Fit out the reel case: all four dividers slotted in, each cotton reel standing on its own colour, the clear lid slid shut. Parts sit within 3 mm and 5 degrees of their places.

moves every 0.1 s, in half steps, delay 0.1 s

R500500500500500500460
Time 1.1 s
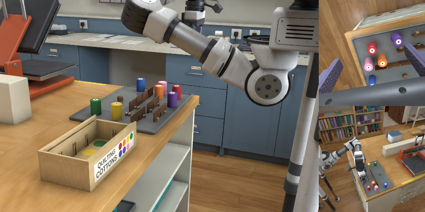C520 R528548552500600500466500406110e485513476

R494504499500494500460
R486508498500486500460
R476514499500478500500
R470520498500468500460
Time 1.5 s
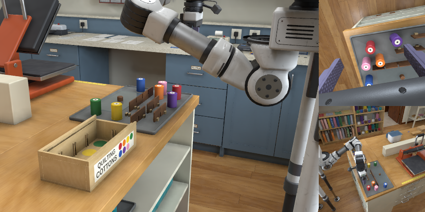C520 R526550551500600500473499404100e485513475

R466524498500464500460
R462524497500462500460
R462524497500462500460
R462524497500462500500
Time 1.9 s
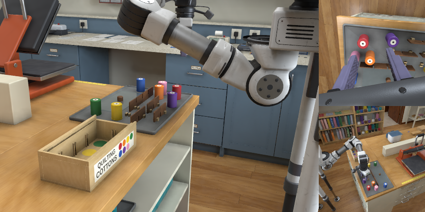C520 R518555551500600499500499400043e484514471

R464524498500462500500
R464524500500462500500
R462524497500462500500
R462524497502462500500e488524486
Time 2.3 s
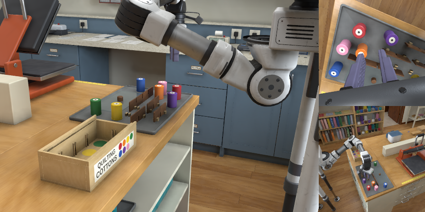C520 R510560551500600499528499404024e483514467

R464524498500462500500e485532490
R464524498500464500500e491520491
R464524498500464500500e495510487
R462522497500462500500
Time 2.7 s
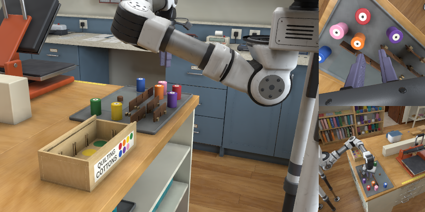C520 R502565550500600500554500416024e480519464

R464522498500462500500
R468522498500462500500
R474518499500462500500
R480512500500462502500
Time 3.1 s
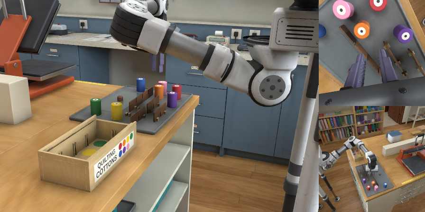C520 R495570550501600500576499435024e480520462

R486508500500462502500
R488508499502464500500
R478516497500470500500
R466530498500480500500
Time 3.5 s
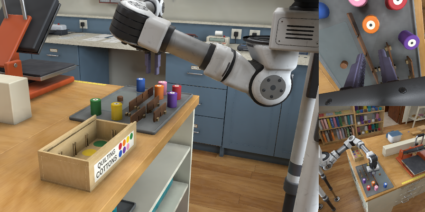C520 R491572550500600500591500458024e480518460

R464536500500490500500
R472536499
R484526498
R494514499
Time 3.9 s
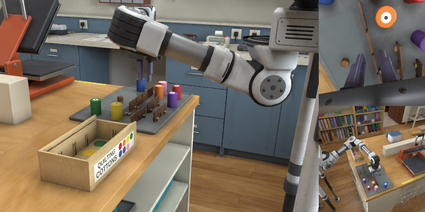C520 R485580549500600500594500465024e479522460

hold
hold
R500500500
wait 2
R500516500
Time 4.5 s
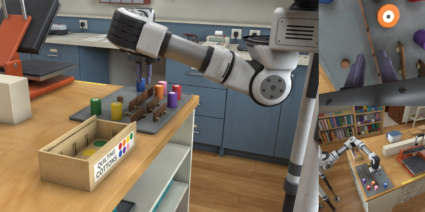C520 R484581549500600500594500465024e479523460

R500532500
R500540498
R500540498500498502500
R500536500
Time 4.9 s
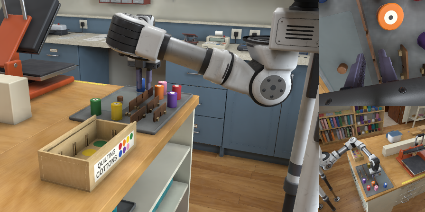C520 R484588549500600500594500465024e478525460

R500534500
R500530500
R500524500
R500514500
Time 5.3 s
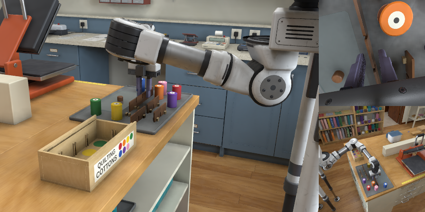C520 R484595549499600500594501465024e477528460

hold
hold
R500498500502500500476
hold
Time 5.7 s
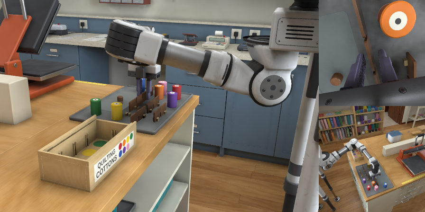C520 R484596549499600500594501465024e477529460

hold
hold
hold
hold
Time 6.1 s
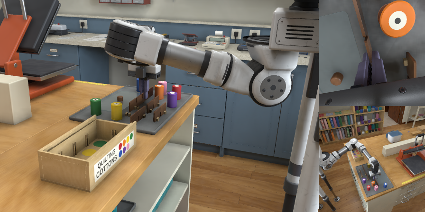C520 R484596549499600500594501465003e477529459

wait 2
R500482500
R500458500
R498432498
R497416494
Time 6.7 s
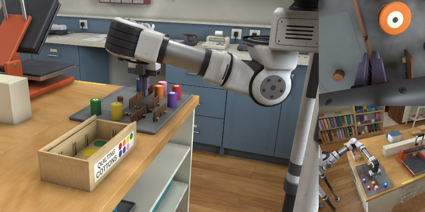C520 R484591549499600501594501465003e477527459

R492420467
R487434438
R482460413498504498500
R480484403498506498500
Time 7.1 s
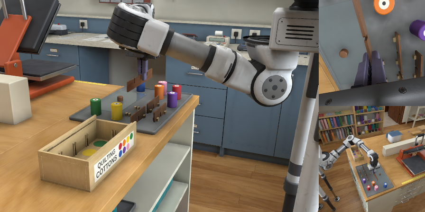C520 R482575542499600501594501465003e480519452

R478498399498506500500
R476500396500504500500
R476500396500504500500
R478500397498504500500
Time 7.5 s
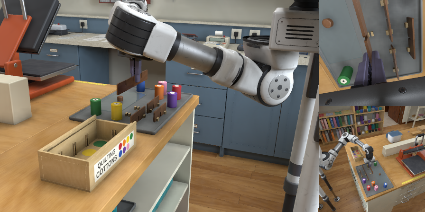C520 R478573520499600501592501462003e483520430

R478500399498504500500
R478500399498504500500
R478500397500504500500
R478502397500504500500
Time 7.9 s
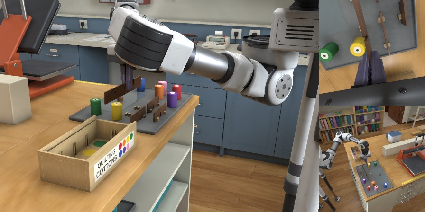C520 R473573498499600500591501459003e491523410

R476500396498504500500
R478500397498504500500
R478500399500504500500
R478500399500504500500
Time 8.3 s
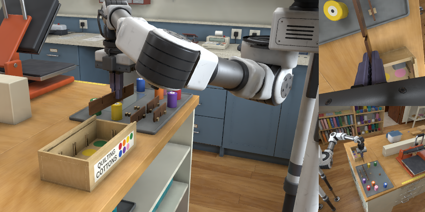C520 R468573475500600500590500456003e502528393

R476500396498504500500e560502451
R478500399498504500500e566484458
R481500409498504500500e554492466
R483504421500504500500e542508473
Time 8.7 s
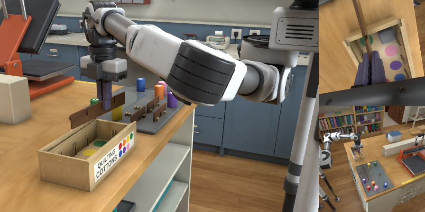C520 R463573453500600500588500453003e515529381

R487510442
R491512461
R494508481
R499502494
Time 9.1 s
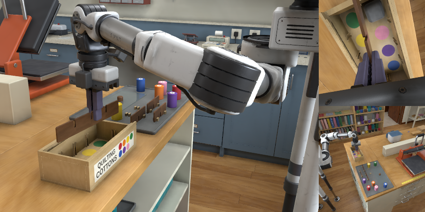C520 R460574440500600500587500451003e522531377

hold
R500500500
hold
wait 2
R504510500
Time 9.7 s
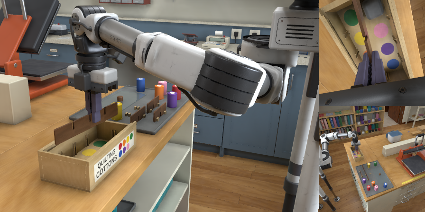C520 R459575439500600500587500451003e523532376

R506522499
R506530499
R502532498
R500528500498494500500
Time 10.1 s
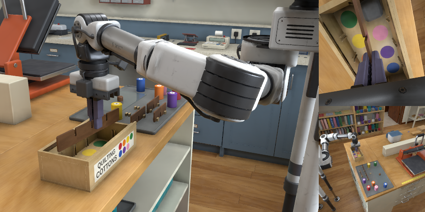C520 R460580439500600500587500451003e523534375

R498522502498486500500
R498514502500482500500
R498508502502482500500
R500506500500488500500
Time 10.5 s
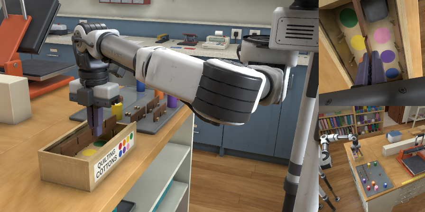C520 R460584439500600500592500461003e523535375

R500506500500492500500
R500506500
R500508500
R500510500
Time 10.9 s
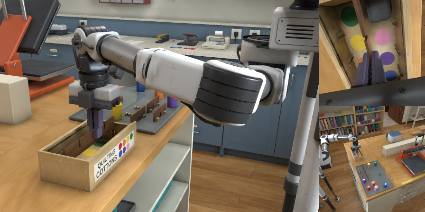C520 R460585439500600500594500465003e523536375

R500512500
R500514500
R500518500
R500526500
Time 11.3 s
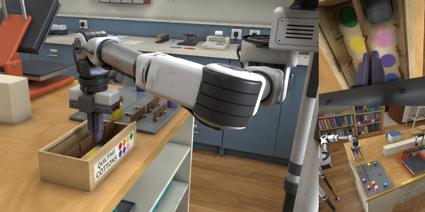C520 R460588439500600500594500465003e523537375

R500532500
R500532500
R500526500
R500514500
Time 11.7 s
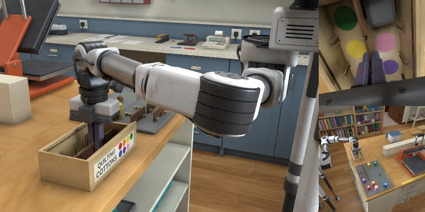C520 R460595439500600500594500465003e523540375

R500504500
hold
hold
R500500500
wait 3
R500500500500500500510
R500500500500500500509
hold
hold
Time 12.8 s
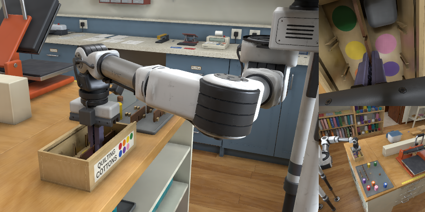C520 R460596439500600500594500465003e523541374

hold
hold
hold
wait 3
R500480500
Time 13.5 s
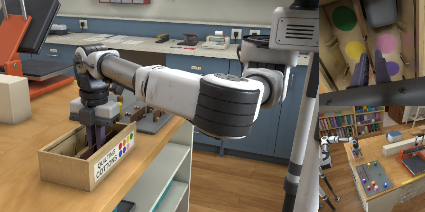C520 R460596439500600500594500465012e523541374

R500456502
R503432508
R509422523500500500512
R522438555
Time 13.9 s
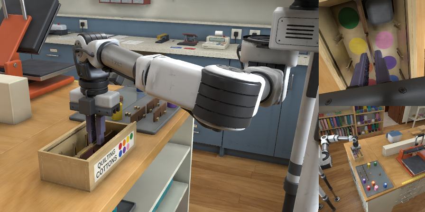C520 R460587440500600500594500465012e523536375

R530464586
R536486603
R538496605500502498500
R538500603
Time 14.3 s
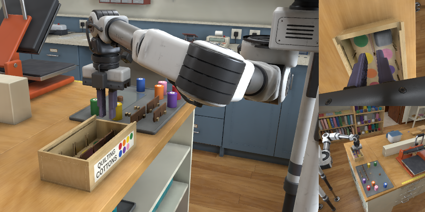C520 R466578456500600500594500465023e516529381

R538500603
R538502603
R540500606
R538500605
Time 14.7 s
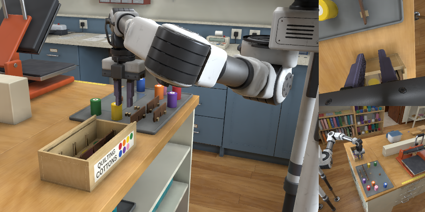C520 R475578479500600499594500465024e503524394

R538500603
R538500603
R538498603e440514593
R538500603502502500500e444522600
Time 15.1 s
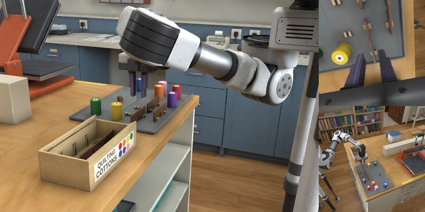C520 R483578501500600499594500465024e491519412

R536502603
R533504595
R530506582
R521514559
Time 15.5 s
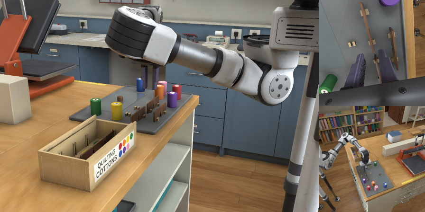C520 R491578523500600500593500464024e482521434

R514520536
R506514515
R502504504
R500500502
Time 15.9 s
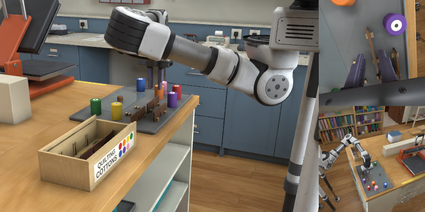C520 R495581532500600500593500464024e480521443

hold
hold
hold
R500516500
R500532500498500500500
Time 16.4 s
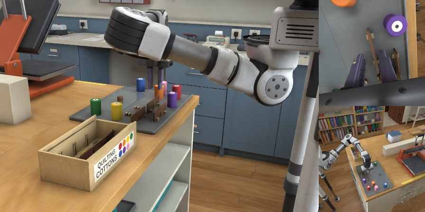C520 R495581532500600500593500464024e480521444

R500540500
R500540500
R500538500
R500534500
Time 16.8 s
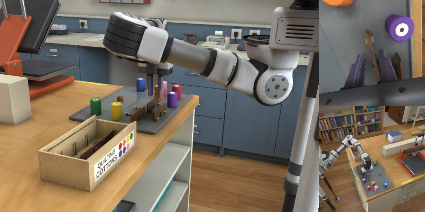C520 R495589533500600499593500464024e478524445

R500528500
R502524500
hold
R500504500
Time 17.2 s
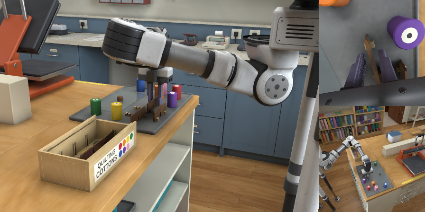C520 R495595533500600499593500464024e477527445

hold
R500500498500500500476
hold
hold
hold
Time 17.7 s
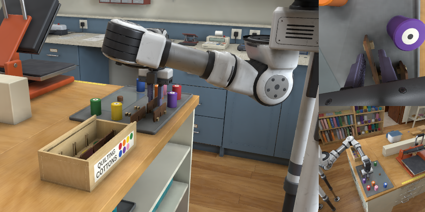C520 R495596532500600499593500464023e477527445

hold
hold
hold
hold
R500478500
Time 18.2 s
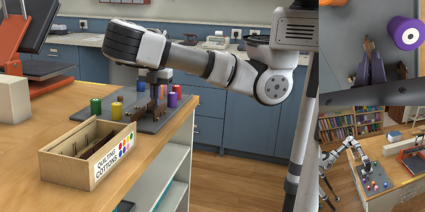C520 R495596532500600499593500464003e477527445

R500454500
R498426498
R495412491
R484420464
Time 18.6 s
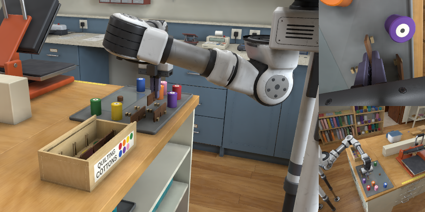C520 R495587532500600499593500464003e479523444

R475442439500496500500
R475468439500482500500e516498437
R478488449498468500500e504524450
R473500436498462500500e510528437
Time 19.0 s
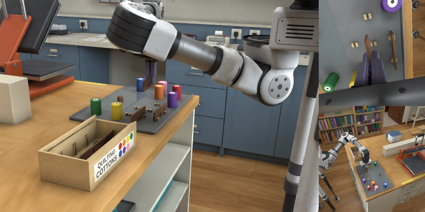C520 R490573522500600500595500469003e483519432

R464502413500464500500
R460500398500464500500
R460498396500464500500
R458500398498464500500
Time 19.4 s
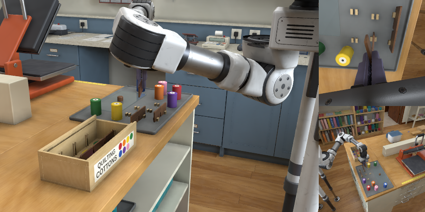C520 R483573505500600500600500497003e488523415

R458500398498464500500
R458500398500464500500
R458500398500464500500e565494433
R458500398498464500500e566488441
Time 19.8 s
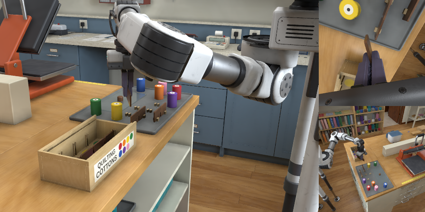C520 R474573482500600500597500524003e500525397

R458500398498464500500e561498447
R458500396500464500500
R458500396500464502500
R458500398498464502500
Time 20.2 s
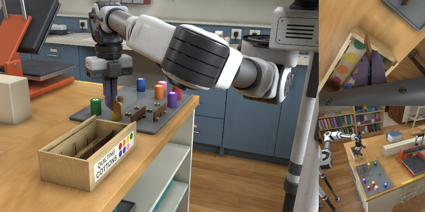C520 R465573460501600500587499550003e513525385

R460500400498464500500
R463500409500464500500
R469500422500466500500
R475500439498472500500
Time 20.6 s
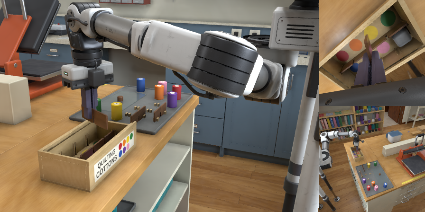C520 R456573439500600500570500571003e522526378

R480502451498480500500
R483508460500490502500
R486512468500496502500
R492508481
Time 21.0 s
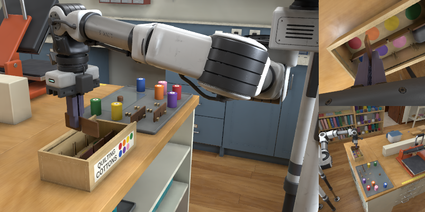C520 R451574427500600500558500581003e525526377

hold
R500502498
hold
R500500500
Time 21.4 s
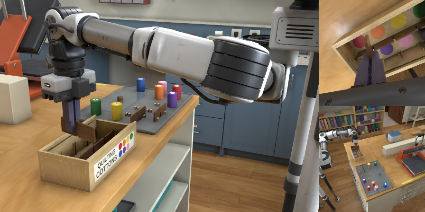C520 R450575424500600500558500582003e525527376

hold
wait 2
R500518500
R502534498
R502538498500498500500
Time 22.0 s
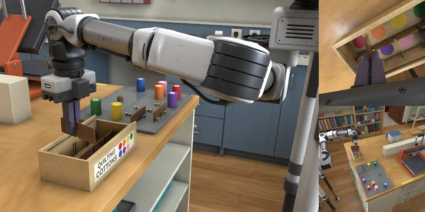C520 R450576424500600500558500582003e525528376

R500532498500494500500
R498522498500482500500
R498512498500474500500
R498508496500472500500
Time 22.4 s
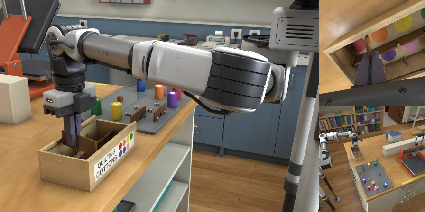C520 R450583424500600500552500585003e525530375

R498504496500476500500
R498502498500484500500
R500504500500490500500
R500506500
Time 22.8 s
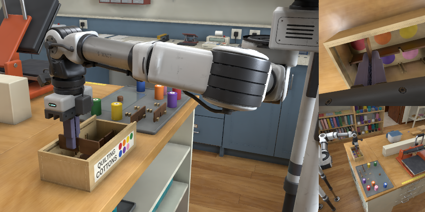C520 R450585423500600500537500593003e526530375

R500508500
R500510500
R500510500
R500514500
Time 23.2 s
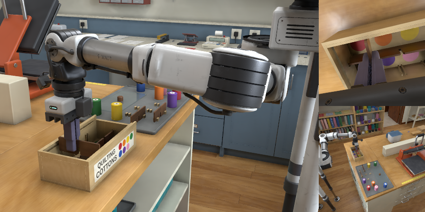C520 R450586423500600500535500594003e526531375

R500520500
R500528500
R500532500
R500532500
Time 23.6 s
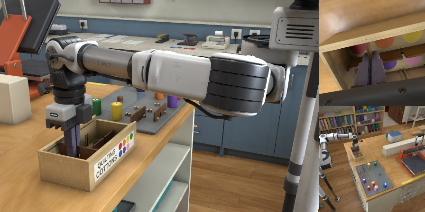C520 R450591423500600500535500594003e525533375

R500526500
R500516500
hold
hold
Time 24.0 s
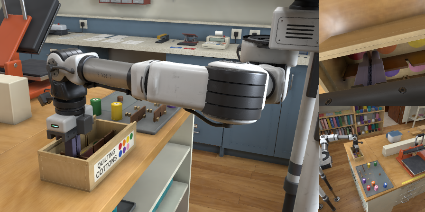C520 R450596423500600500535500594003e525535374

R502500500500500500510
R502500500500500500509
R500500500
hold
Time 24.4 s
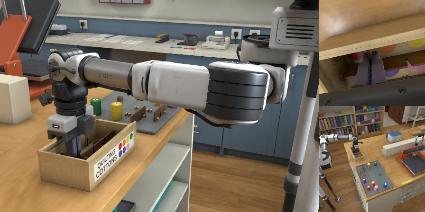C520 R450596423500600500535500594003e525535374

hold
hold
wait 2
R500480500
R500458500
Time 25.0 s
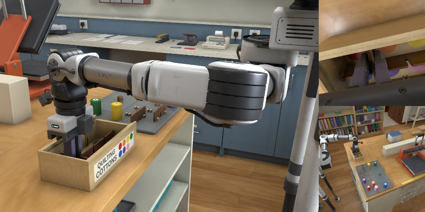C520 R450596423500600500535500594012e525535374

R503434504
R508422515500500500512
R520436537500504500500
R530460554500512498500
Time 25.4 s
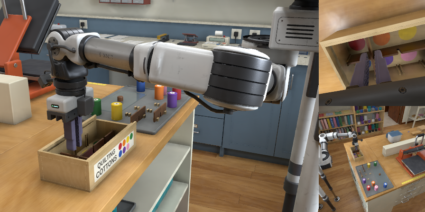C520 R451583425500600500535500594012e526529375

R526482550500522498500
R521492539500530500500
R523498543500536500500
R528500554500538500500
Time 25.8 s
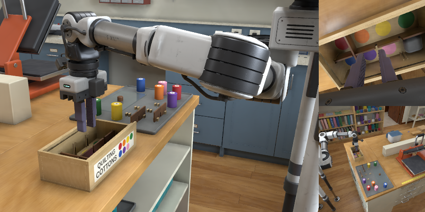C520 R456578435500600499549500587024e525526377

R534500565500536500500e479510508
R538500569502536500500e476508511
R540500571502536498500e472504515
R542500572500536498500
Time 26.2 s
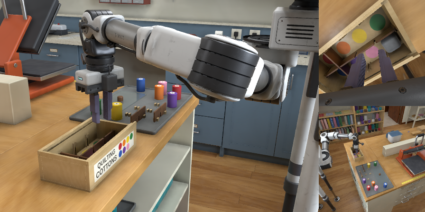C520 R464577448500600500571500571024e521527379

R542500572500536500500
R540500571500536500500
R540500571500536500500
R539500573502536500500
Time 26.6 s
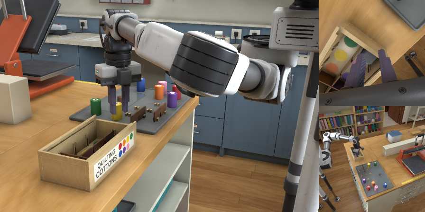C520 R473577463500600499587500549024e513526384

R539500573502536500500
R540500571500536498500
R540498571500536498500
R540498571500536500500
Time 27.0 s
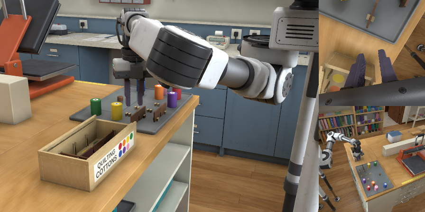C520 R481577479500600500597500523024e504525392

R540500571500536500500
R540500571502536500500
R536500567502536500500
R533500560500536500500
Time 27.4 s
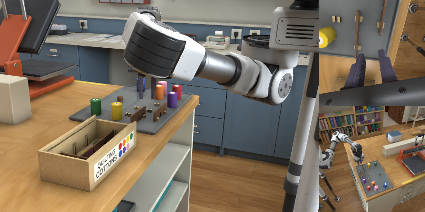C520 R490577495500600500600500496024e493524405

R523500541500536500500
R513500526500534498500
R518504532502524498500
R526508548502512500500
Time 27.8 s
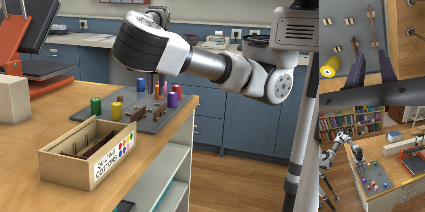C520 R496577504500600500595500469024e487524415

R523514543500506500500
R515520528
R508514513
R503506504
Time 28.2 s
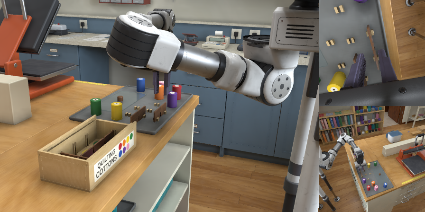C520 R500580513500600500593500463024e483524424

hold
hold
hold
R500516500500498500500
R500532500
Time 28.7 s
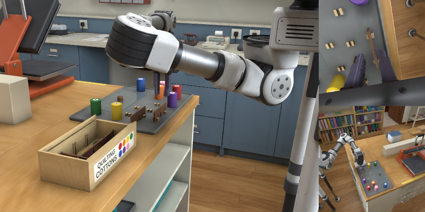C520 R501581513500600500593500463024e483524425

R502540500
R500540500500500502500
R500536500
R500534500
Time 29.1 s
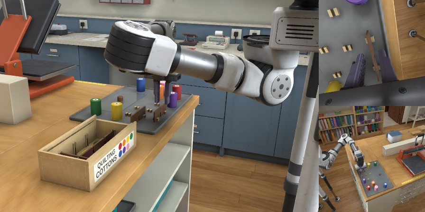C520 R501589513500600500593500464024e482527425

R500530500
R500524500
R500512500
R500504500
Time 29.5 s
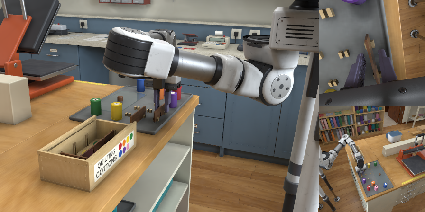C520 R501595513500600500593500464024e481530426

hold
R500500500500500500476
hold
hold
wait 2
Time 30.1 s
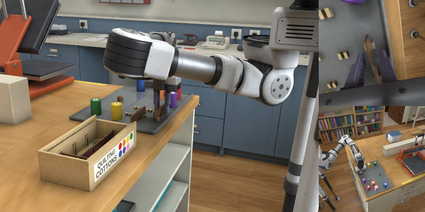C520 R501596513500600500593500464020e481530426

hold
hold
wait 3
R500480500
R500456500
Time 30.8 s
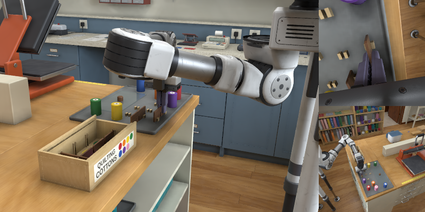C520 R501596513500600500593500464003e481530426

R500430498
R497416494
R481420472500498500500
R468438448498494500500
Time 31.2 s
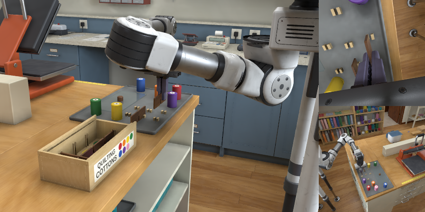C520 R500582513500600500593501464003e483524424

R470464448498482500500
R477486459500470500500
R475498459500464500500
R470500450500462500500
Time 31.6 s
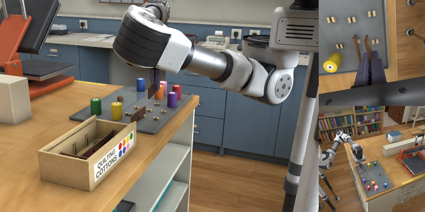C520 R495573503500600500597500476003e489522413

R463500437500464500500
R458500430500464500500
R457500426498462500500
R457500426498464500500
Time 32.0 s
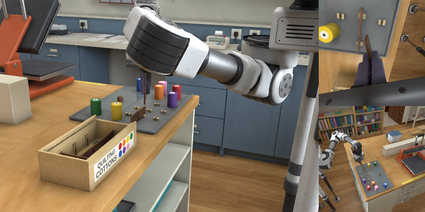C520 R487573490500600500600500504003e497522401

R457500426500464500500
R457500426500464500500
R457500426500464500500
R457500426498462500500e539510464
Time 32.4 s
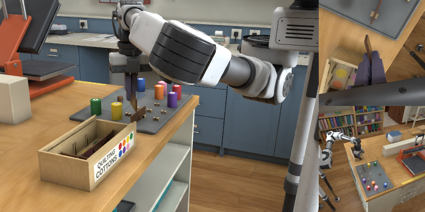C520 R477573474500600500595500531003e507524389

R457500426498462502500
R456500428500464502500
R457500426500464500500
R458500428500464500500
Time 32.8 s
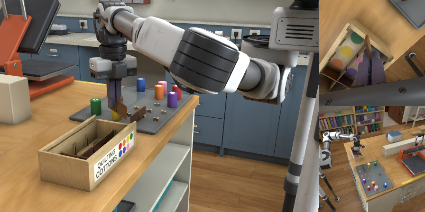C520 R468573458500600500583500556003e516525382

R467500444498464500500
R475500459498466500500
R478500465500474500500
R478502465500482502500
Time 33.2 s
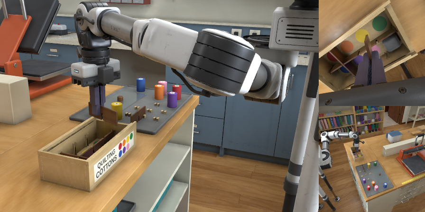C520 R460573445501600500564500577003e520525380

R480508465500490502500
R483512472
R490510483
hold
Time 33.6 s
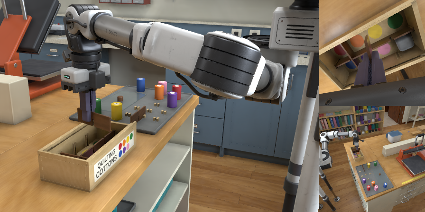C520 R456575438500600500557500582003e522526378

hold
hold
R498500500
hold
R500500500
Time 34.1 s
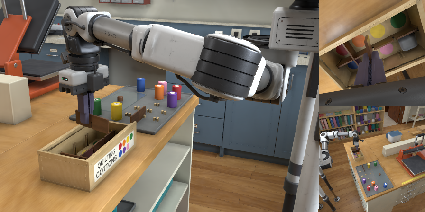C520 R455575437500600500557500582003e522526378

hold
R500502500
R500518500
R500532500
R500536500500498498500
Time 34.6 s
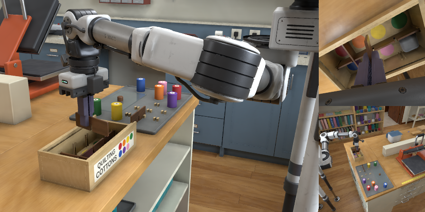C520 R455578437500600500558500582003e522527378

R500532500500492498500
R498522498500482500500
R498512496500474502500
R498506496500474500500
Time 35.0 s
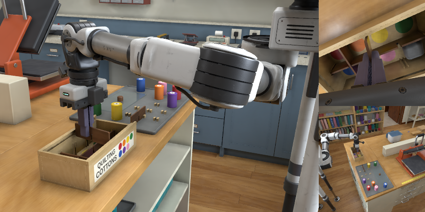C520 R455584437500600500550500587003e522530377

R498504498500476500500
R498504498500482500500
R500504498500490500500
R500506500
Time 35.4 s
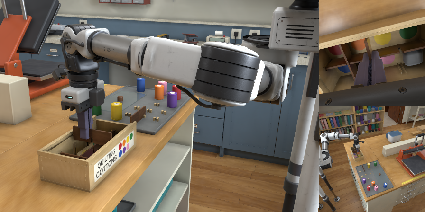C520 R455585436500600500535500594003e522529377

R500508500
R500510500
R500510500
R500514500
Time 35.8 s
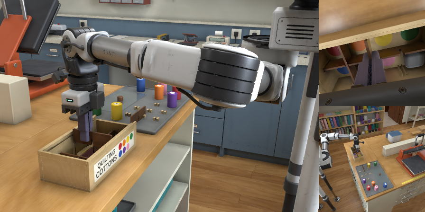C520 R455586436500600500535500594003e522530377

R500520500
R500526500
R500532500
R500532500
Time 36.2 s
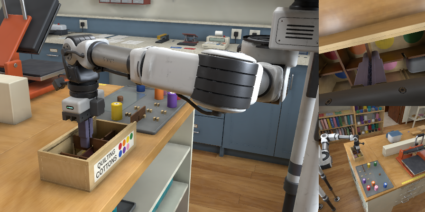C520 R455591436500600500535500594003e522531377

R500526500
R500516500
hold
hold
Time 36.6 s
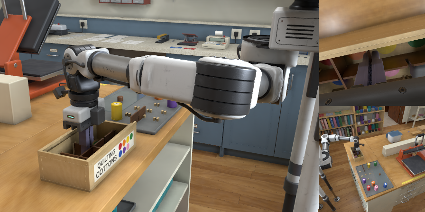C520 R455596436500600500535500594003e522534376

R500502500500500500510
R500502500500500500509
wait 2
R500500500
hold
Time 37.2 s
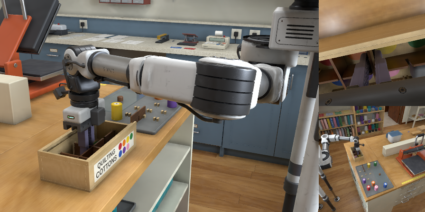C520 R455596436500600500535500594012e522534376

hold
hold
R500478500
R500454502
R503430508
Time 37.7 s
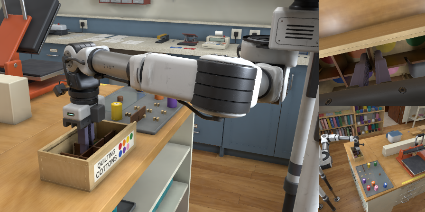C520 R455593436500600500535500594012e522533376

R508420519500500500512
R516438536500508500500
R520466549500520498500
R519486545500530498500
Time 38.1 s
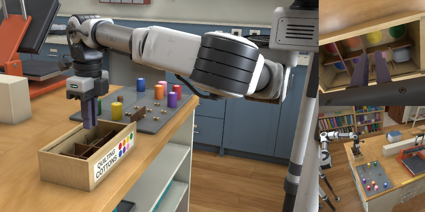C520 R457579442500600500539500592020e522526379

R514496534500534500500
R514500534500538500500
R516500538500538500500
R519500547500538500500
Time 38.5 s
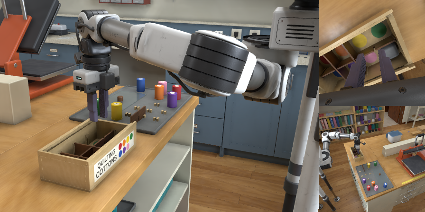C520 R461578450500600500562500579024e518526381

R524500553500538500500
R523500557500538500500
R523500557500538500500
R524500555502538500500
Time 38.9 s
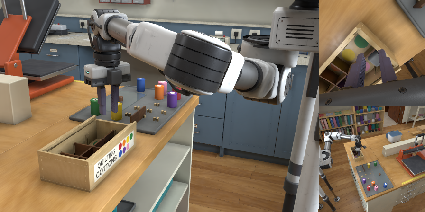C520 R465578462500600499582500558024e512526384

R524500555502538500500
R524498555500538500500
R523500557500538500500
R523500557500538500500
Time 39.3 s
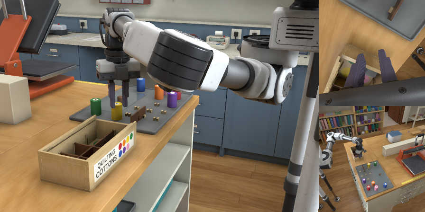C520 R471577474500600500595500532024e505527390

R524500555500538498500
R524500555500538498500
R522500555500538500500
R521500547502538500500
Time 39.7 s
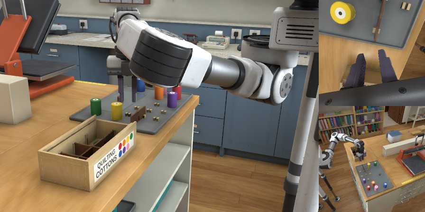C520 R476577486500600499600500503024e497527398

R516500538502538500500
R511500527500538500500
R510500521500536500500
R512504532500528500500
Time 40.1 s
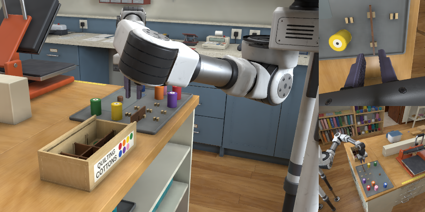C520 R479577494500600500597500474024e492528405

R519508543500518500500
R517514542e476508535
R512518532
R506514517
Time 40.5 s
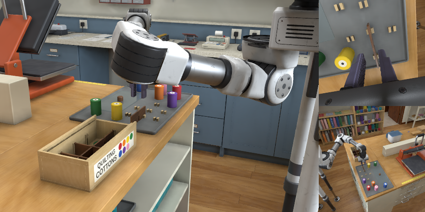C520 R482580502500600500593500464024e487530412

R503506504
R502502500
hold
hold
hold
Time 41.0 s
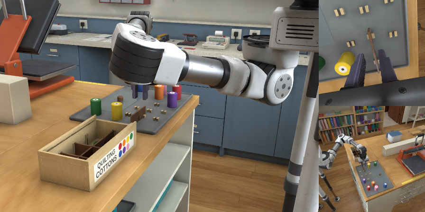C520 R483581503500600500593500464024e486530414

R500516500
R502532500
R502538498
R500538498
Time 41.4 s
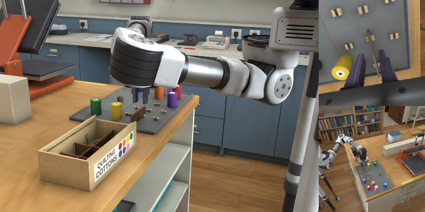C520 R483586503500600500593500464024e486532414

R500538500
R500536500
R500530500
R500522500
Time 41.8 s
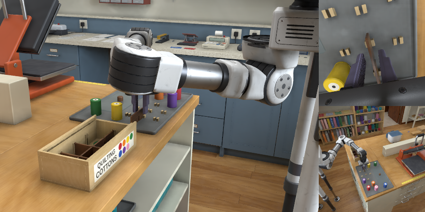C520 R483594503500600500593500464024e485536413

R502512500
hold
R500500500
R498500500500500500476
hold
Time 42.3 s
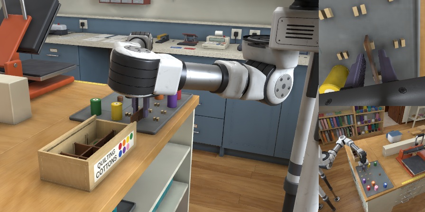C520 R484596503500600500593500464024e485537413

R500500500
hold
hold
hold
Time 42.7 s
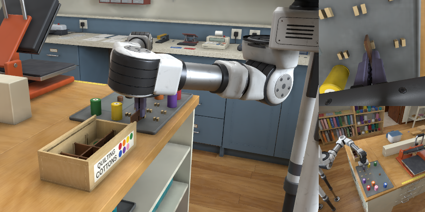C520 R484596503500600500593500464003e485537413

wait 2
R500480500
R500458500
R500432500
R497418494
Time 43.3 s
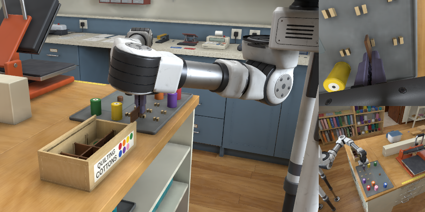C520 R484591503500600500593500464003e485535413

R489422474500498500500
R481438455500492500500
R481462457498480500500
R484484468498470500500
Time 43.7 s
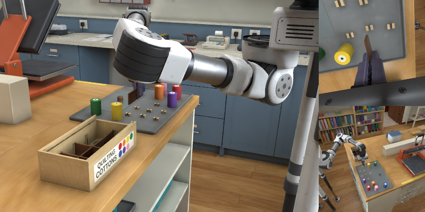C520 R481575498500600500594500466003e489528409

R487496472500464500500
R487498470500464500500
R484498464500464500500
R481500457500464500500
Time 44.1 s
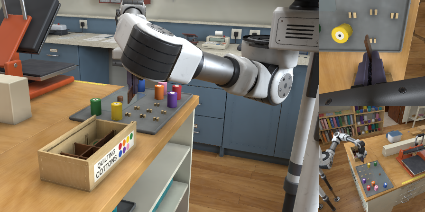C520 R478573491500600500600500491003e494526403

R479500453500464500500
R478500451500464500500
R478500449500464500500
R478500449498464500500
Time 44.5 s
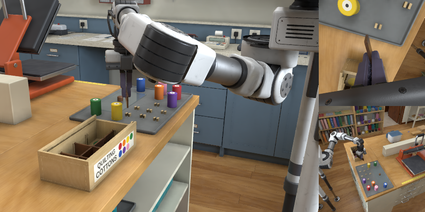C520 R474573481500600500598500518003e500525396

R478500451498464500500
R478500451500464500500
R478500449500464502500
R478500449500464502500
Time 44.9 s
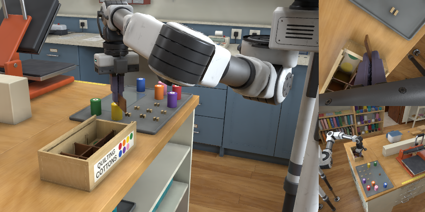C520 R469573470501600500590500544003e507524390

R479500453500464500500
R481500459500464500500
R486500470500466500500
R490500479500466500500
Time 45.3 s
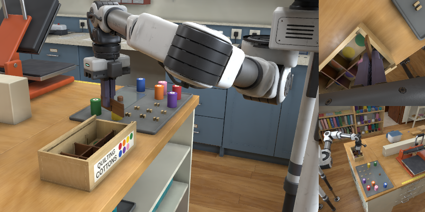C520 R464573460500600500574500567003e513523385

R491502477500472500500
R487504470500480500500
R486508468500490500500
R487510472
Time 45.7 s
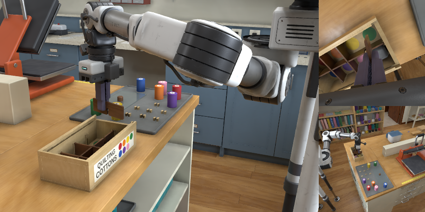C520 R462573455500600500559500581003e516522383

R492508481
R497504492
hold
hold
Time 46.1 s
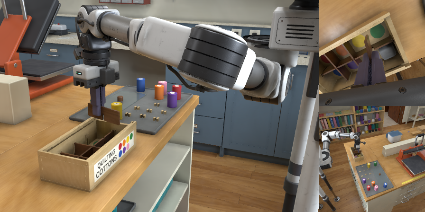C520 R460575450500600500558500582003e518524382

hold
R500516500
R500534500500498500500
R498538500500496500500
R500532500500494500500
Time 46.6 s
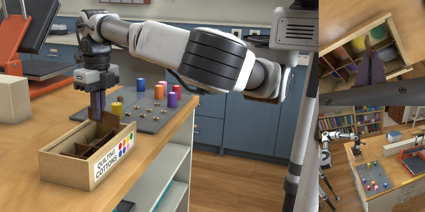C520 R460579450500600500557500582003e517525381

R498522498500484500500e498512498
R498512496500474500500e500506498
R498506496500472500500
R498504496500476500500
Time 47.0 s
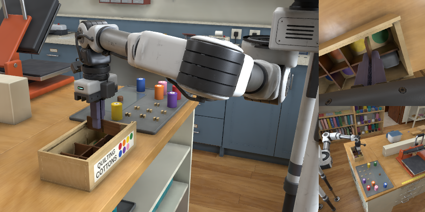C520 R460584450500600500547500588003e517527381

R498504498500484500500
R500504500500490500500
R500504500
R500506500
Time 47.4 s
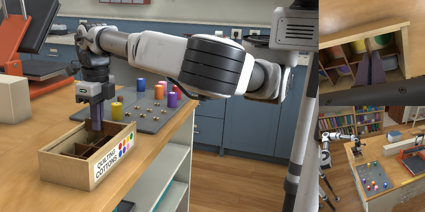C520 R459585449500600500535500594003e517527381

R500510500
R500512500
R500514500
R500520500
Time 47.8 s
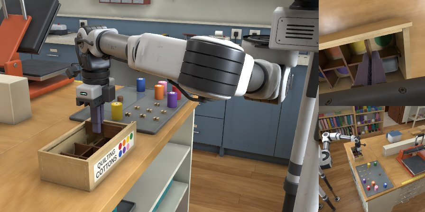C520 R459587449500600500535500594003e517528381

R500528500
R500532500
R500530500
R500526500
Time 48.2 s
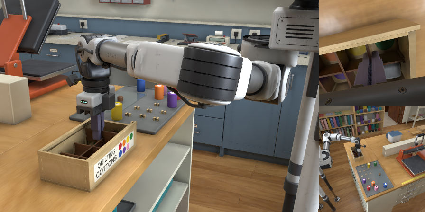C520 R459592449500600500535500594003e517530380

R500516500
hold
hold
hold
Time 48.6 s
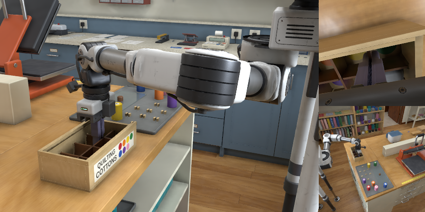C520 R459596449500600500535500594003e516532380

hold
R500500500500498500510
R500500500500498500509
hold
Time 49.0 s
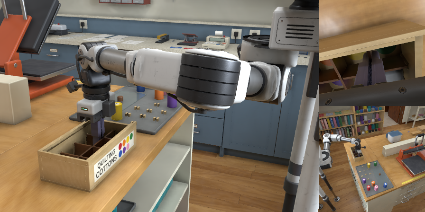C520 R459596449500600500534500594003e516532380

hold
hold
hold
hold
hold
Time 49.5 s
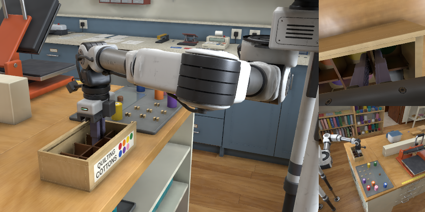C520 R459596449500600500534500594012e516532380

hold
hold
R500482500
R500460500
R500438502
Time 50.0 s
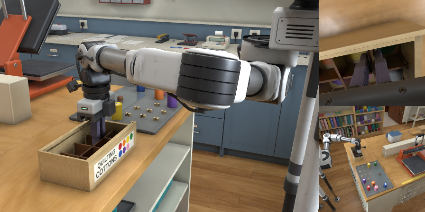C520 R459594449500600500534500594012e516531380

R503426512500500500540
R505434543
R505454575
R507476593
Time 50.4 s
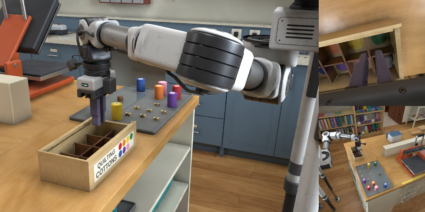C520 R460580454500600500534500594022e516524383

R508490598
R510496600e440492559
R508496600e432520558
R508496600e434522564
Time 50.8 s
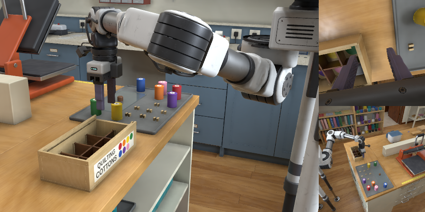C520 R462577474500600500534500594052e504520395

R508498598
R507502588
R507506573
R504514553
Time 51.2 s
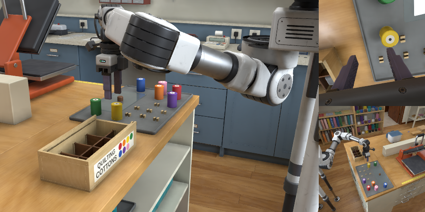C520 R464576495500600500534500594052e491521410

R502518531
R502514514
hold
hold
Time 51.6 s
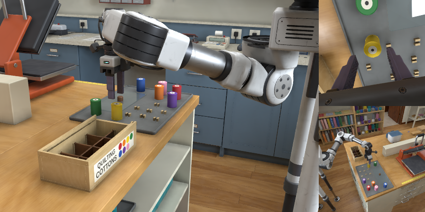C520 R464579503500600500534500594052e488522416

R498500500
hold
hold
hold
R502520500
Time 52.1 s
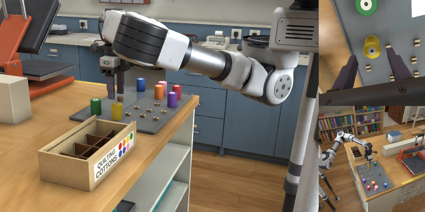C520 R464580503500600500534500594052e488522416

R502538500
R502542500
R500534500
R500518500
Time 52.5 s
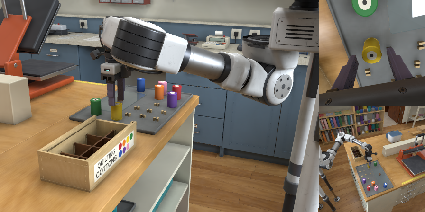C520 R464586503500600500534500594052e487524416

hold
hold
R500500500500500500478
hold
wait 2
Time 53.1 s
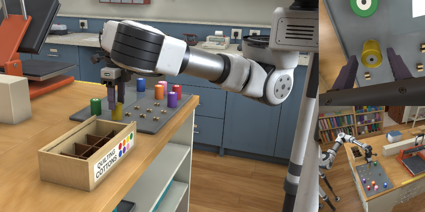C520 R464588504500600500534500594051e486526416

hold
hold
hold
R500500500500500500493
R500500500500500500504
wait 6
R500480500
R500454498
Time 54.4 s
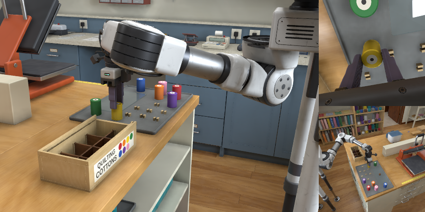C520 R464588504500600500534500594034e486526416

R500428496
R497412488
R491422457
R487446422
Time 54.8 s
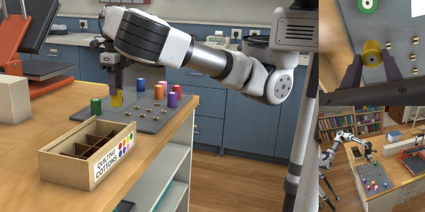C520 R464574502500600500534500594034e489519416

R484472401e543508429
R483490393
R483500391
R483502391498502500500
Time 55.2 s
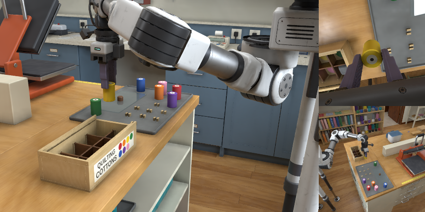C520 R461566483500600500534500594034e498519401

R483500391
R483500395
R484502401
R484502413
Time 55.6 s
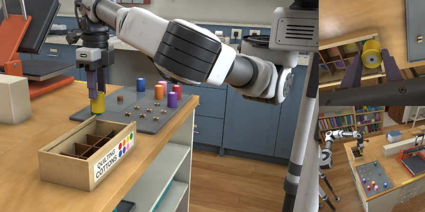C520 R457567459500600500535500594034e510523388

R490508436
R493514459
R496510479
R499504494
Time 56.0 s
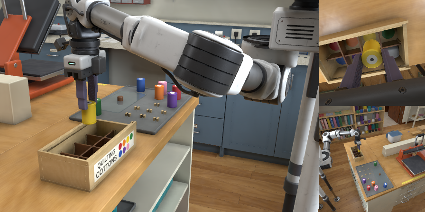C520 R455568445500600500535500594034e516526382

hold
R500500500
hold
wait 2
R500522502
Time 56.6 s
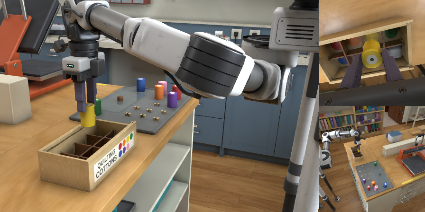C520 R454569444500600500535500594034e517527381

R500544502
R500558500
R500560500
R500554500
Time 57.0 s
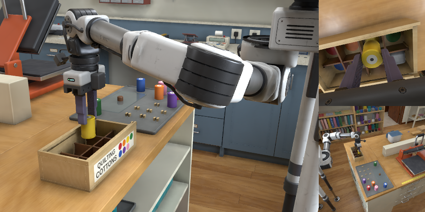C520 R454578444500600500535500594034e517530380

R500544500
R500532500
R500522500
R500512500
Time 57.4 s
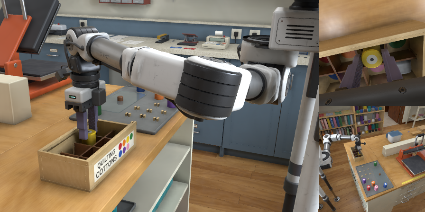C520 R454587444500600500535500594034e516535379

hold
hold
hold
R500500500500500500510
R500500500500500500506
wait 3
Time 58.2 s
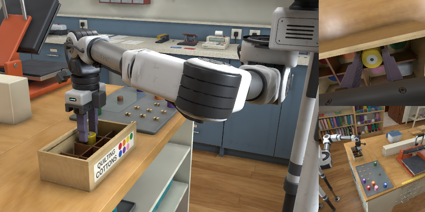C520 R454588444500600500535500594038e516536379

hold
hold
hold
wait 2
R500480500
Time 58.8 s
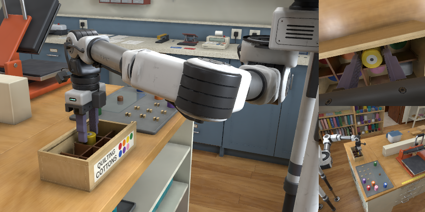C520 R454588444500600500535500594040e516536379

R502462504
R513452522
R527454544500500500512
R538470567e480482518
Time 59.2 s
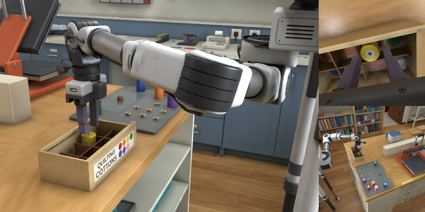C520 R455581446500600500535500594040e516532380

R548486582
R554496589
R554498589
R552498589
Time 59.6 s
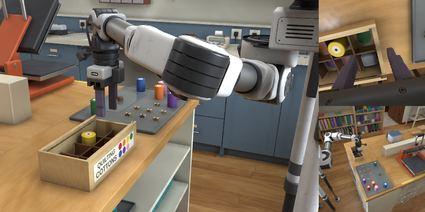C520 R465577462500600499535501594052e511528385

R552500587
R552500589
R554498589
R554498589
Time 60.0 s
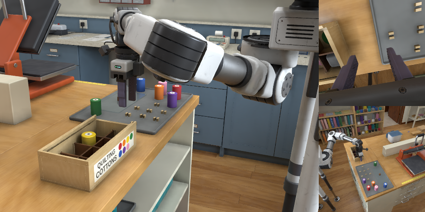C520 R477577482500600499535501594052e502523395

R554498589e451488571
R552498589e442512578
R552500589e444516582
R552500589
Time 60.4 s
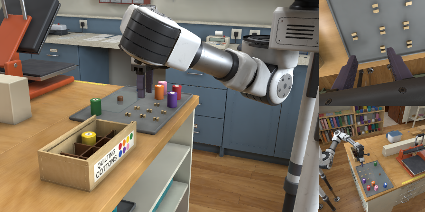C520 R489576501500600499535501594052e491520411

R552498587e460500596
R552498587e460516600
R550500587e470508601
R547502578e483494591
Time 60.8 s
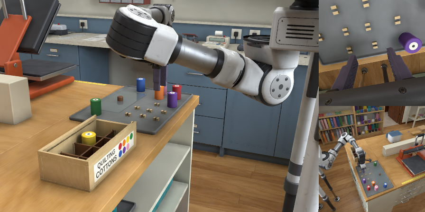C520 R500576520499600499535501594052e482521432

R542506568
R528514548
R515520528
R506514513
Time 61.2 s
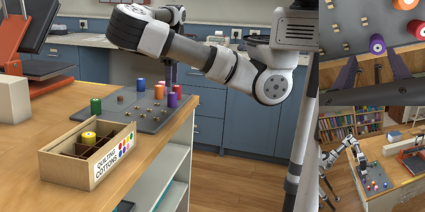C520 R509578534499600499535501594052e479520450

hold
R502500500
hold
hold
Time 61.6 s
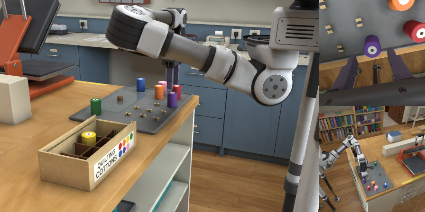C520 R510580536500600500535501594052e479521452

hold
R498520500
R498538502
R500542502
R500534500
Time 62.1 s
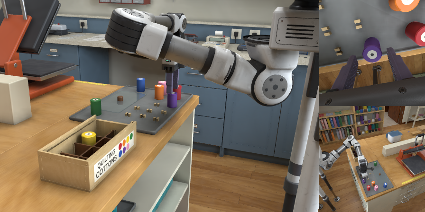C520 R510585536500600500535501594052e479522452

R500520498
R500506500
hold
R500498500500500500478
hold
R500500500
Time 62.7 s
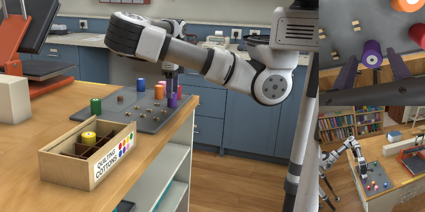C520 R510588536500600500535501594052e478524453

hold
hold
R500500500500500500492
hold
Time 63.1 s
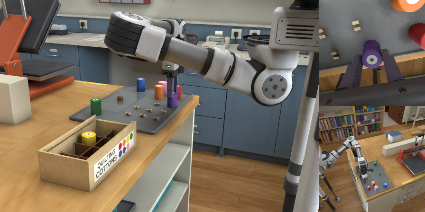C520 R510588536500600500535501594035e478524453

hold
R500480500500500500504
R500454500
R498428498
R495414489
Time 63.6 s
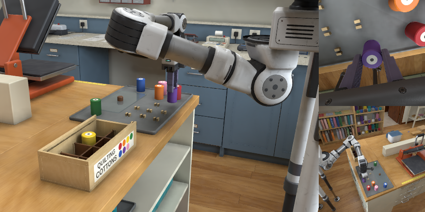C520 R510582536500600500535501594035e479522452

R483422460e512478451
R470444428e510498417
R461472407
R458492400
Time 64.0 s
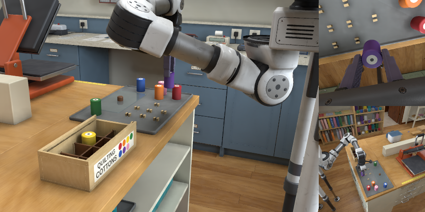C520 R505567525499600500535500594035e481517442

R458500398
R458500398
R458500398
R458500400
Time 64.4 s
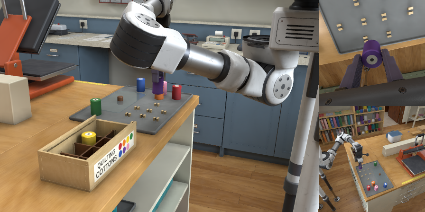C520 R496566503500600500535500594035e487523418

R458502400e562510405
R456502398e569506410
R458500398e574500418
R458500400e577496427
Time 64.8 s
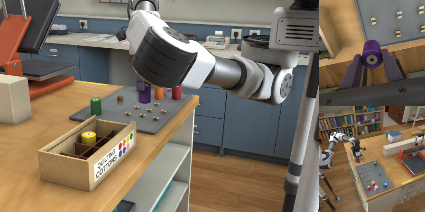C520 R486567481500600500535500594035e499527397

R458500400e574502436
R458498398e577492447
R458498398e572496454
R458500398e567492464
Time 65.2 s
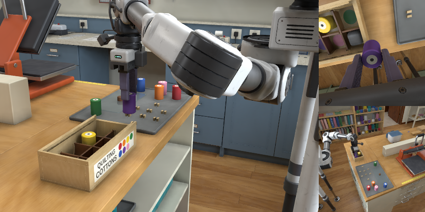C520 R477567459500600500535500594035e516526382

R456502400e562490471
R457500402e549498478
R463500409
R467502419
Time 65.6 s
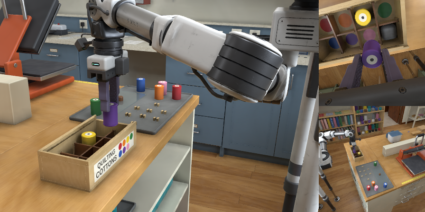C520 R468567438500600500535500594035e529526375

R475508441
R483512462
R492510481
R497504494
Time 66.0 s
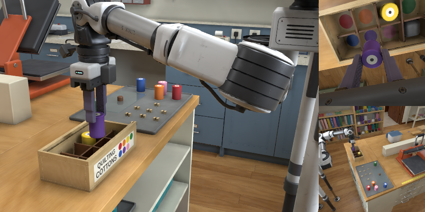C520 R463569426500600500535500594035e532529373

hold
hold
hold
R500522502
R500546502500498500500
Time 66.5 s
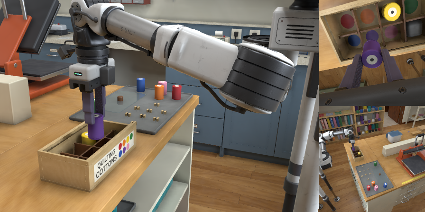C520 R463569426500600500535500594035e533529372

R500558502
R500560500
R500556500
R500546500
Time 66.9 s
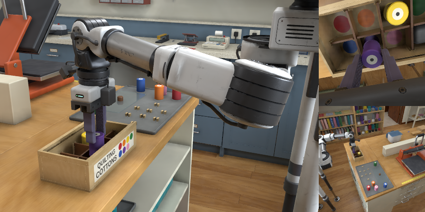C520 R463582426500600500534500594035e533534371

R500532500
R500522500
R500512500
hold
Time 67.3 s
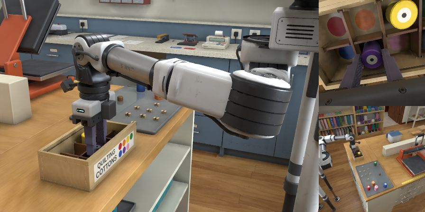C520 R463588426500600500534500594035e533538370

hold
R500502500500500500510
R500502500500500500505
hold
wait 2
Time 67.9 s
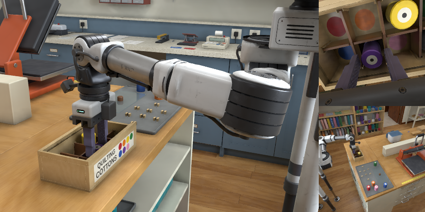C520 R463589426500600500534500594045e533538370

hold
hold
hold
R500480500
R502460504
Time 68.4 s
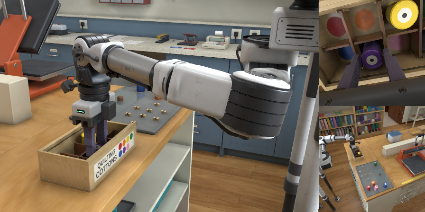C520 R463589426500600500534500594040e533538370

R509450523
R518452549500500500512
R529468574500496500500
R537486591500492500500
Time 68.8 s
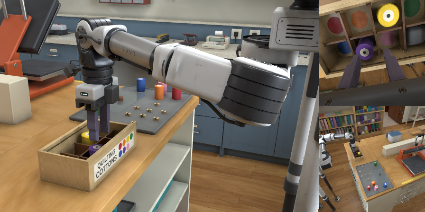C520 R465579431500600500534500594040e531533372

R539496597500490500500
R539498597502492498500
R539500597502492498500
R539500597500492500500e443480539
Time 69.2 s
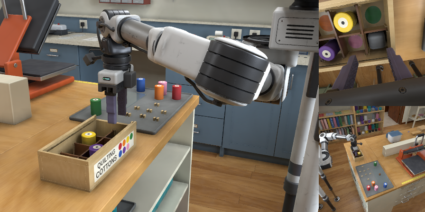C520 R473577452500600500528500596052e523527377

R538498599500492500500e438480547
R538498599502494500500e441472553
R539500597502494498500e440474561
R539498597500492498500e428498566
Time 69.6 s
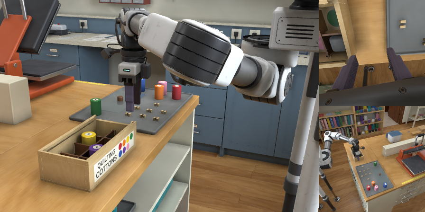C520 R482577473500600499522501597052e510522388

R539498597500492500500e427504574
R539498597502492500500e436494579
R539498597502494500500e433506589
R539498597500494500500e436508597
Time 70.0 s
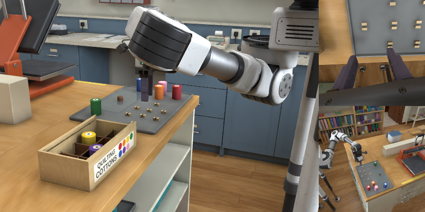C520 R490577494500600500517500599052e496520404

R539500597500492500500e449494601
R539500597500492500500e451508603
R539498597502492500500e459510608
R537500597502494500500e475494608
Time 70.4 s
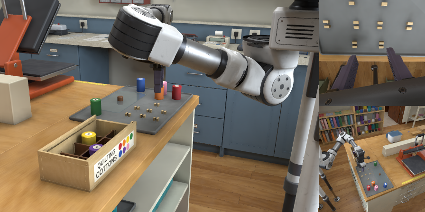C520 R499576515500600499511501599052e483521427

R539498597500494500500e485486607
R539496597500492500500e486506611
R539498595502492500500e489522609
R537502593502490498500e498514602
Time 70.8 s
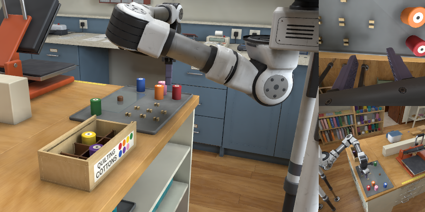C520 R507576537499600499506501600052e479520452

R532504584500492500500e507500590
R528506572500496500500
R520514551502498500500
R512518532
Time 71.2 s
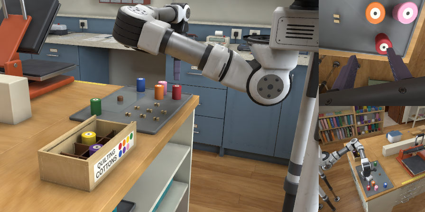C520 R515577555500600499500501600052e481522472

R506514515
hold
R500502500
hold
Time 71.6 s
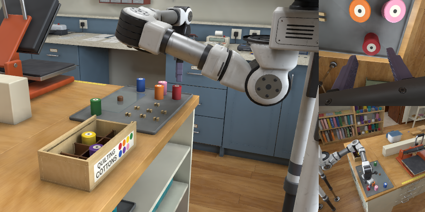C520 R517579559500600500500500600052e481523477

R500500500
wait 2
R500518500
R500538500
R498542502
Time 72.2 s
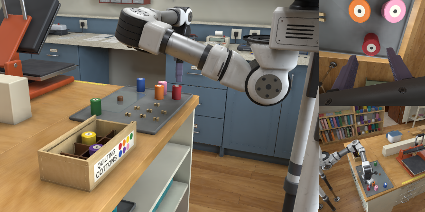C520 R517581559500600500500500600052e481524477

R498534500
R500520500
hold
hold
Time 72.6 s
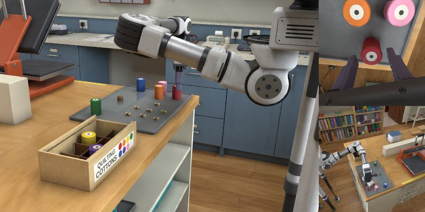C520 R516588560500600500500500600052e480527477

R500500500500500500478
hold
hold
hold
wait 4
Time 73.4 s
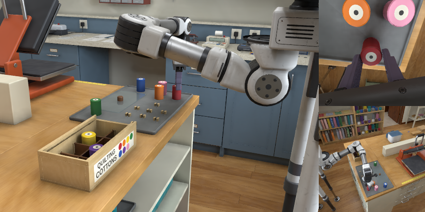C520 R516588560500600500500500600035e480527477

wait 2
R500478500500500500493
R500454498
R498426496
R493412489
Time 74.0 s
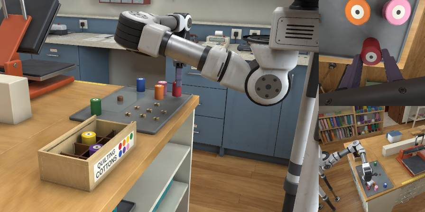C520 R516583559500600500500500600035e481524477

R481424459500498500504e499474456
R465448427
R455474408498494500500
R452490401498488500500
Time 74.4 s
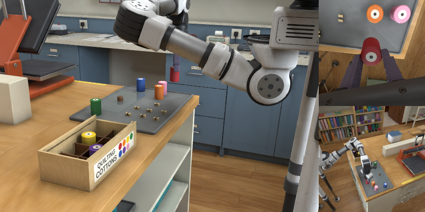C520 R512568551500600501499499600035e481518467

R452498399498488500500
R452502399500490500500e503518390
R452502399500490500500e509524390
R450500399498490500500
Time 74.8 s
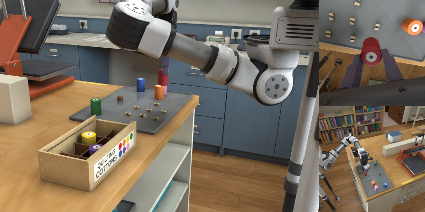C520 R501567529500600500491500600035e480520442

R452500401498492500500
R452500401498492500500
R452500399500492500500
R450500399500492500500e550510405
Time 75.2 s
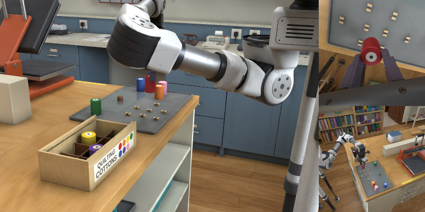C520 R491567508500600500484500599035e485524419

R450500401498490500500e559494410
R452500401498490500500
R452500401500492500500
R452500399500492500500e566494436
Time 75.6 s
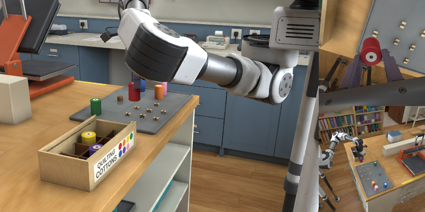C520 R480567486500600500477500597035e497526399

R452500399498490502500e567484444
R452498401498490502500e556500452
R450500401500492500500e549512458
R450502401500492500500e554488466
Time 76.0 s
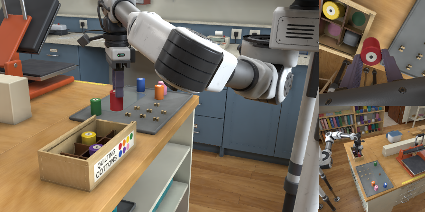C520 R469567464500600500471500596035e510526386

R452500399498492502500e550486472
R452498399498492502500e537502476
R452500401500490500500e526510481
R451500403500490500500
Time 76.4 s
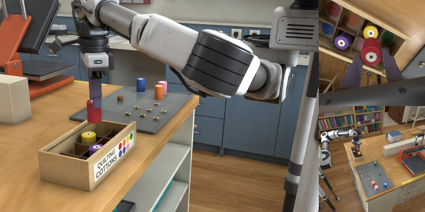C520 R458567442500600500465500594035e520526379

R458500412498492502500
R465504427498492500500
R472510446500494500500
R482512464
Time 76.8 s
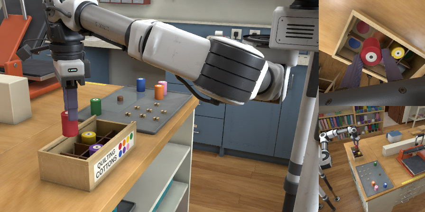C520 R449567423500600500459500591035e523528377

R490508481
R497504494
hold
R500500500
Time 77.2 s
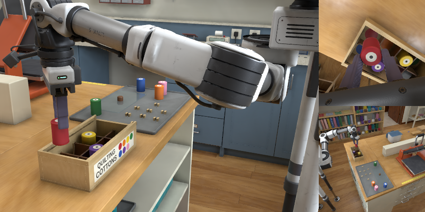C520 R446569418500600500458500591035e524529376

hold
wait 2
R500522502
R500544502
R500558500
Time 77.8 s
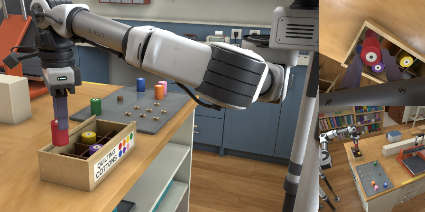C520 R446571418500600500458500591035e524530376

R500560498
R500554500
R500546500
R500534500
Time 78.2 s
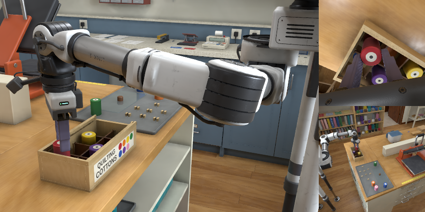C520 R446583418500600500458500591035e524536375

R500522500
R500510500
hold
hold
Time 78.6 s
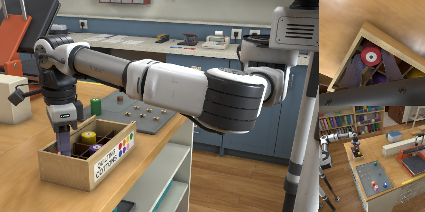C520 R446588418500600500458500591035e524538374

R500500500498500500510
R500500500498500500505
R500502500500500500500
hold
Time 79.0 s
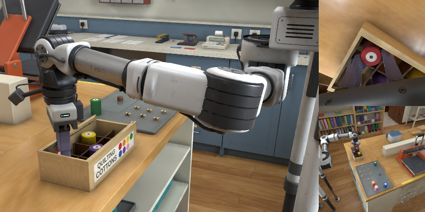C520 R446588418500600499458501591037e524538374

R500500500
hold
hold
hold
R500480500
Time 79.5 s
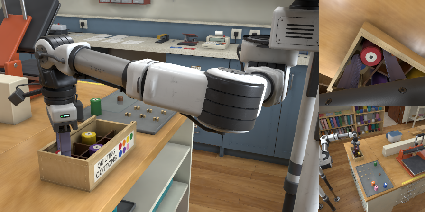C520 R446588418500600500458500591040e524538374

R502458504
R511450527
R522454555500500500512
R529470580500502500500e482482514
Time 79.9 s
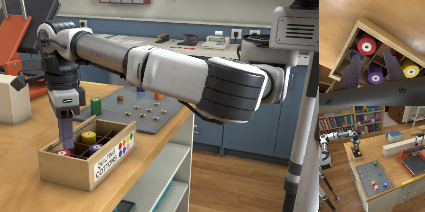C520 R448580422500600500458500591040e524534375

R535488595e474492517
R536498601500502500500
R536498603500502500500
R538498603
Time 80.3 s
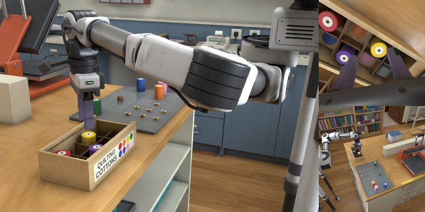C520 R455577443499600499459501591052e519531379

R538498601502502498500
R536500601
R536500601500502500500
R538498603500502500500
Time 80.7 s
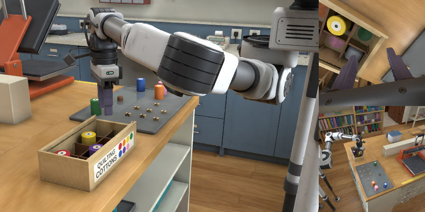C520 R463577465500600499460501592052e510527386

R538498601e447486556
R536500601502502500500e446490562
R536500601e447488568
R536498601500502498500
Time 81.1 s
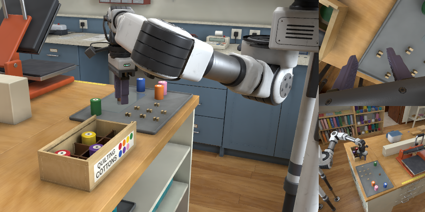C520 R472577487500600499462500592052e498523399

R536498601500502498500
R538500603502502500500
R538498603502502500500e455504591
R536498601e452524595
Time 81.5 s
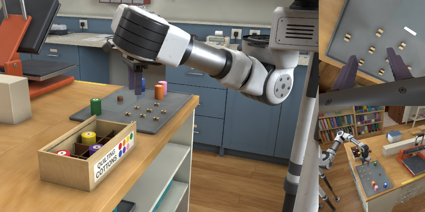C520 R480576509500600499463501593052e488519417

R536500601500502500500e462514598
R536500601e475496604
R538498601502502500500e484494601
R536498601502504500500
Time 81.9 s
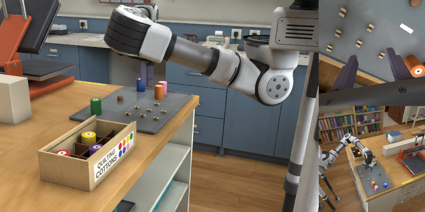C520 R488576531500600499464501593052e480521440

R534500599
R533502591
R529506578
R520514555502502500500
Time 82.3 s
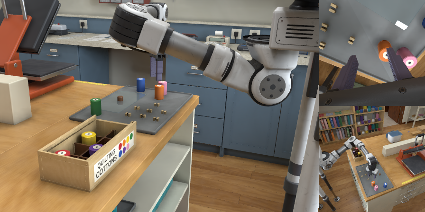C520 R496576552500600499465501594052e480520462

R512520534
R506514517
R501506506500500500500
hold
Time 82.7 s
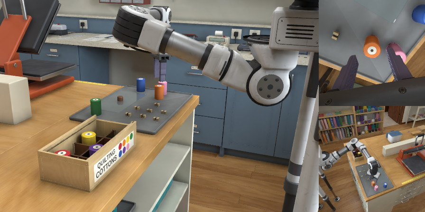C520 R498580559500600500466500594052e480522470

hold
hold
R500518500
R500538500
R500542500
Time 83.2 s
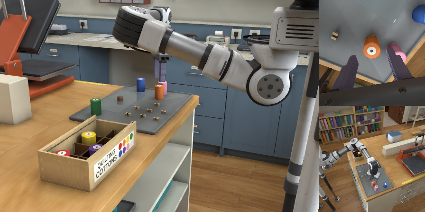C520 R498581559500600500466500594052e480522471

R500534500
R502520498
hold
hold
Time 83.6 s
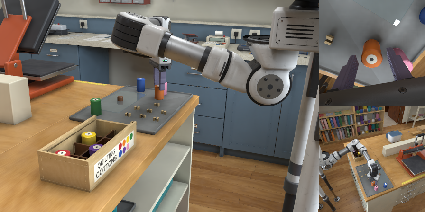C520 R498588559500600500466500594052e479525471

R498500502500500500478
hold
R500500500
hold
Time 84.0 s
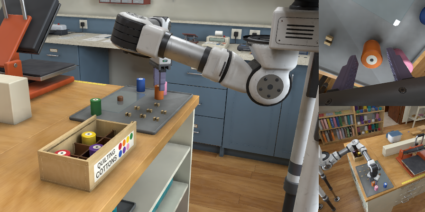C520 R498588559500600500466500594052e479525471

hold
hold
hold
R500500500500500500493
R500500500500500500504
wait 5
R500480500
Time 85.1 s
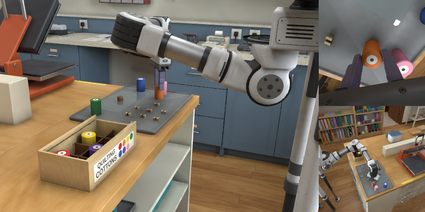C520 R498588559500600500466500594034e479525471

R500456500
R500430498e509472495
R497416492e509470489
R486422464
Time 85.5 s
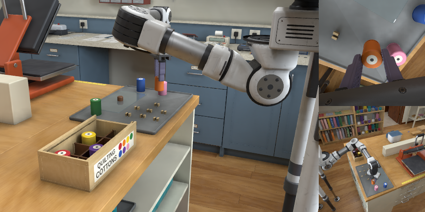C520 R498577558500600500466500594034e480522470

R476442433
R468468412500506500500
R463488403500514500500
R462498401500514500500
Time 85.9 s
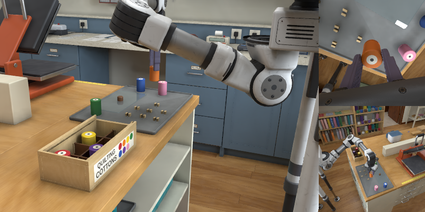C520 R492567543500600500469500595034e481517457

R464500401498512500500e504518402
R464500401498510500500e509522406
R463500403500510500500e516522405
R464500401500510500500e522524406
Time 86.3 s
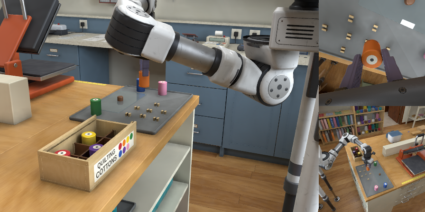C520 R484567522500600500478500598034e482520435

R464500401498510500500
R464500401498510500500
R462500401500510500500
R462500401500508500500e548506419
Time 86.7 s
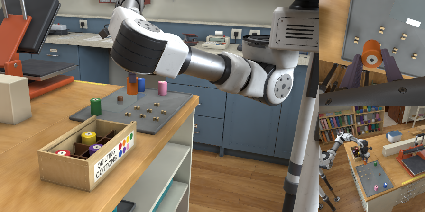C520 R476566500500600500486500599034e487525415

R464500401498508500500e556492424
R464500401498510500500e555498432
R464500401500510500500e558498437
R462500401500510500500e559494443
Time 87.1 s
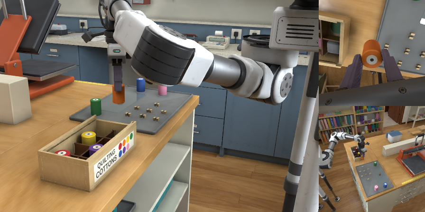C520 R468567478500600500493500600034e498526398

R464500401498510502500e554500450
R464500401498510502500
R463500403500510500500e547502463
R463500403500508500500e550486470
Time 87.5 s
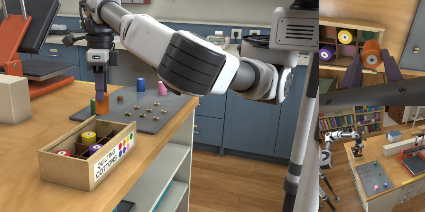C520 R460567457500600500501500600034e510527386

R463500403498508500500
R468500416498510500500
R474504430500510502500
R482508449
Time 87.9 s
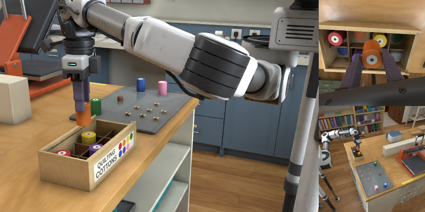C520 R452567437500600500507500600034e518527380

R488512466
R492510483
hold
R500500498
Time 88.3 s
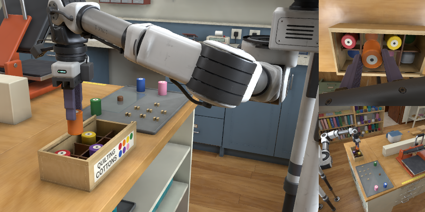C520 R450569431500600500509500600034e521529378

hold
hold
hold
R500522502
R498544502
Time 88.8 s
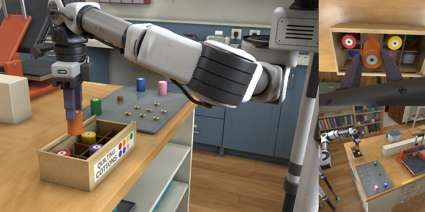C520 R450569431500600500509500600034e521529378

R498558500
R500560500
R500556500
R500546500
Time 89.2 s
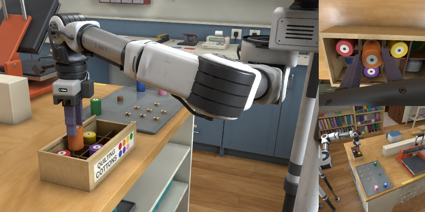C520 R450580431500600500509500600034e521535377

R500534500
R500522500
R500510500
hold
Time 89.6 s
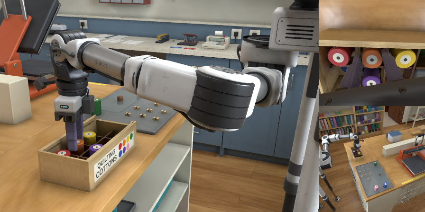C520 R450588431500600500509500600034e521538376

hold
R500500500500500498510
R500500500500500498506
hold
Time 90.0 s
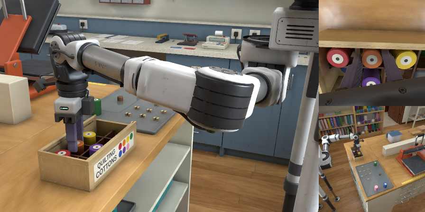C520 R450588431500600500509500600034e521538376

hold
hold
hold
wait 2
R500478500
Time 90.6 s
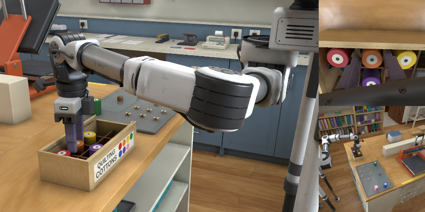C520 R450588431501600500509500600040e520538376

R501458506
R511450529
R519456557500500500512
R529472580
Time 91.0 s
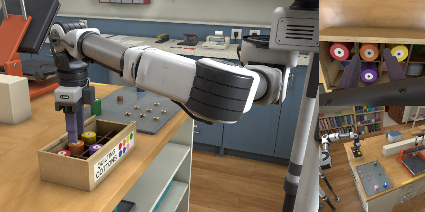C520 R451581433500600500509500600040e520535377

R535488595
R536496601
R536498603
R538498603e451490540
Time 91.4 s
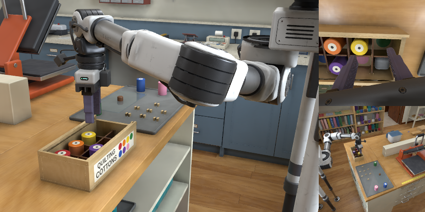C520 R458577453500600500509500600052e513530383

R538498603
R536500603
R536500603
R538498603
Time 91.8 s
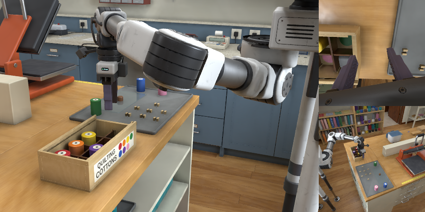C520 R466577475500600499509501600052e502526393

R536498601
R536498601
R536498603
R536498603e457490589
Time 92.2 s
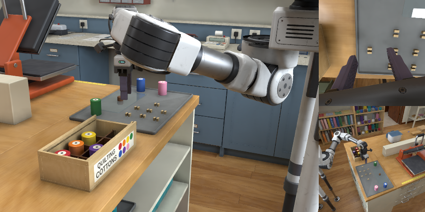C520 R474577497500600499509501600052e491521409

R536500601
R536500601e460510596
R538498603e461522602
R536498603e471514603
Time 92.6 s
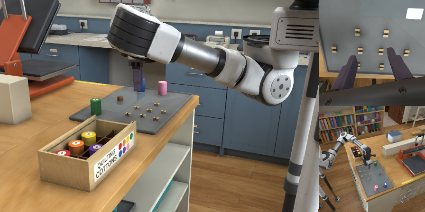C520 R482576520500600499509501600052e483520430

R536500603e483502603
R536498601
R536498601
R538498603
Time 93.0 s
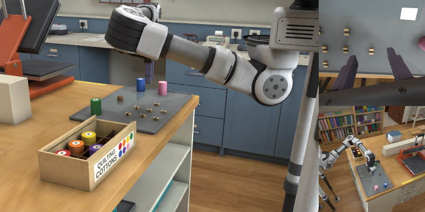C520 R490576542500600499509501600052e479522453

R536500601
R533502593
R529506578
R520514555
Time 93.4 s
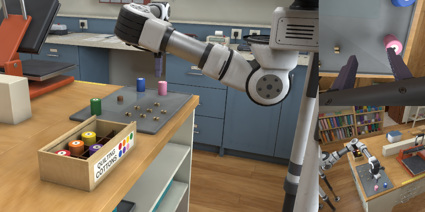C520 R498576564500600499509501600052e482521476

R512520536
R504516517
R502506504
R500500500
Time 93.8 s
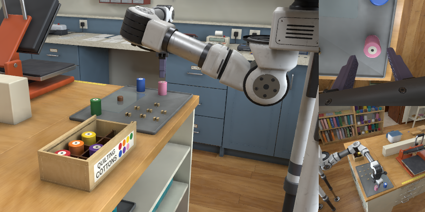C520 R501579573500600500509500600052e484523484

hold
hold
R500514500
R502526500
R500532500
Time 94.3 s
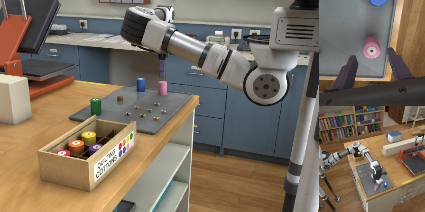C520 R501580573500600500509500600052e484523484

R500532500
R500528500
R500520500
R500510500
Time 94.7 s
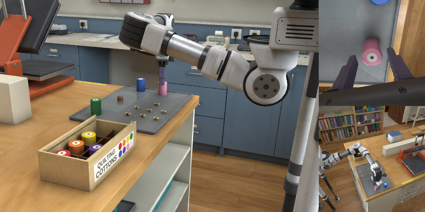C520 R501587573500600500509500600052e483526485

hold
hold
R500500500500500500478
hold
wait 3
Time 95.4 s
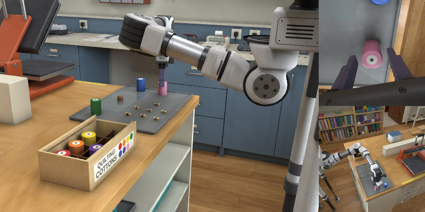C520 R501588573500600500509500600052e483527485

hold
R500500500500500500492
hold
hold
R500500500500500500504
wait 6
R500480500
R500458500
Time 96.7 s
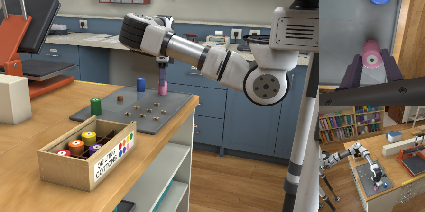C520 R501588573500600500509500600035e483527485

R500432498
R497416492
R490422463e500470466
R484440432
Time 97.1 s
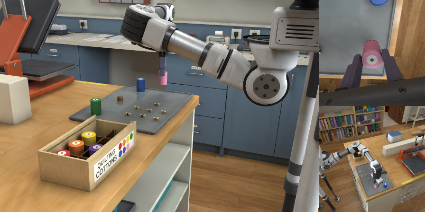C520 R501575572500600500509500600035e484521483

R477466411
R476488400
R474498396
R474500396
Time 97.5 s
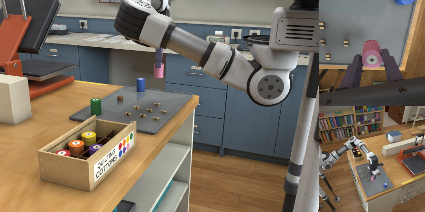C520 R497567554500600500509500600035e481517466

R474500396
R474502398e504512398
R474502398e508518400
R474500396
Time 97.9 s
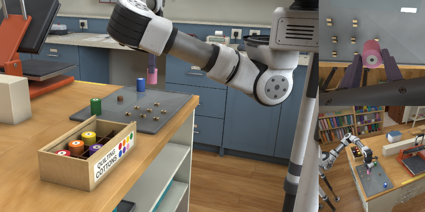C520 R491567532500600500509500600035e481518442

R476500396
R476500398
R474500398
R474500398
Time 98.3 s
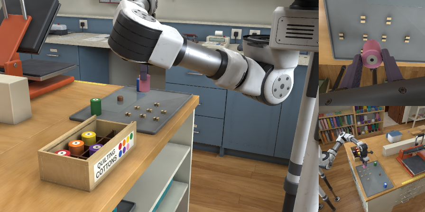C520 R485567509500600500509500600035e486521420

R474500396e545530415
R474500398e557512416
R474500398e570492420
R474498396498500500500
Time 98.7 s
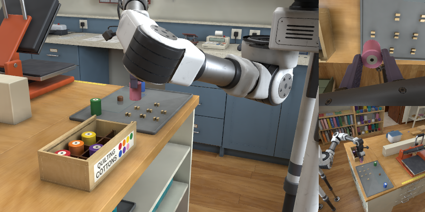C520 R480567487500600500509500600035e496526400

R474500396e572500434
R474500398e575490443
R474498398e569504448
R474500400e562512455
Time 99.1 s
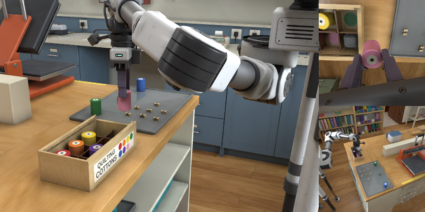C520 R474567464501600500509500600035e512525385

R477502409e563494465
R481504421e555486475
R487508442e536498482
R488512462
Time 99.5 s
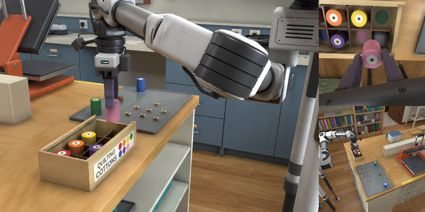C520 R469567444501600500509500600035e525525377

R494510481
R499504494
hold
R500500500
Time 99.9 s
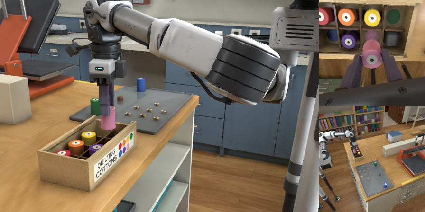C520 R467569439501600500509500600035e528527375

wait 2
R500522500
R498544500
R498558500
R500560500
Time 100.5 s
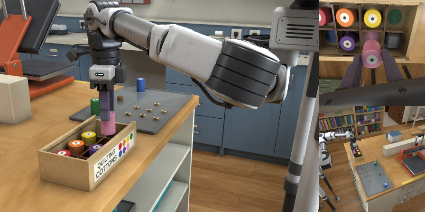C520 R467574439501600499509500600035e528529374

R502554500
R500544500
R500534500
R500522500
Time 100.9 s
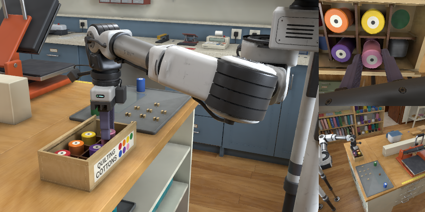C520 R467585439501600500509500600035e528534373

R500510500
hold
R500500500
hold
R500500500500500500510
R500500500500500500505
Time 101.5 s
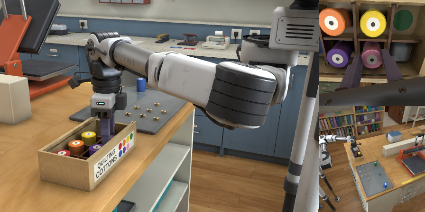C520 R467588439501600500509500600035e528536373

hold
hold
hold
hold
R500478500
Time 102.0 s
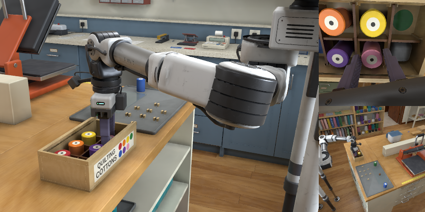C520 R467588439501600500509500600040e528536373

R498458504500500500512
R492450529
R483454558500504500500
R476472580500516500500
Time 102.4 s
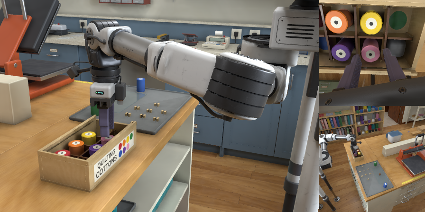C520 R467581441500600500509500600040e526532375

R475488592500526500500
R472496599500528500500
R471498605500524500500
R469498605500522500500
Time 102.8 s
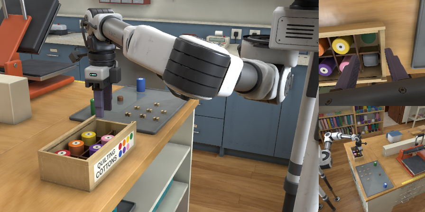C520 R461577461501600499524501597051e510528386

R469498605502522502500
R469498605502522502500
R471498605500522500500e437504585
R472498599500524500500e443510586
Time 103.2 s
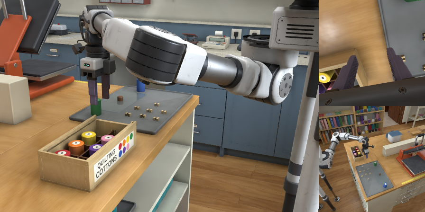C520 R455577484500600499540500592052e494526403

R475498590502524500500e454506581
R478500578502520502500
R480506566500514502500
R486514549
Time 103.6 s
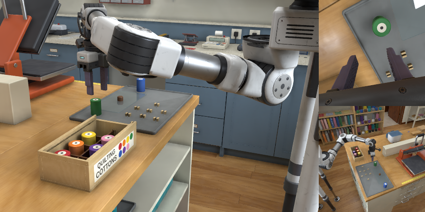C520 R449576504500600500555500583052e483527421

R490520533
R494514515502500500500
R499504506
R500500500
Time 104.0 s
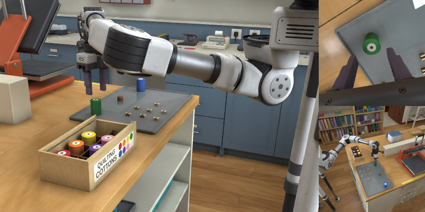C520 R447579512500600499558500582052e480529429

R500500500
hold
hold
R500520500
R502538498
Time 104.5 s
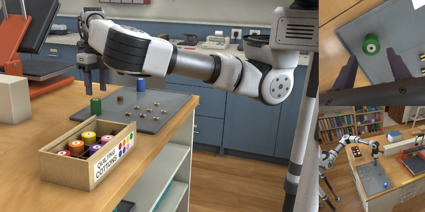C520 R447580512500600500558500582052e480529429

R502542498
R500534500
R500520500
hold
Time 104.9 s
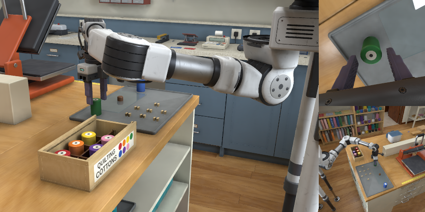C520 R447588512500600500558500582052e480533428

hold
R500500500500500500478
hold
hold
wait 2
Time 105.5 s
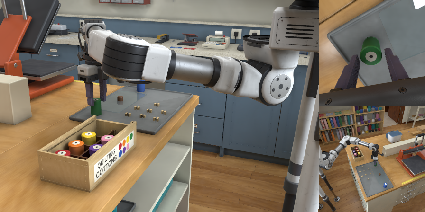C520 R447588512500600500558500582038e480533428

hold
hold
R500500500500500500493
hold
R500500500500500500504
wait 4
R500480500
R500458500
R500434498
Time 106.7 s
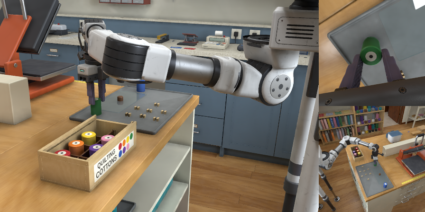C520 R447587512500600500558500582035e480533428

R501420494
R506424470500502500500
R513440445500508500500
R517464428500518500500
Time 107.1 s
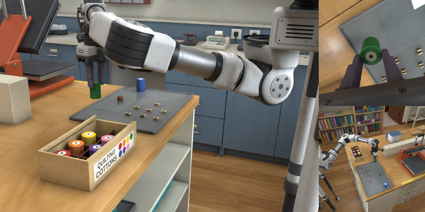C520 R448572509500600500558500581035e482525427

R518484420498528500500
R521496412498530500500
R522500404500528498500
R522500400500528498500
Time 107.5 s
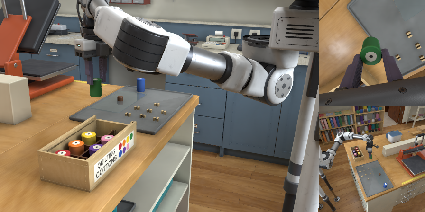C520 R452567492499600499572501570035e489524412

R522500402500526500500e562498423
R521500408498526500500e563492431
R520500416498528500500e553506442
R516502431500524498500e542516455
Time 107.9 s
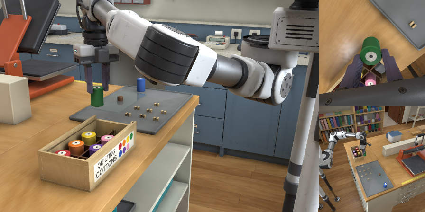C520 R456566470500600500584500554035e501525394

R512504447500516498500e534512466
R509508461498508500500e533494476
R506512470e532480482
R504510482e522484489
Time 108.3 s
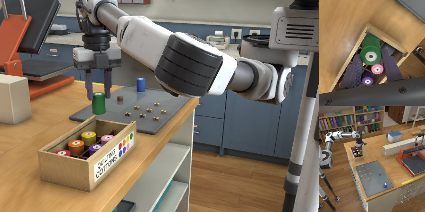C520 R459567458500600500591500542035e510527386

R501504492e509494495
Re502500498
hold
hold
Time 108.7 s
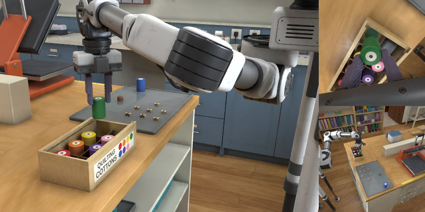C520 R460569456500600499591500542035e513525385

R502522500
R502544500
R500558498
R500560500
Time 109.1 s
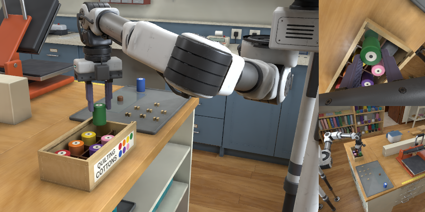C520 R460575456500600499591500542035e512527384

R500554500
R500546500
R500534500
R500522500
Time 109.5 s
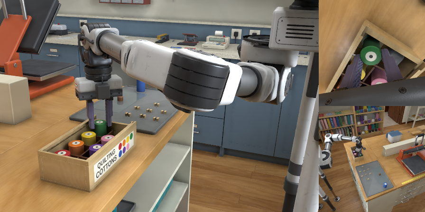C520 R460586455500600499591500542035e512533383

hold
R500502500
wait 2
R500500500500500500510
R500500500500500500505
hold
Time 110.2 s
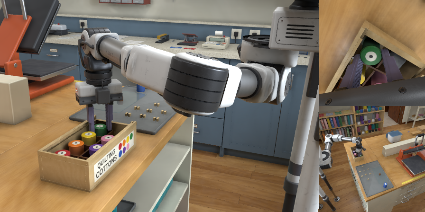C520 R460588455500600499591500542035e512534382

hold
hold
hold
hold
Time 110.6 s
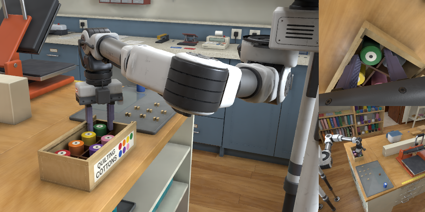C520 R460588455500600499591500542040e512534382

hold
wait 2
R500478500
R501458506
R504450531
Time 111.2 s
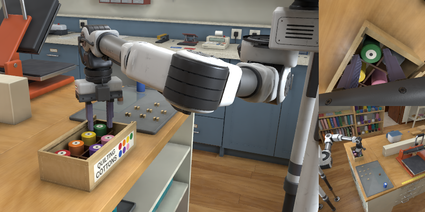C520 R460585456500600499591500542040e512533383

R509454561500500500512
R511470588
R514488602
R515498609
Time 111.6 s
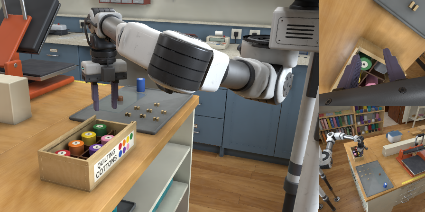C520 R462577470500600499591500542040e506527390

R517500611
R517498611502500500500
R515498611
R515498609
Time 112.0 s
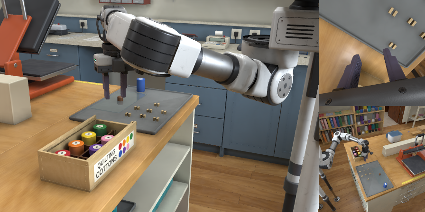C520 R466577494500600499591500542044e493523406

R515498609
R517498609
R517498611
R515498611
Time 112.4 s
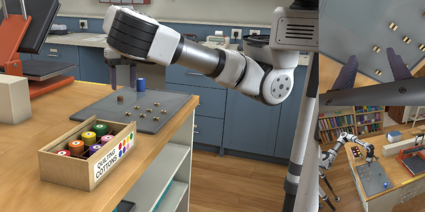C520 R469576518500600499591500542052e484521427

R515500609
R515500609
R515498609
R515498609
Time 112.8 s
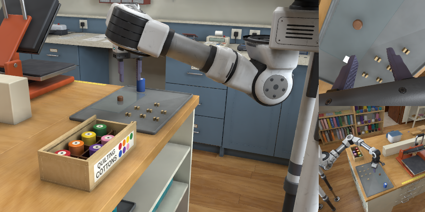C520 R473576542500600499591500542052e479520450

R515498609
R515500609
R515500609
R514502600
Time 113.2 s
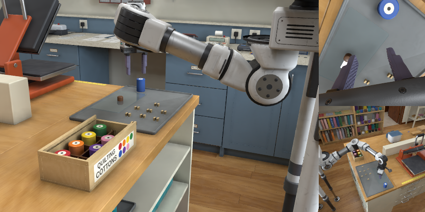C520 R476576566500600499591500542052e481521474

R512506586
R507514561
R504520537
R500514516
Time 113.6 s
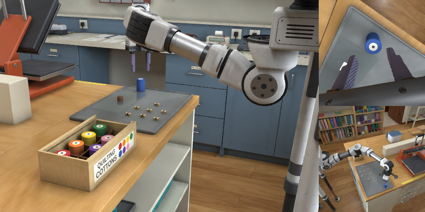C520 R479578583500600499591500542052e487525492

R499506506
hold
hold
hold
R500518500
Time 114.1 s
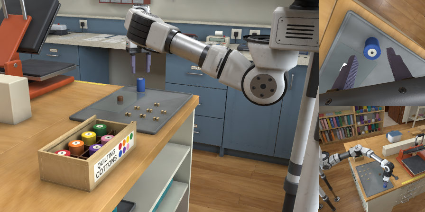C520 R479579584500600500591500542052e487526495

R500536500
R498542500
R498534500
R500520500
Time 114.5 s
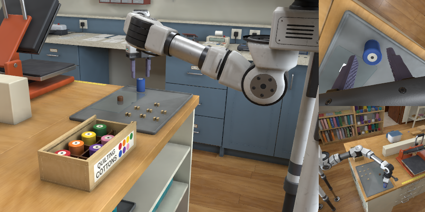C520 R479585584500600500591500542052e486529494

hold
hold
R502500500500500500478
hold
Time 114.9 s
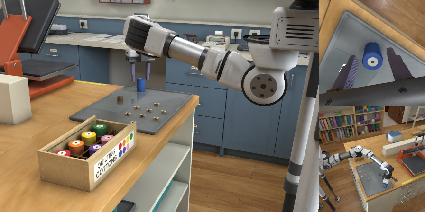C520 R479588584500600500591500542052e486530494

hold
hold
hold
hold
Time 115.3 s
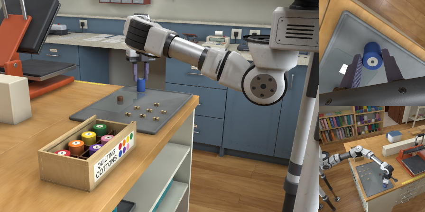C520 R479588584500600500591501542035e486530494

hold
R500498500500500500493
hold
R500500500500500500504
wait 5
R500478500
R498452500
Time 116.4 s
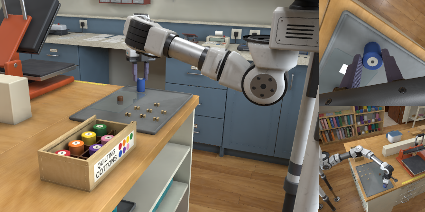C520 R479588584500600500591501542035e486530494

R498426496
R498412486
R494424453
R490448418
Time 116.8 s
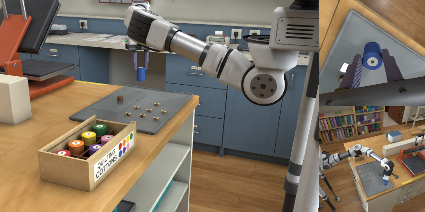C520 R479574583499600500591500542035e488523493

R486474398
R487490392
R487500390
R487502388
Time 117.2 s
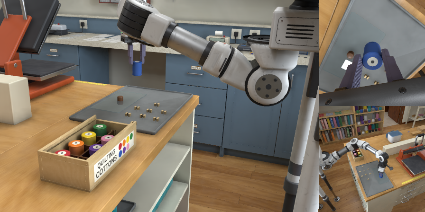C520 R476566563499600500591501542035e483517473

R487502388
R487500388
R485500387
R485500387
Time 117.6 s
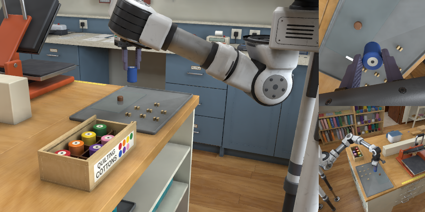C520 R473566539499600500591501542035e481515449

R485502387e519514395
R487502390
R487500390
R485500389
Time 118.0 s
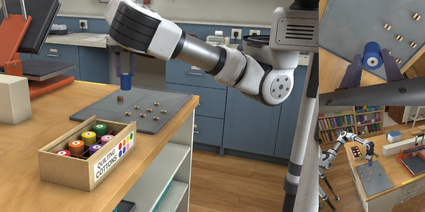C520 R470567514499600500591500542035e485518426

R485500389
R487500390
R487500390
R485500389
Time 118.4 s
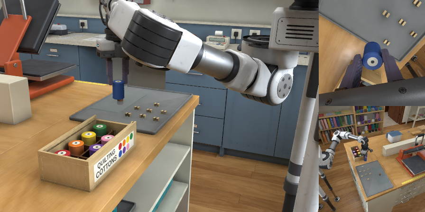C520 R467566490500600500591500542035e495521405

R485500389
R487502390
R487500390
R485500389e567504448
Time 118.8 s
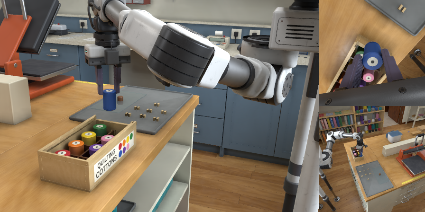C520 R464567466500600500591500542035e507525389

R485500389e572488456
R487500390e567496462
R487500390e556512467
R487500392e552510472
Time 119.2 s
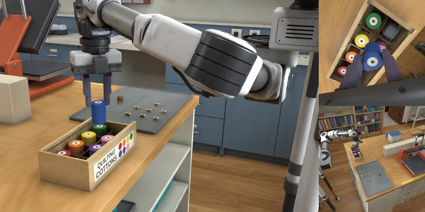C520 R460567442500600500591500542035e522526378

R488502402e551484482
R489502412e544482487
R492508435e527496491
R495514457e515510492
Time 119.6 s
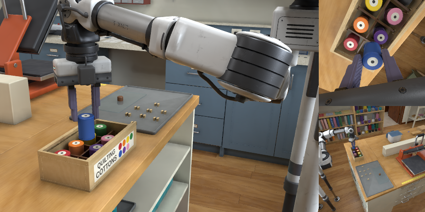C520 R458567420500600500591500542035e533525373

R496510479
R499504494
hold
hold
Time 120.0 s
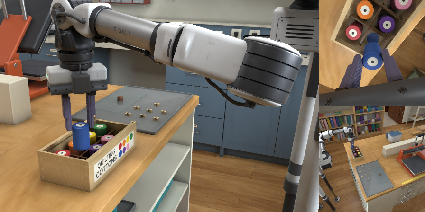C520 R457569414500600500591500542035e535527372

hold
R502520500
R502544500
R500558500
R500560500
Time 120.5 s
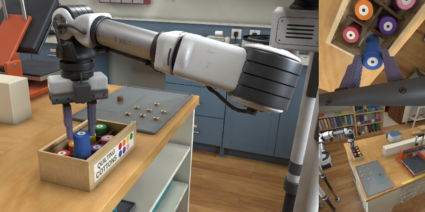C520 R457575414500600500591500542035e535529372

R502554500
R500544500
R500532500
R500522500
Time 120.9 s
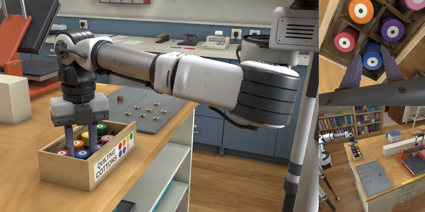C520 R457586414500600500591500542035e535534370

R500510500
hold
hold
R500502500500502500510
R500502500500502500505
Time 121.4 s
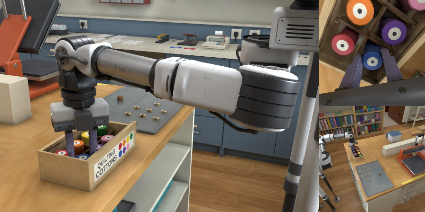C520 R457588414500600500591500542035e535536370

R500502500500500500500
hold
R500500500
hold
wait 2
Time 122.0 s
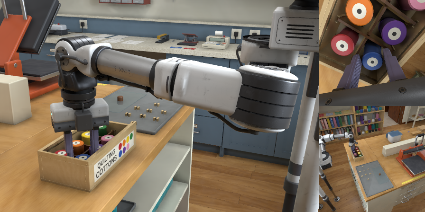C520 R457588414500600500591500542040e535536370

R500478500
R500458504
R502452531
R503458561500498500500
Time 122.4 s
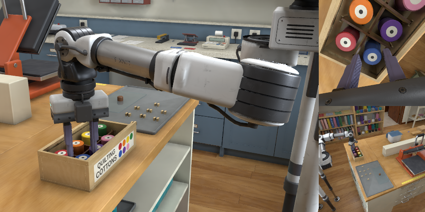C520 R457582415500600500591500542040e535534370

R502474583500488500500
R503492591500478500500
R502500601500478500500
R503502607500482500500
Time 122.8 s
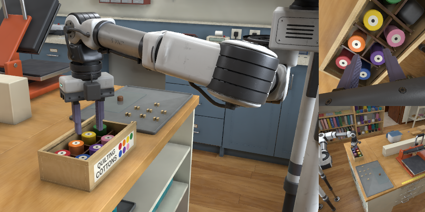C520 R458578433500600499586500551040e528528375

R505502609500482498500
R503502609502482500500
R503502609502482500500
R503502609502482500500
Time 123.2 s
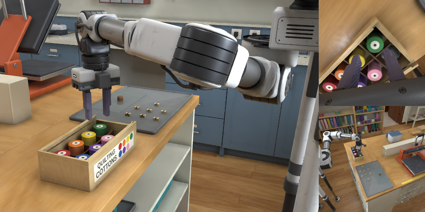C520 R459578457500600500578500562040e515523384

R503502609500482500500
R505502611500484500500e429506568
R505502611502484500500e429520570
R503502609502482500500e437512575
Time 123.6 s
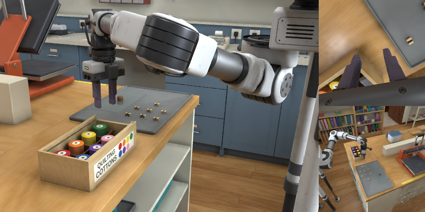C520 R460579481500600499569500572040e500521398

R503502607500482500500e445494584
R503502609500482500500
R503502609502482500500
R503502609502482500500
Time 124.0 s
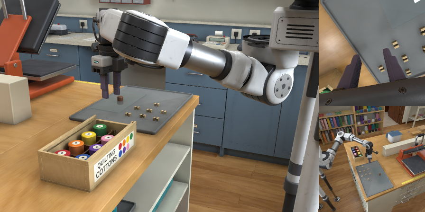C520 R461579505501600499559500581040e488521417

R503502609500482500500
R503502609500482502500
R504502601502480502500
R503504591502478500500
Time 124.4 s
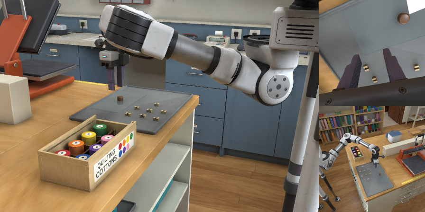C520 R461580529500600499547501588040e481520438

R502508585500484500500
R503516577
R502526551502498500500
R502530520
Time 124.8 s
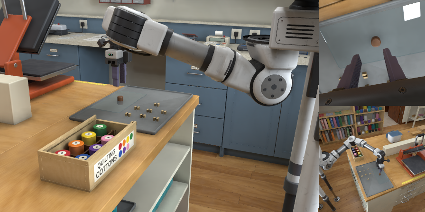C520 R462582546500600499538501592040e479521457

R500522504
hold
R500502500
hold
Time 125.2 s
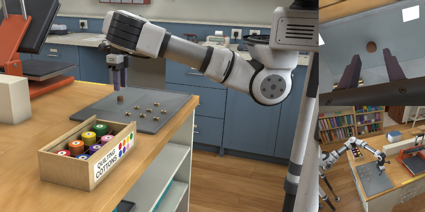C520 R462586548500600500538500593040e478523459

hold
R500516500
R500532500498500500500
R500540500
R500538500
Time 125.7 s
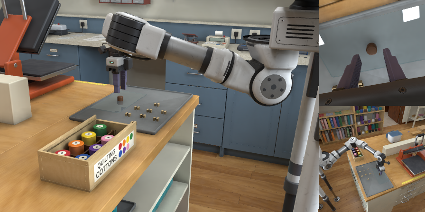C520 R462590548500600500538500593040e478525459

R500532498
R502524500
R500514500
R500506500
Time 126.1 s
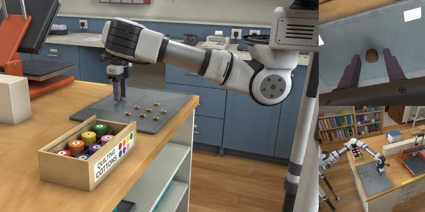C520 R462597547500600499538500593040e477528459

hold
R500500500500500500472
hold
hold
hold
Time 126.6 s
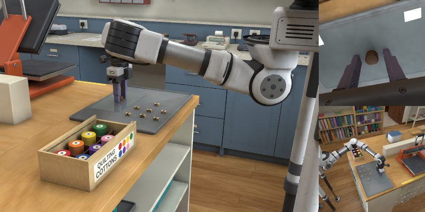C520 R462597547500600499538500593039e477529460

hold
hold
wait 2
R500478500
R500454500
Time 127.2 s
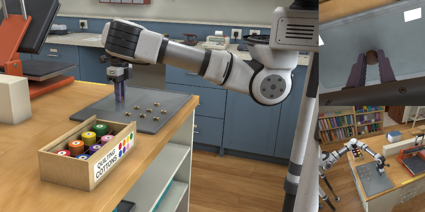C520 R462597547500600499538500593021e477529460

R500426498
R503410490
R513418463e507478461
R520436432500498500500e502496430
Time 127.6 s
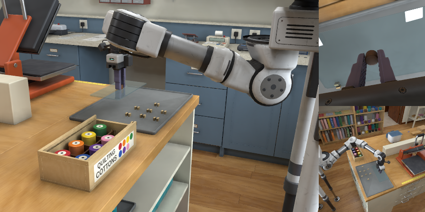C520 R463583547500600500538500592021e479522458

R527464411e507496408
R532486399500498500500
R535498395
R535500395
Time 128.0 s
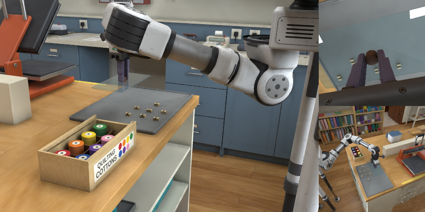C520 R468574529500600500537500593021e481520440

R535500395498498498500
R533500395
R530502405500498498500
R528506417500498498500
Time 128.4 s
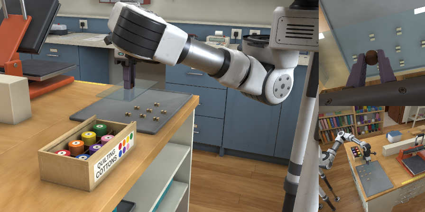C520 R475574506500600500536500593021e488519417

R521514440
R513518463
R504514482
hold
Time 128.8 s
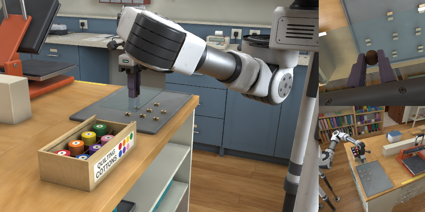C520 R479576493500600500535500594021e495521404

R500500498
hold
hold
hold
R500510500
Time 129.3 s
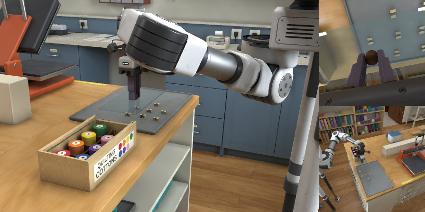C520 R480577492501600500535500594021e496522403

R498520500
R496520498
R497516496
R497508492
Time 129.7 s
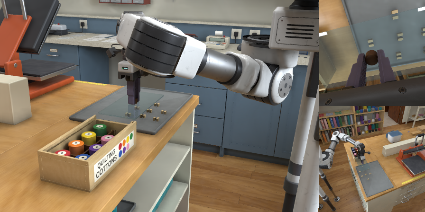C520 R479581491501600500535500594021e495523403

R495504487
R496506485
R495510487
R495508489
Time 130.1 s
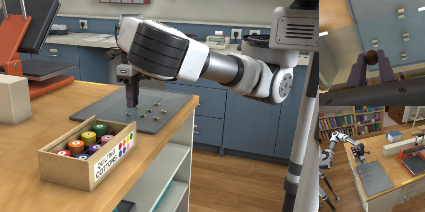C520 R478583489501600500535500594021e496524401

R495504487e505510489
R494500481e508512487
R492500479
R496500485
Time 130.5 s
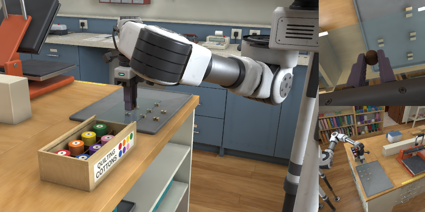C520 R477583485501600500535500594021e497526398

hold
hold
hold
R492498485
R486498466
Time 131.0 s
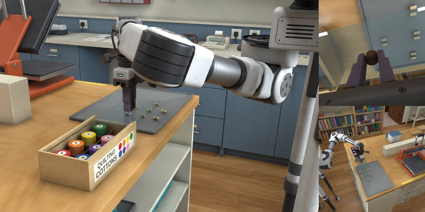C520 R477584484500600500535500594021e499527397

R480498445
R476500435
R474500430498498500500
R474498428
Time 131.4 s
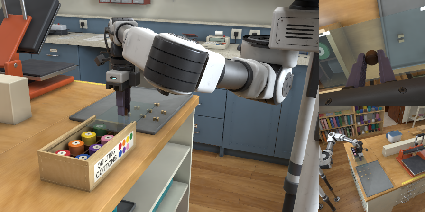C520 R473583474501600500535500594021e505529390

R474498428
R474500428
R474500428
R474500430
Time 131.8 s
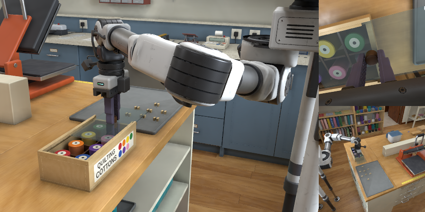C520 R467583458501600499534500594021e514531382

R476500433
R479498439500500500500
R483498454
R488500466
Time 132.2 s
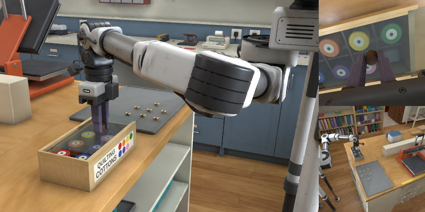C520 R462583444501600500535500594021e521533377

R491500475
R492500479
R492500481
R494498483
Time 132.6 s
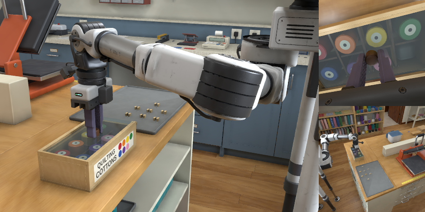C520 R459583437501600500535500594021e523534376

R497498490
hold
hold
hold
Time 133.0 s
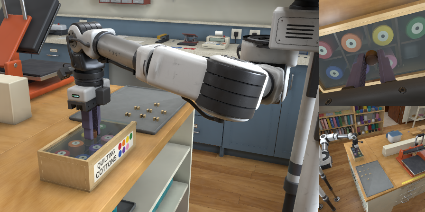C520 R459583435501600500535500594021e524534375

hold
hold
hold
hold
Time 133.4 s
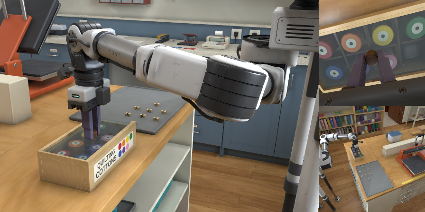C520 R459583435501600500535500594021e524534375

hold
hold
hold
hold
hold
R500500498500500500515
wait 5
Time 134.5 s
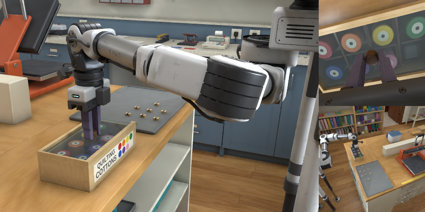C520 R459583435501600500535500594030e524534375

hold
hold
R500484502
R500464502
R500444500
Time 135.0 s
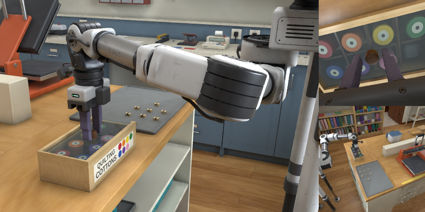C520 R459582435501600500535500594036e524533375

R500432500
R500430500
R500438500e497476510
R500454500
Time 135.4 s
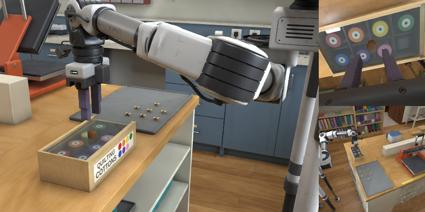C520 R459568435501600500535500594036e524526377

R500468500
R500484500
hold
R500500500
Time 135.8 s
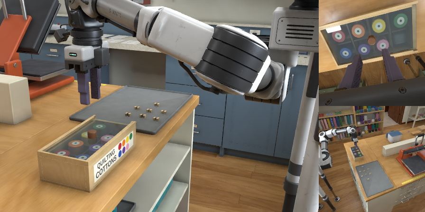C520 R459561435501600500535500594036e524524378

hold
hold
hold
hold
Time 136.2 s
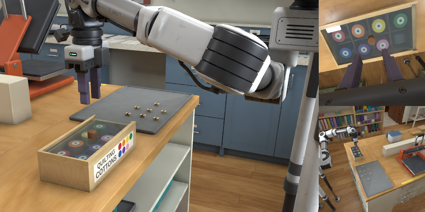C520 R459561435501600500535500594036e524524378

hold
hold
hold
hold
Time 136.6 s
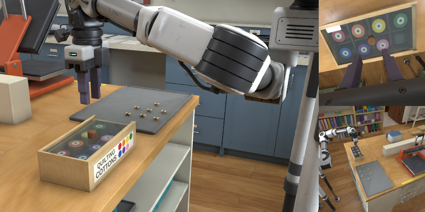C520 R459561435501600500535500594036e524524378

done
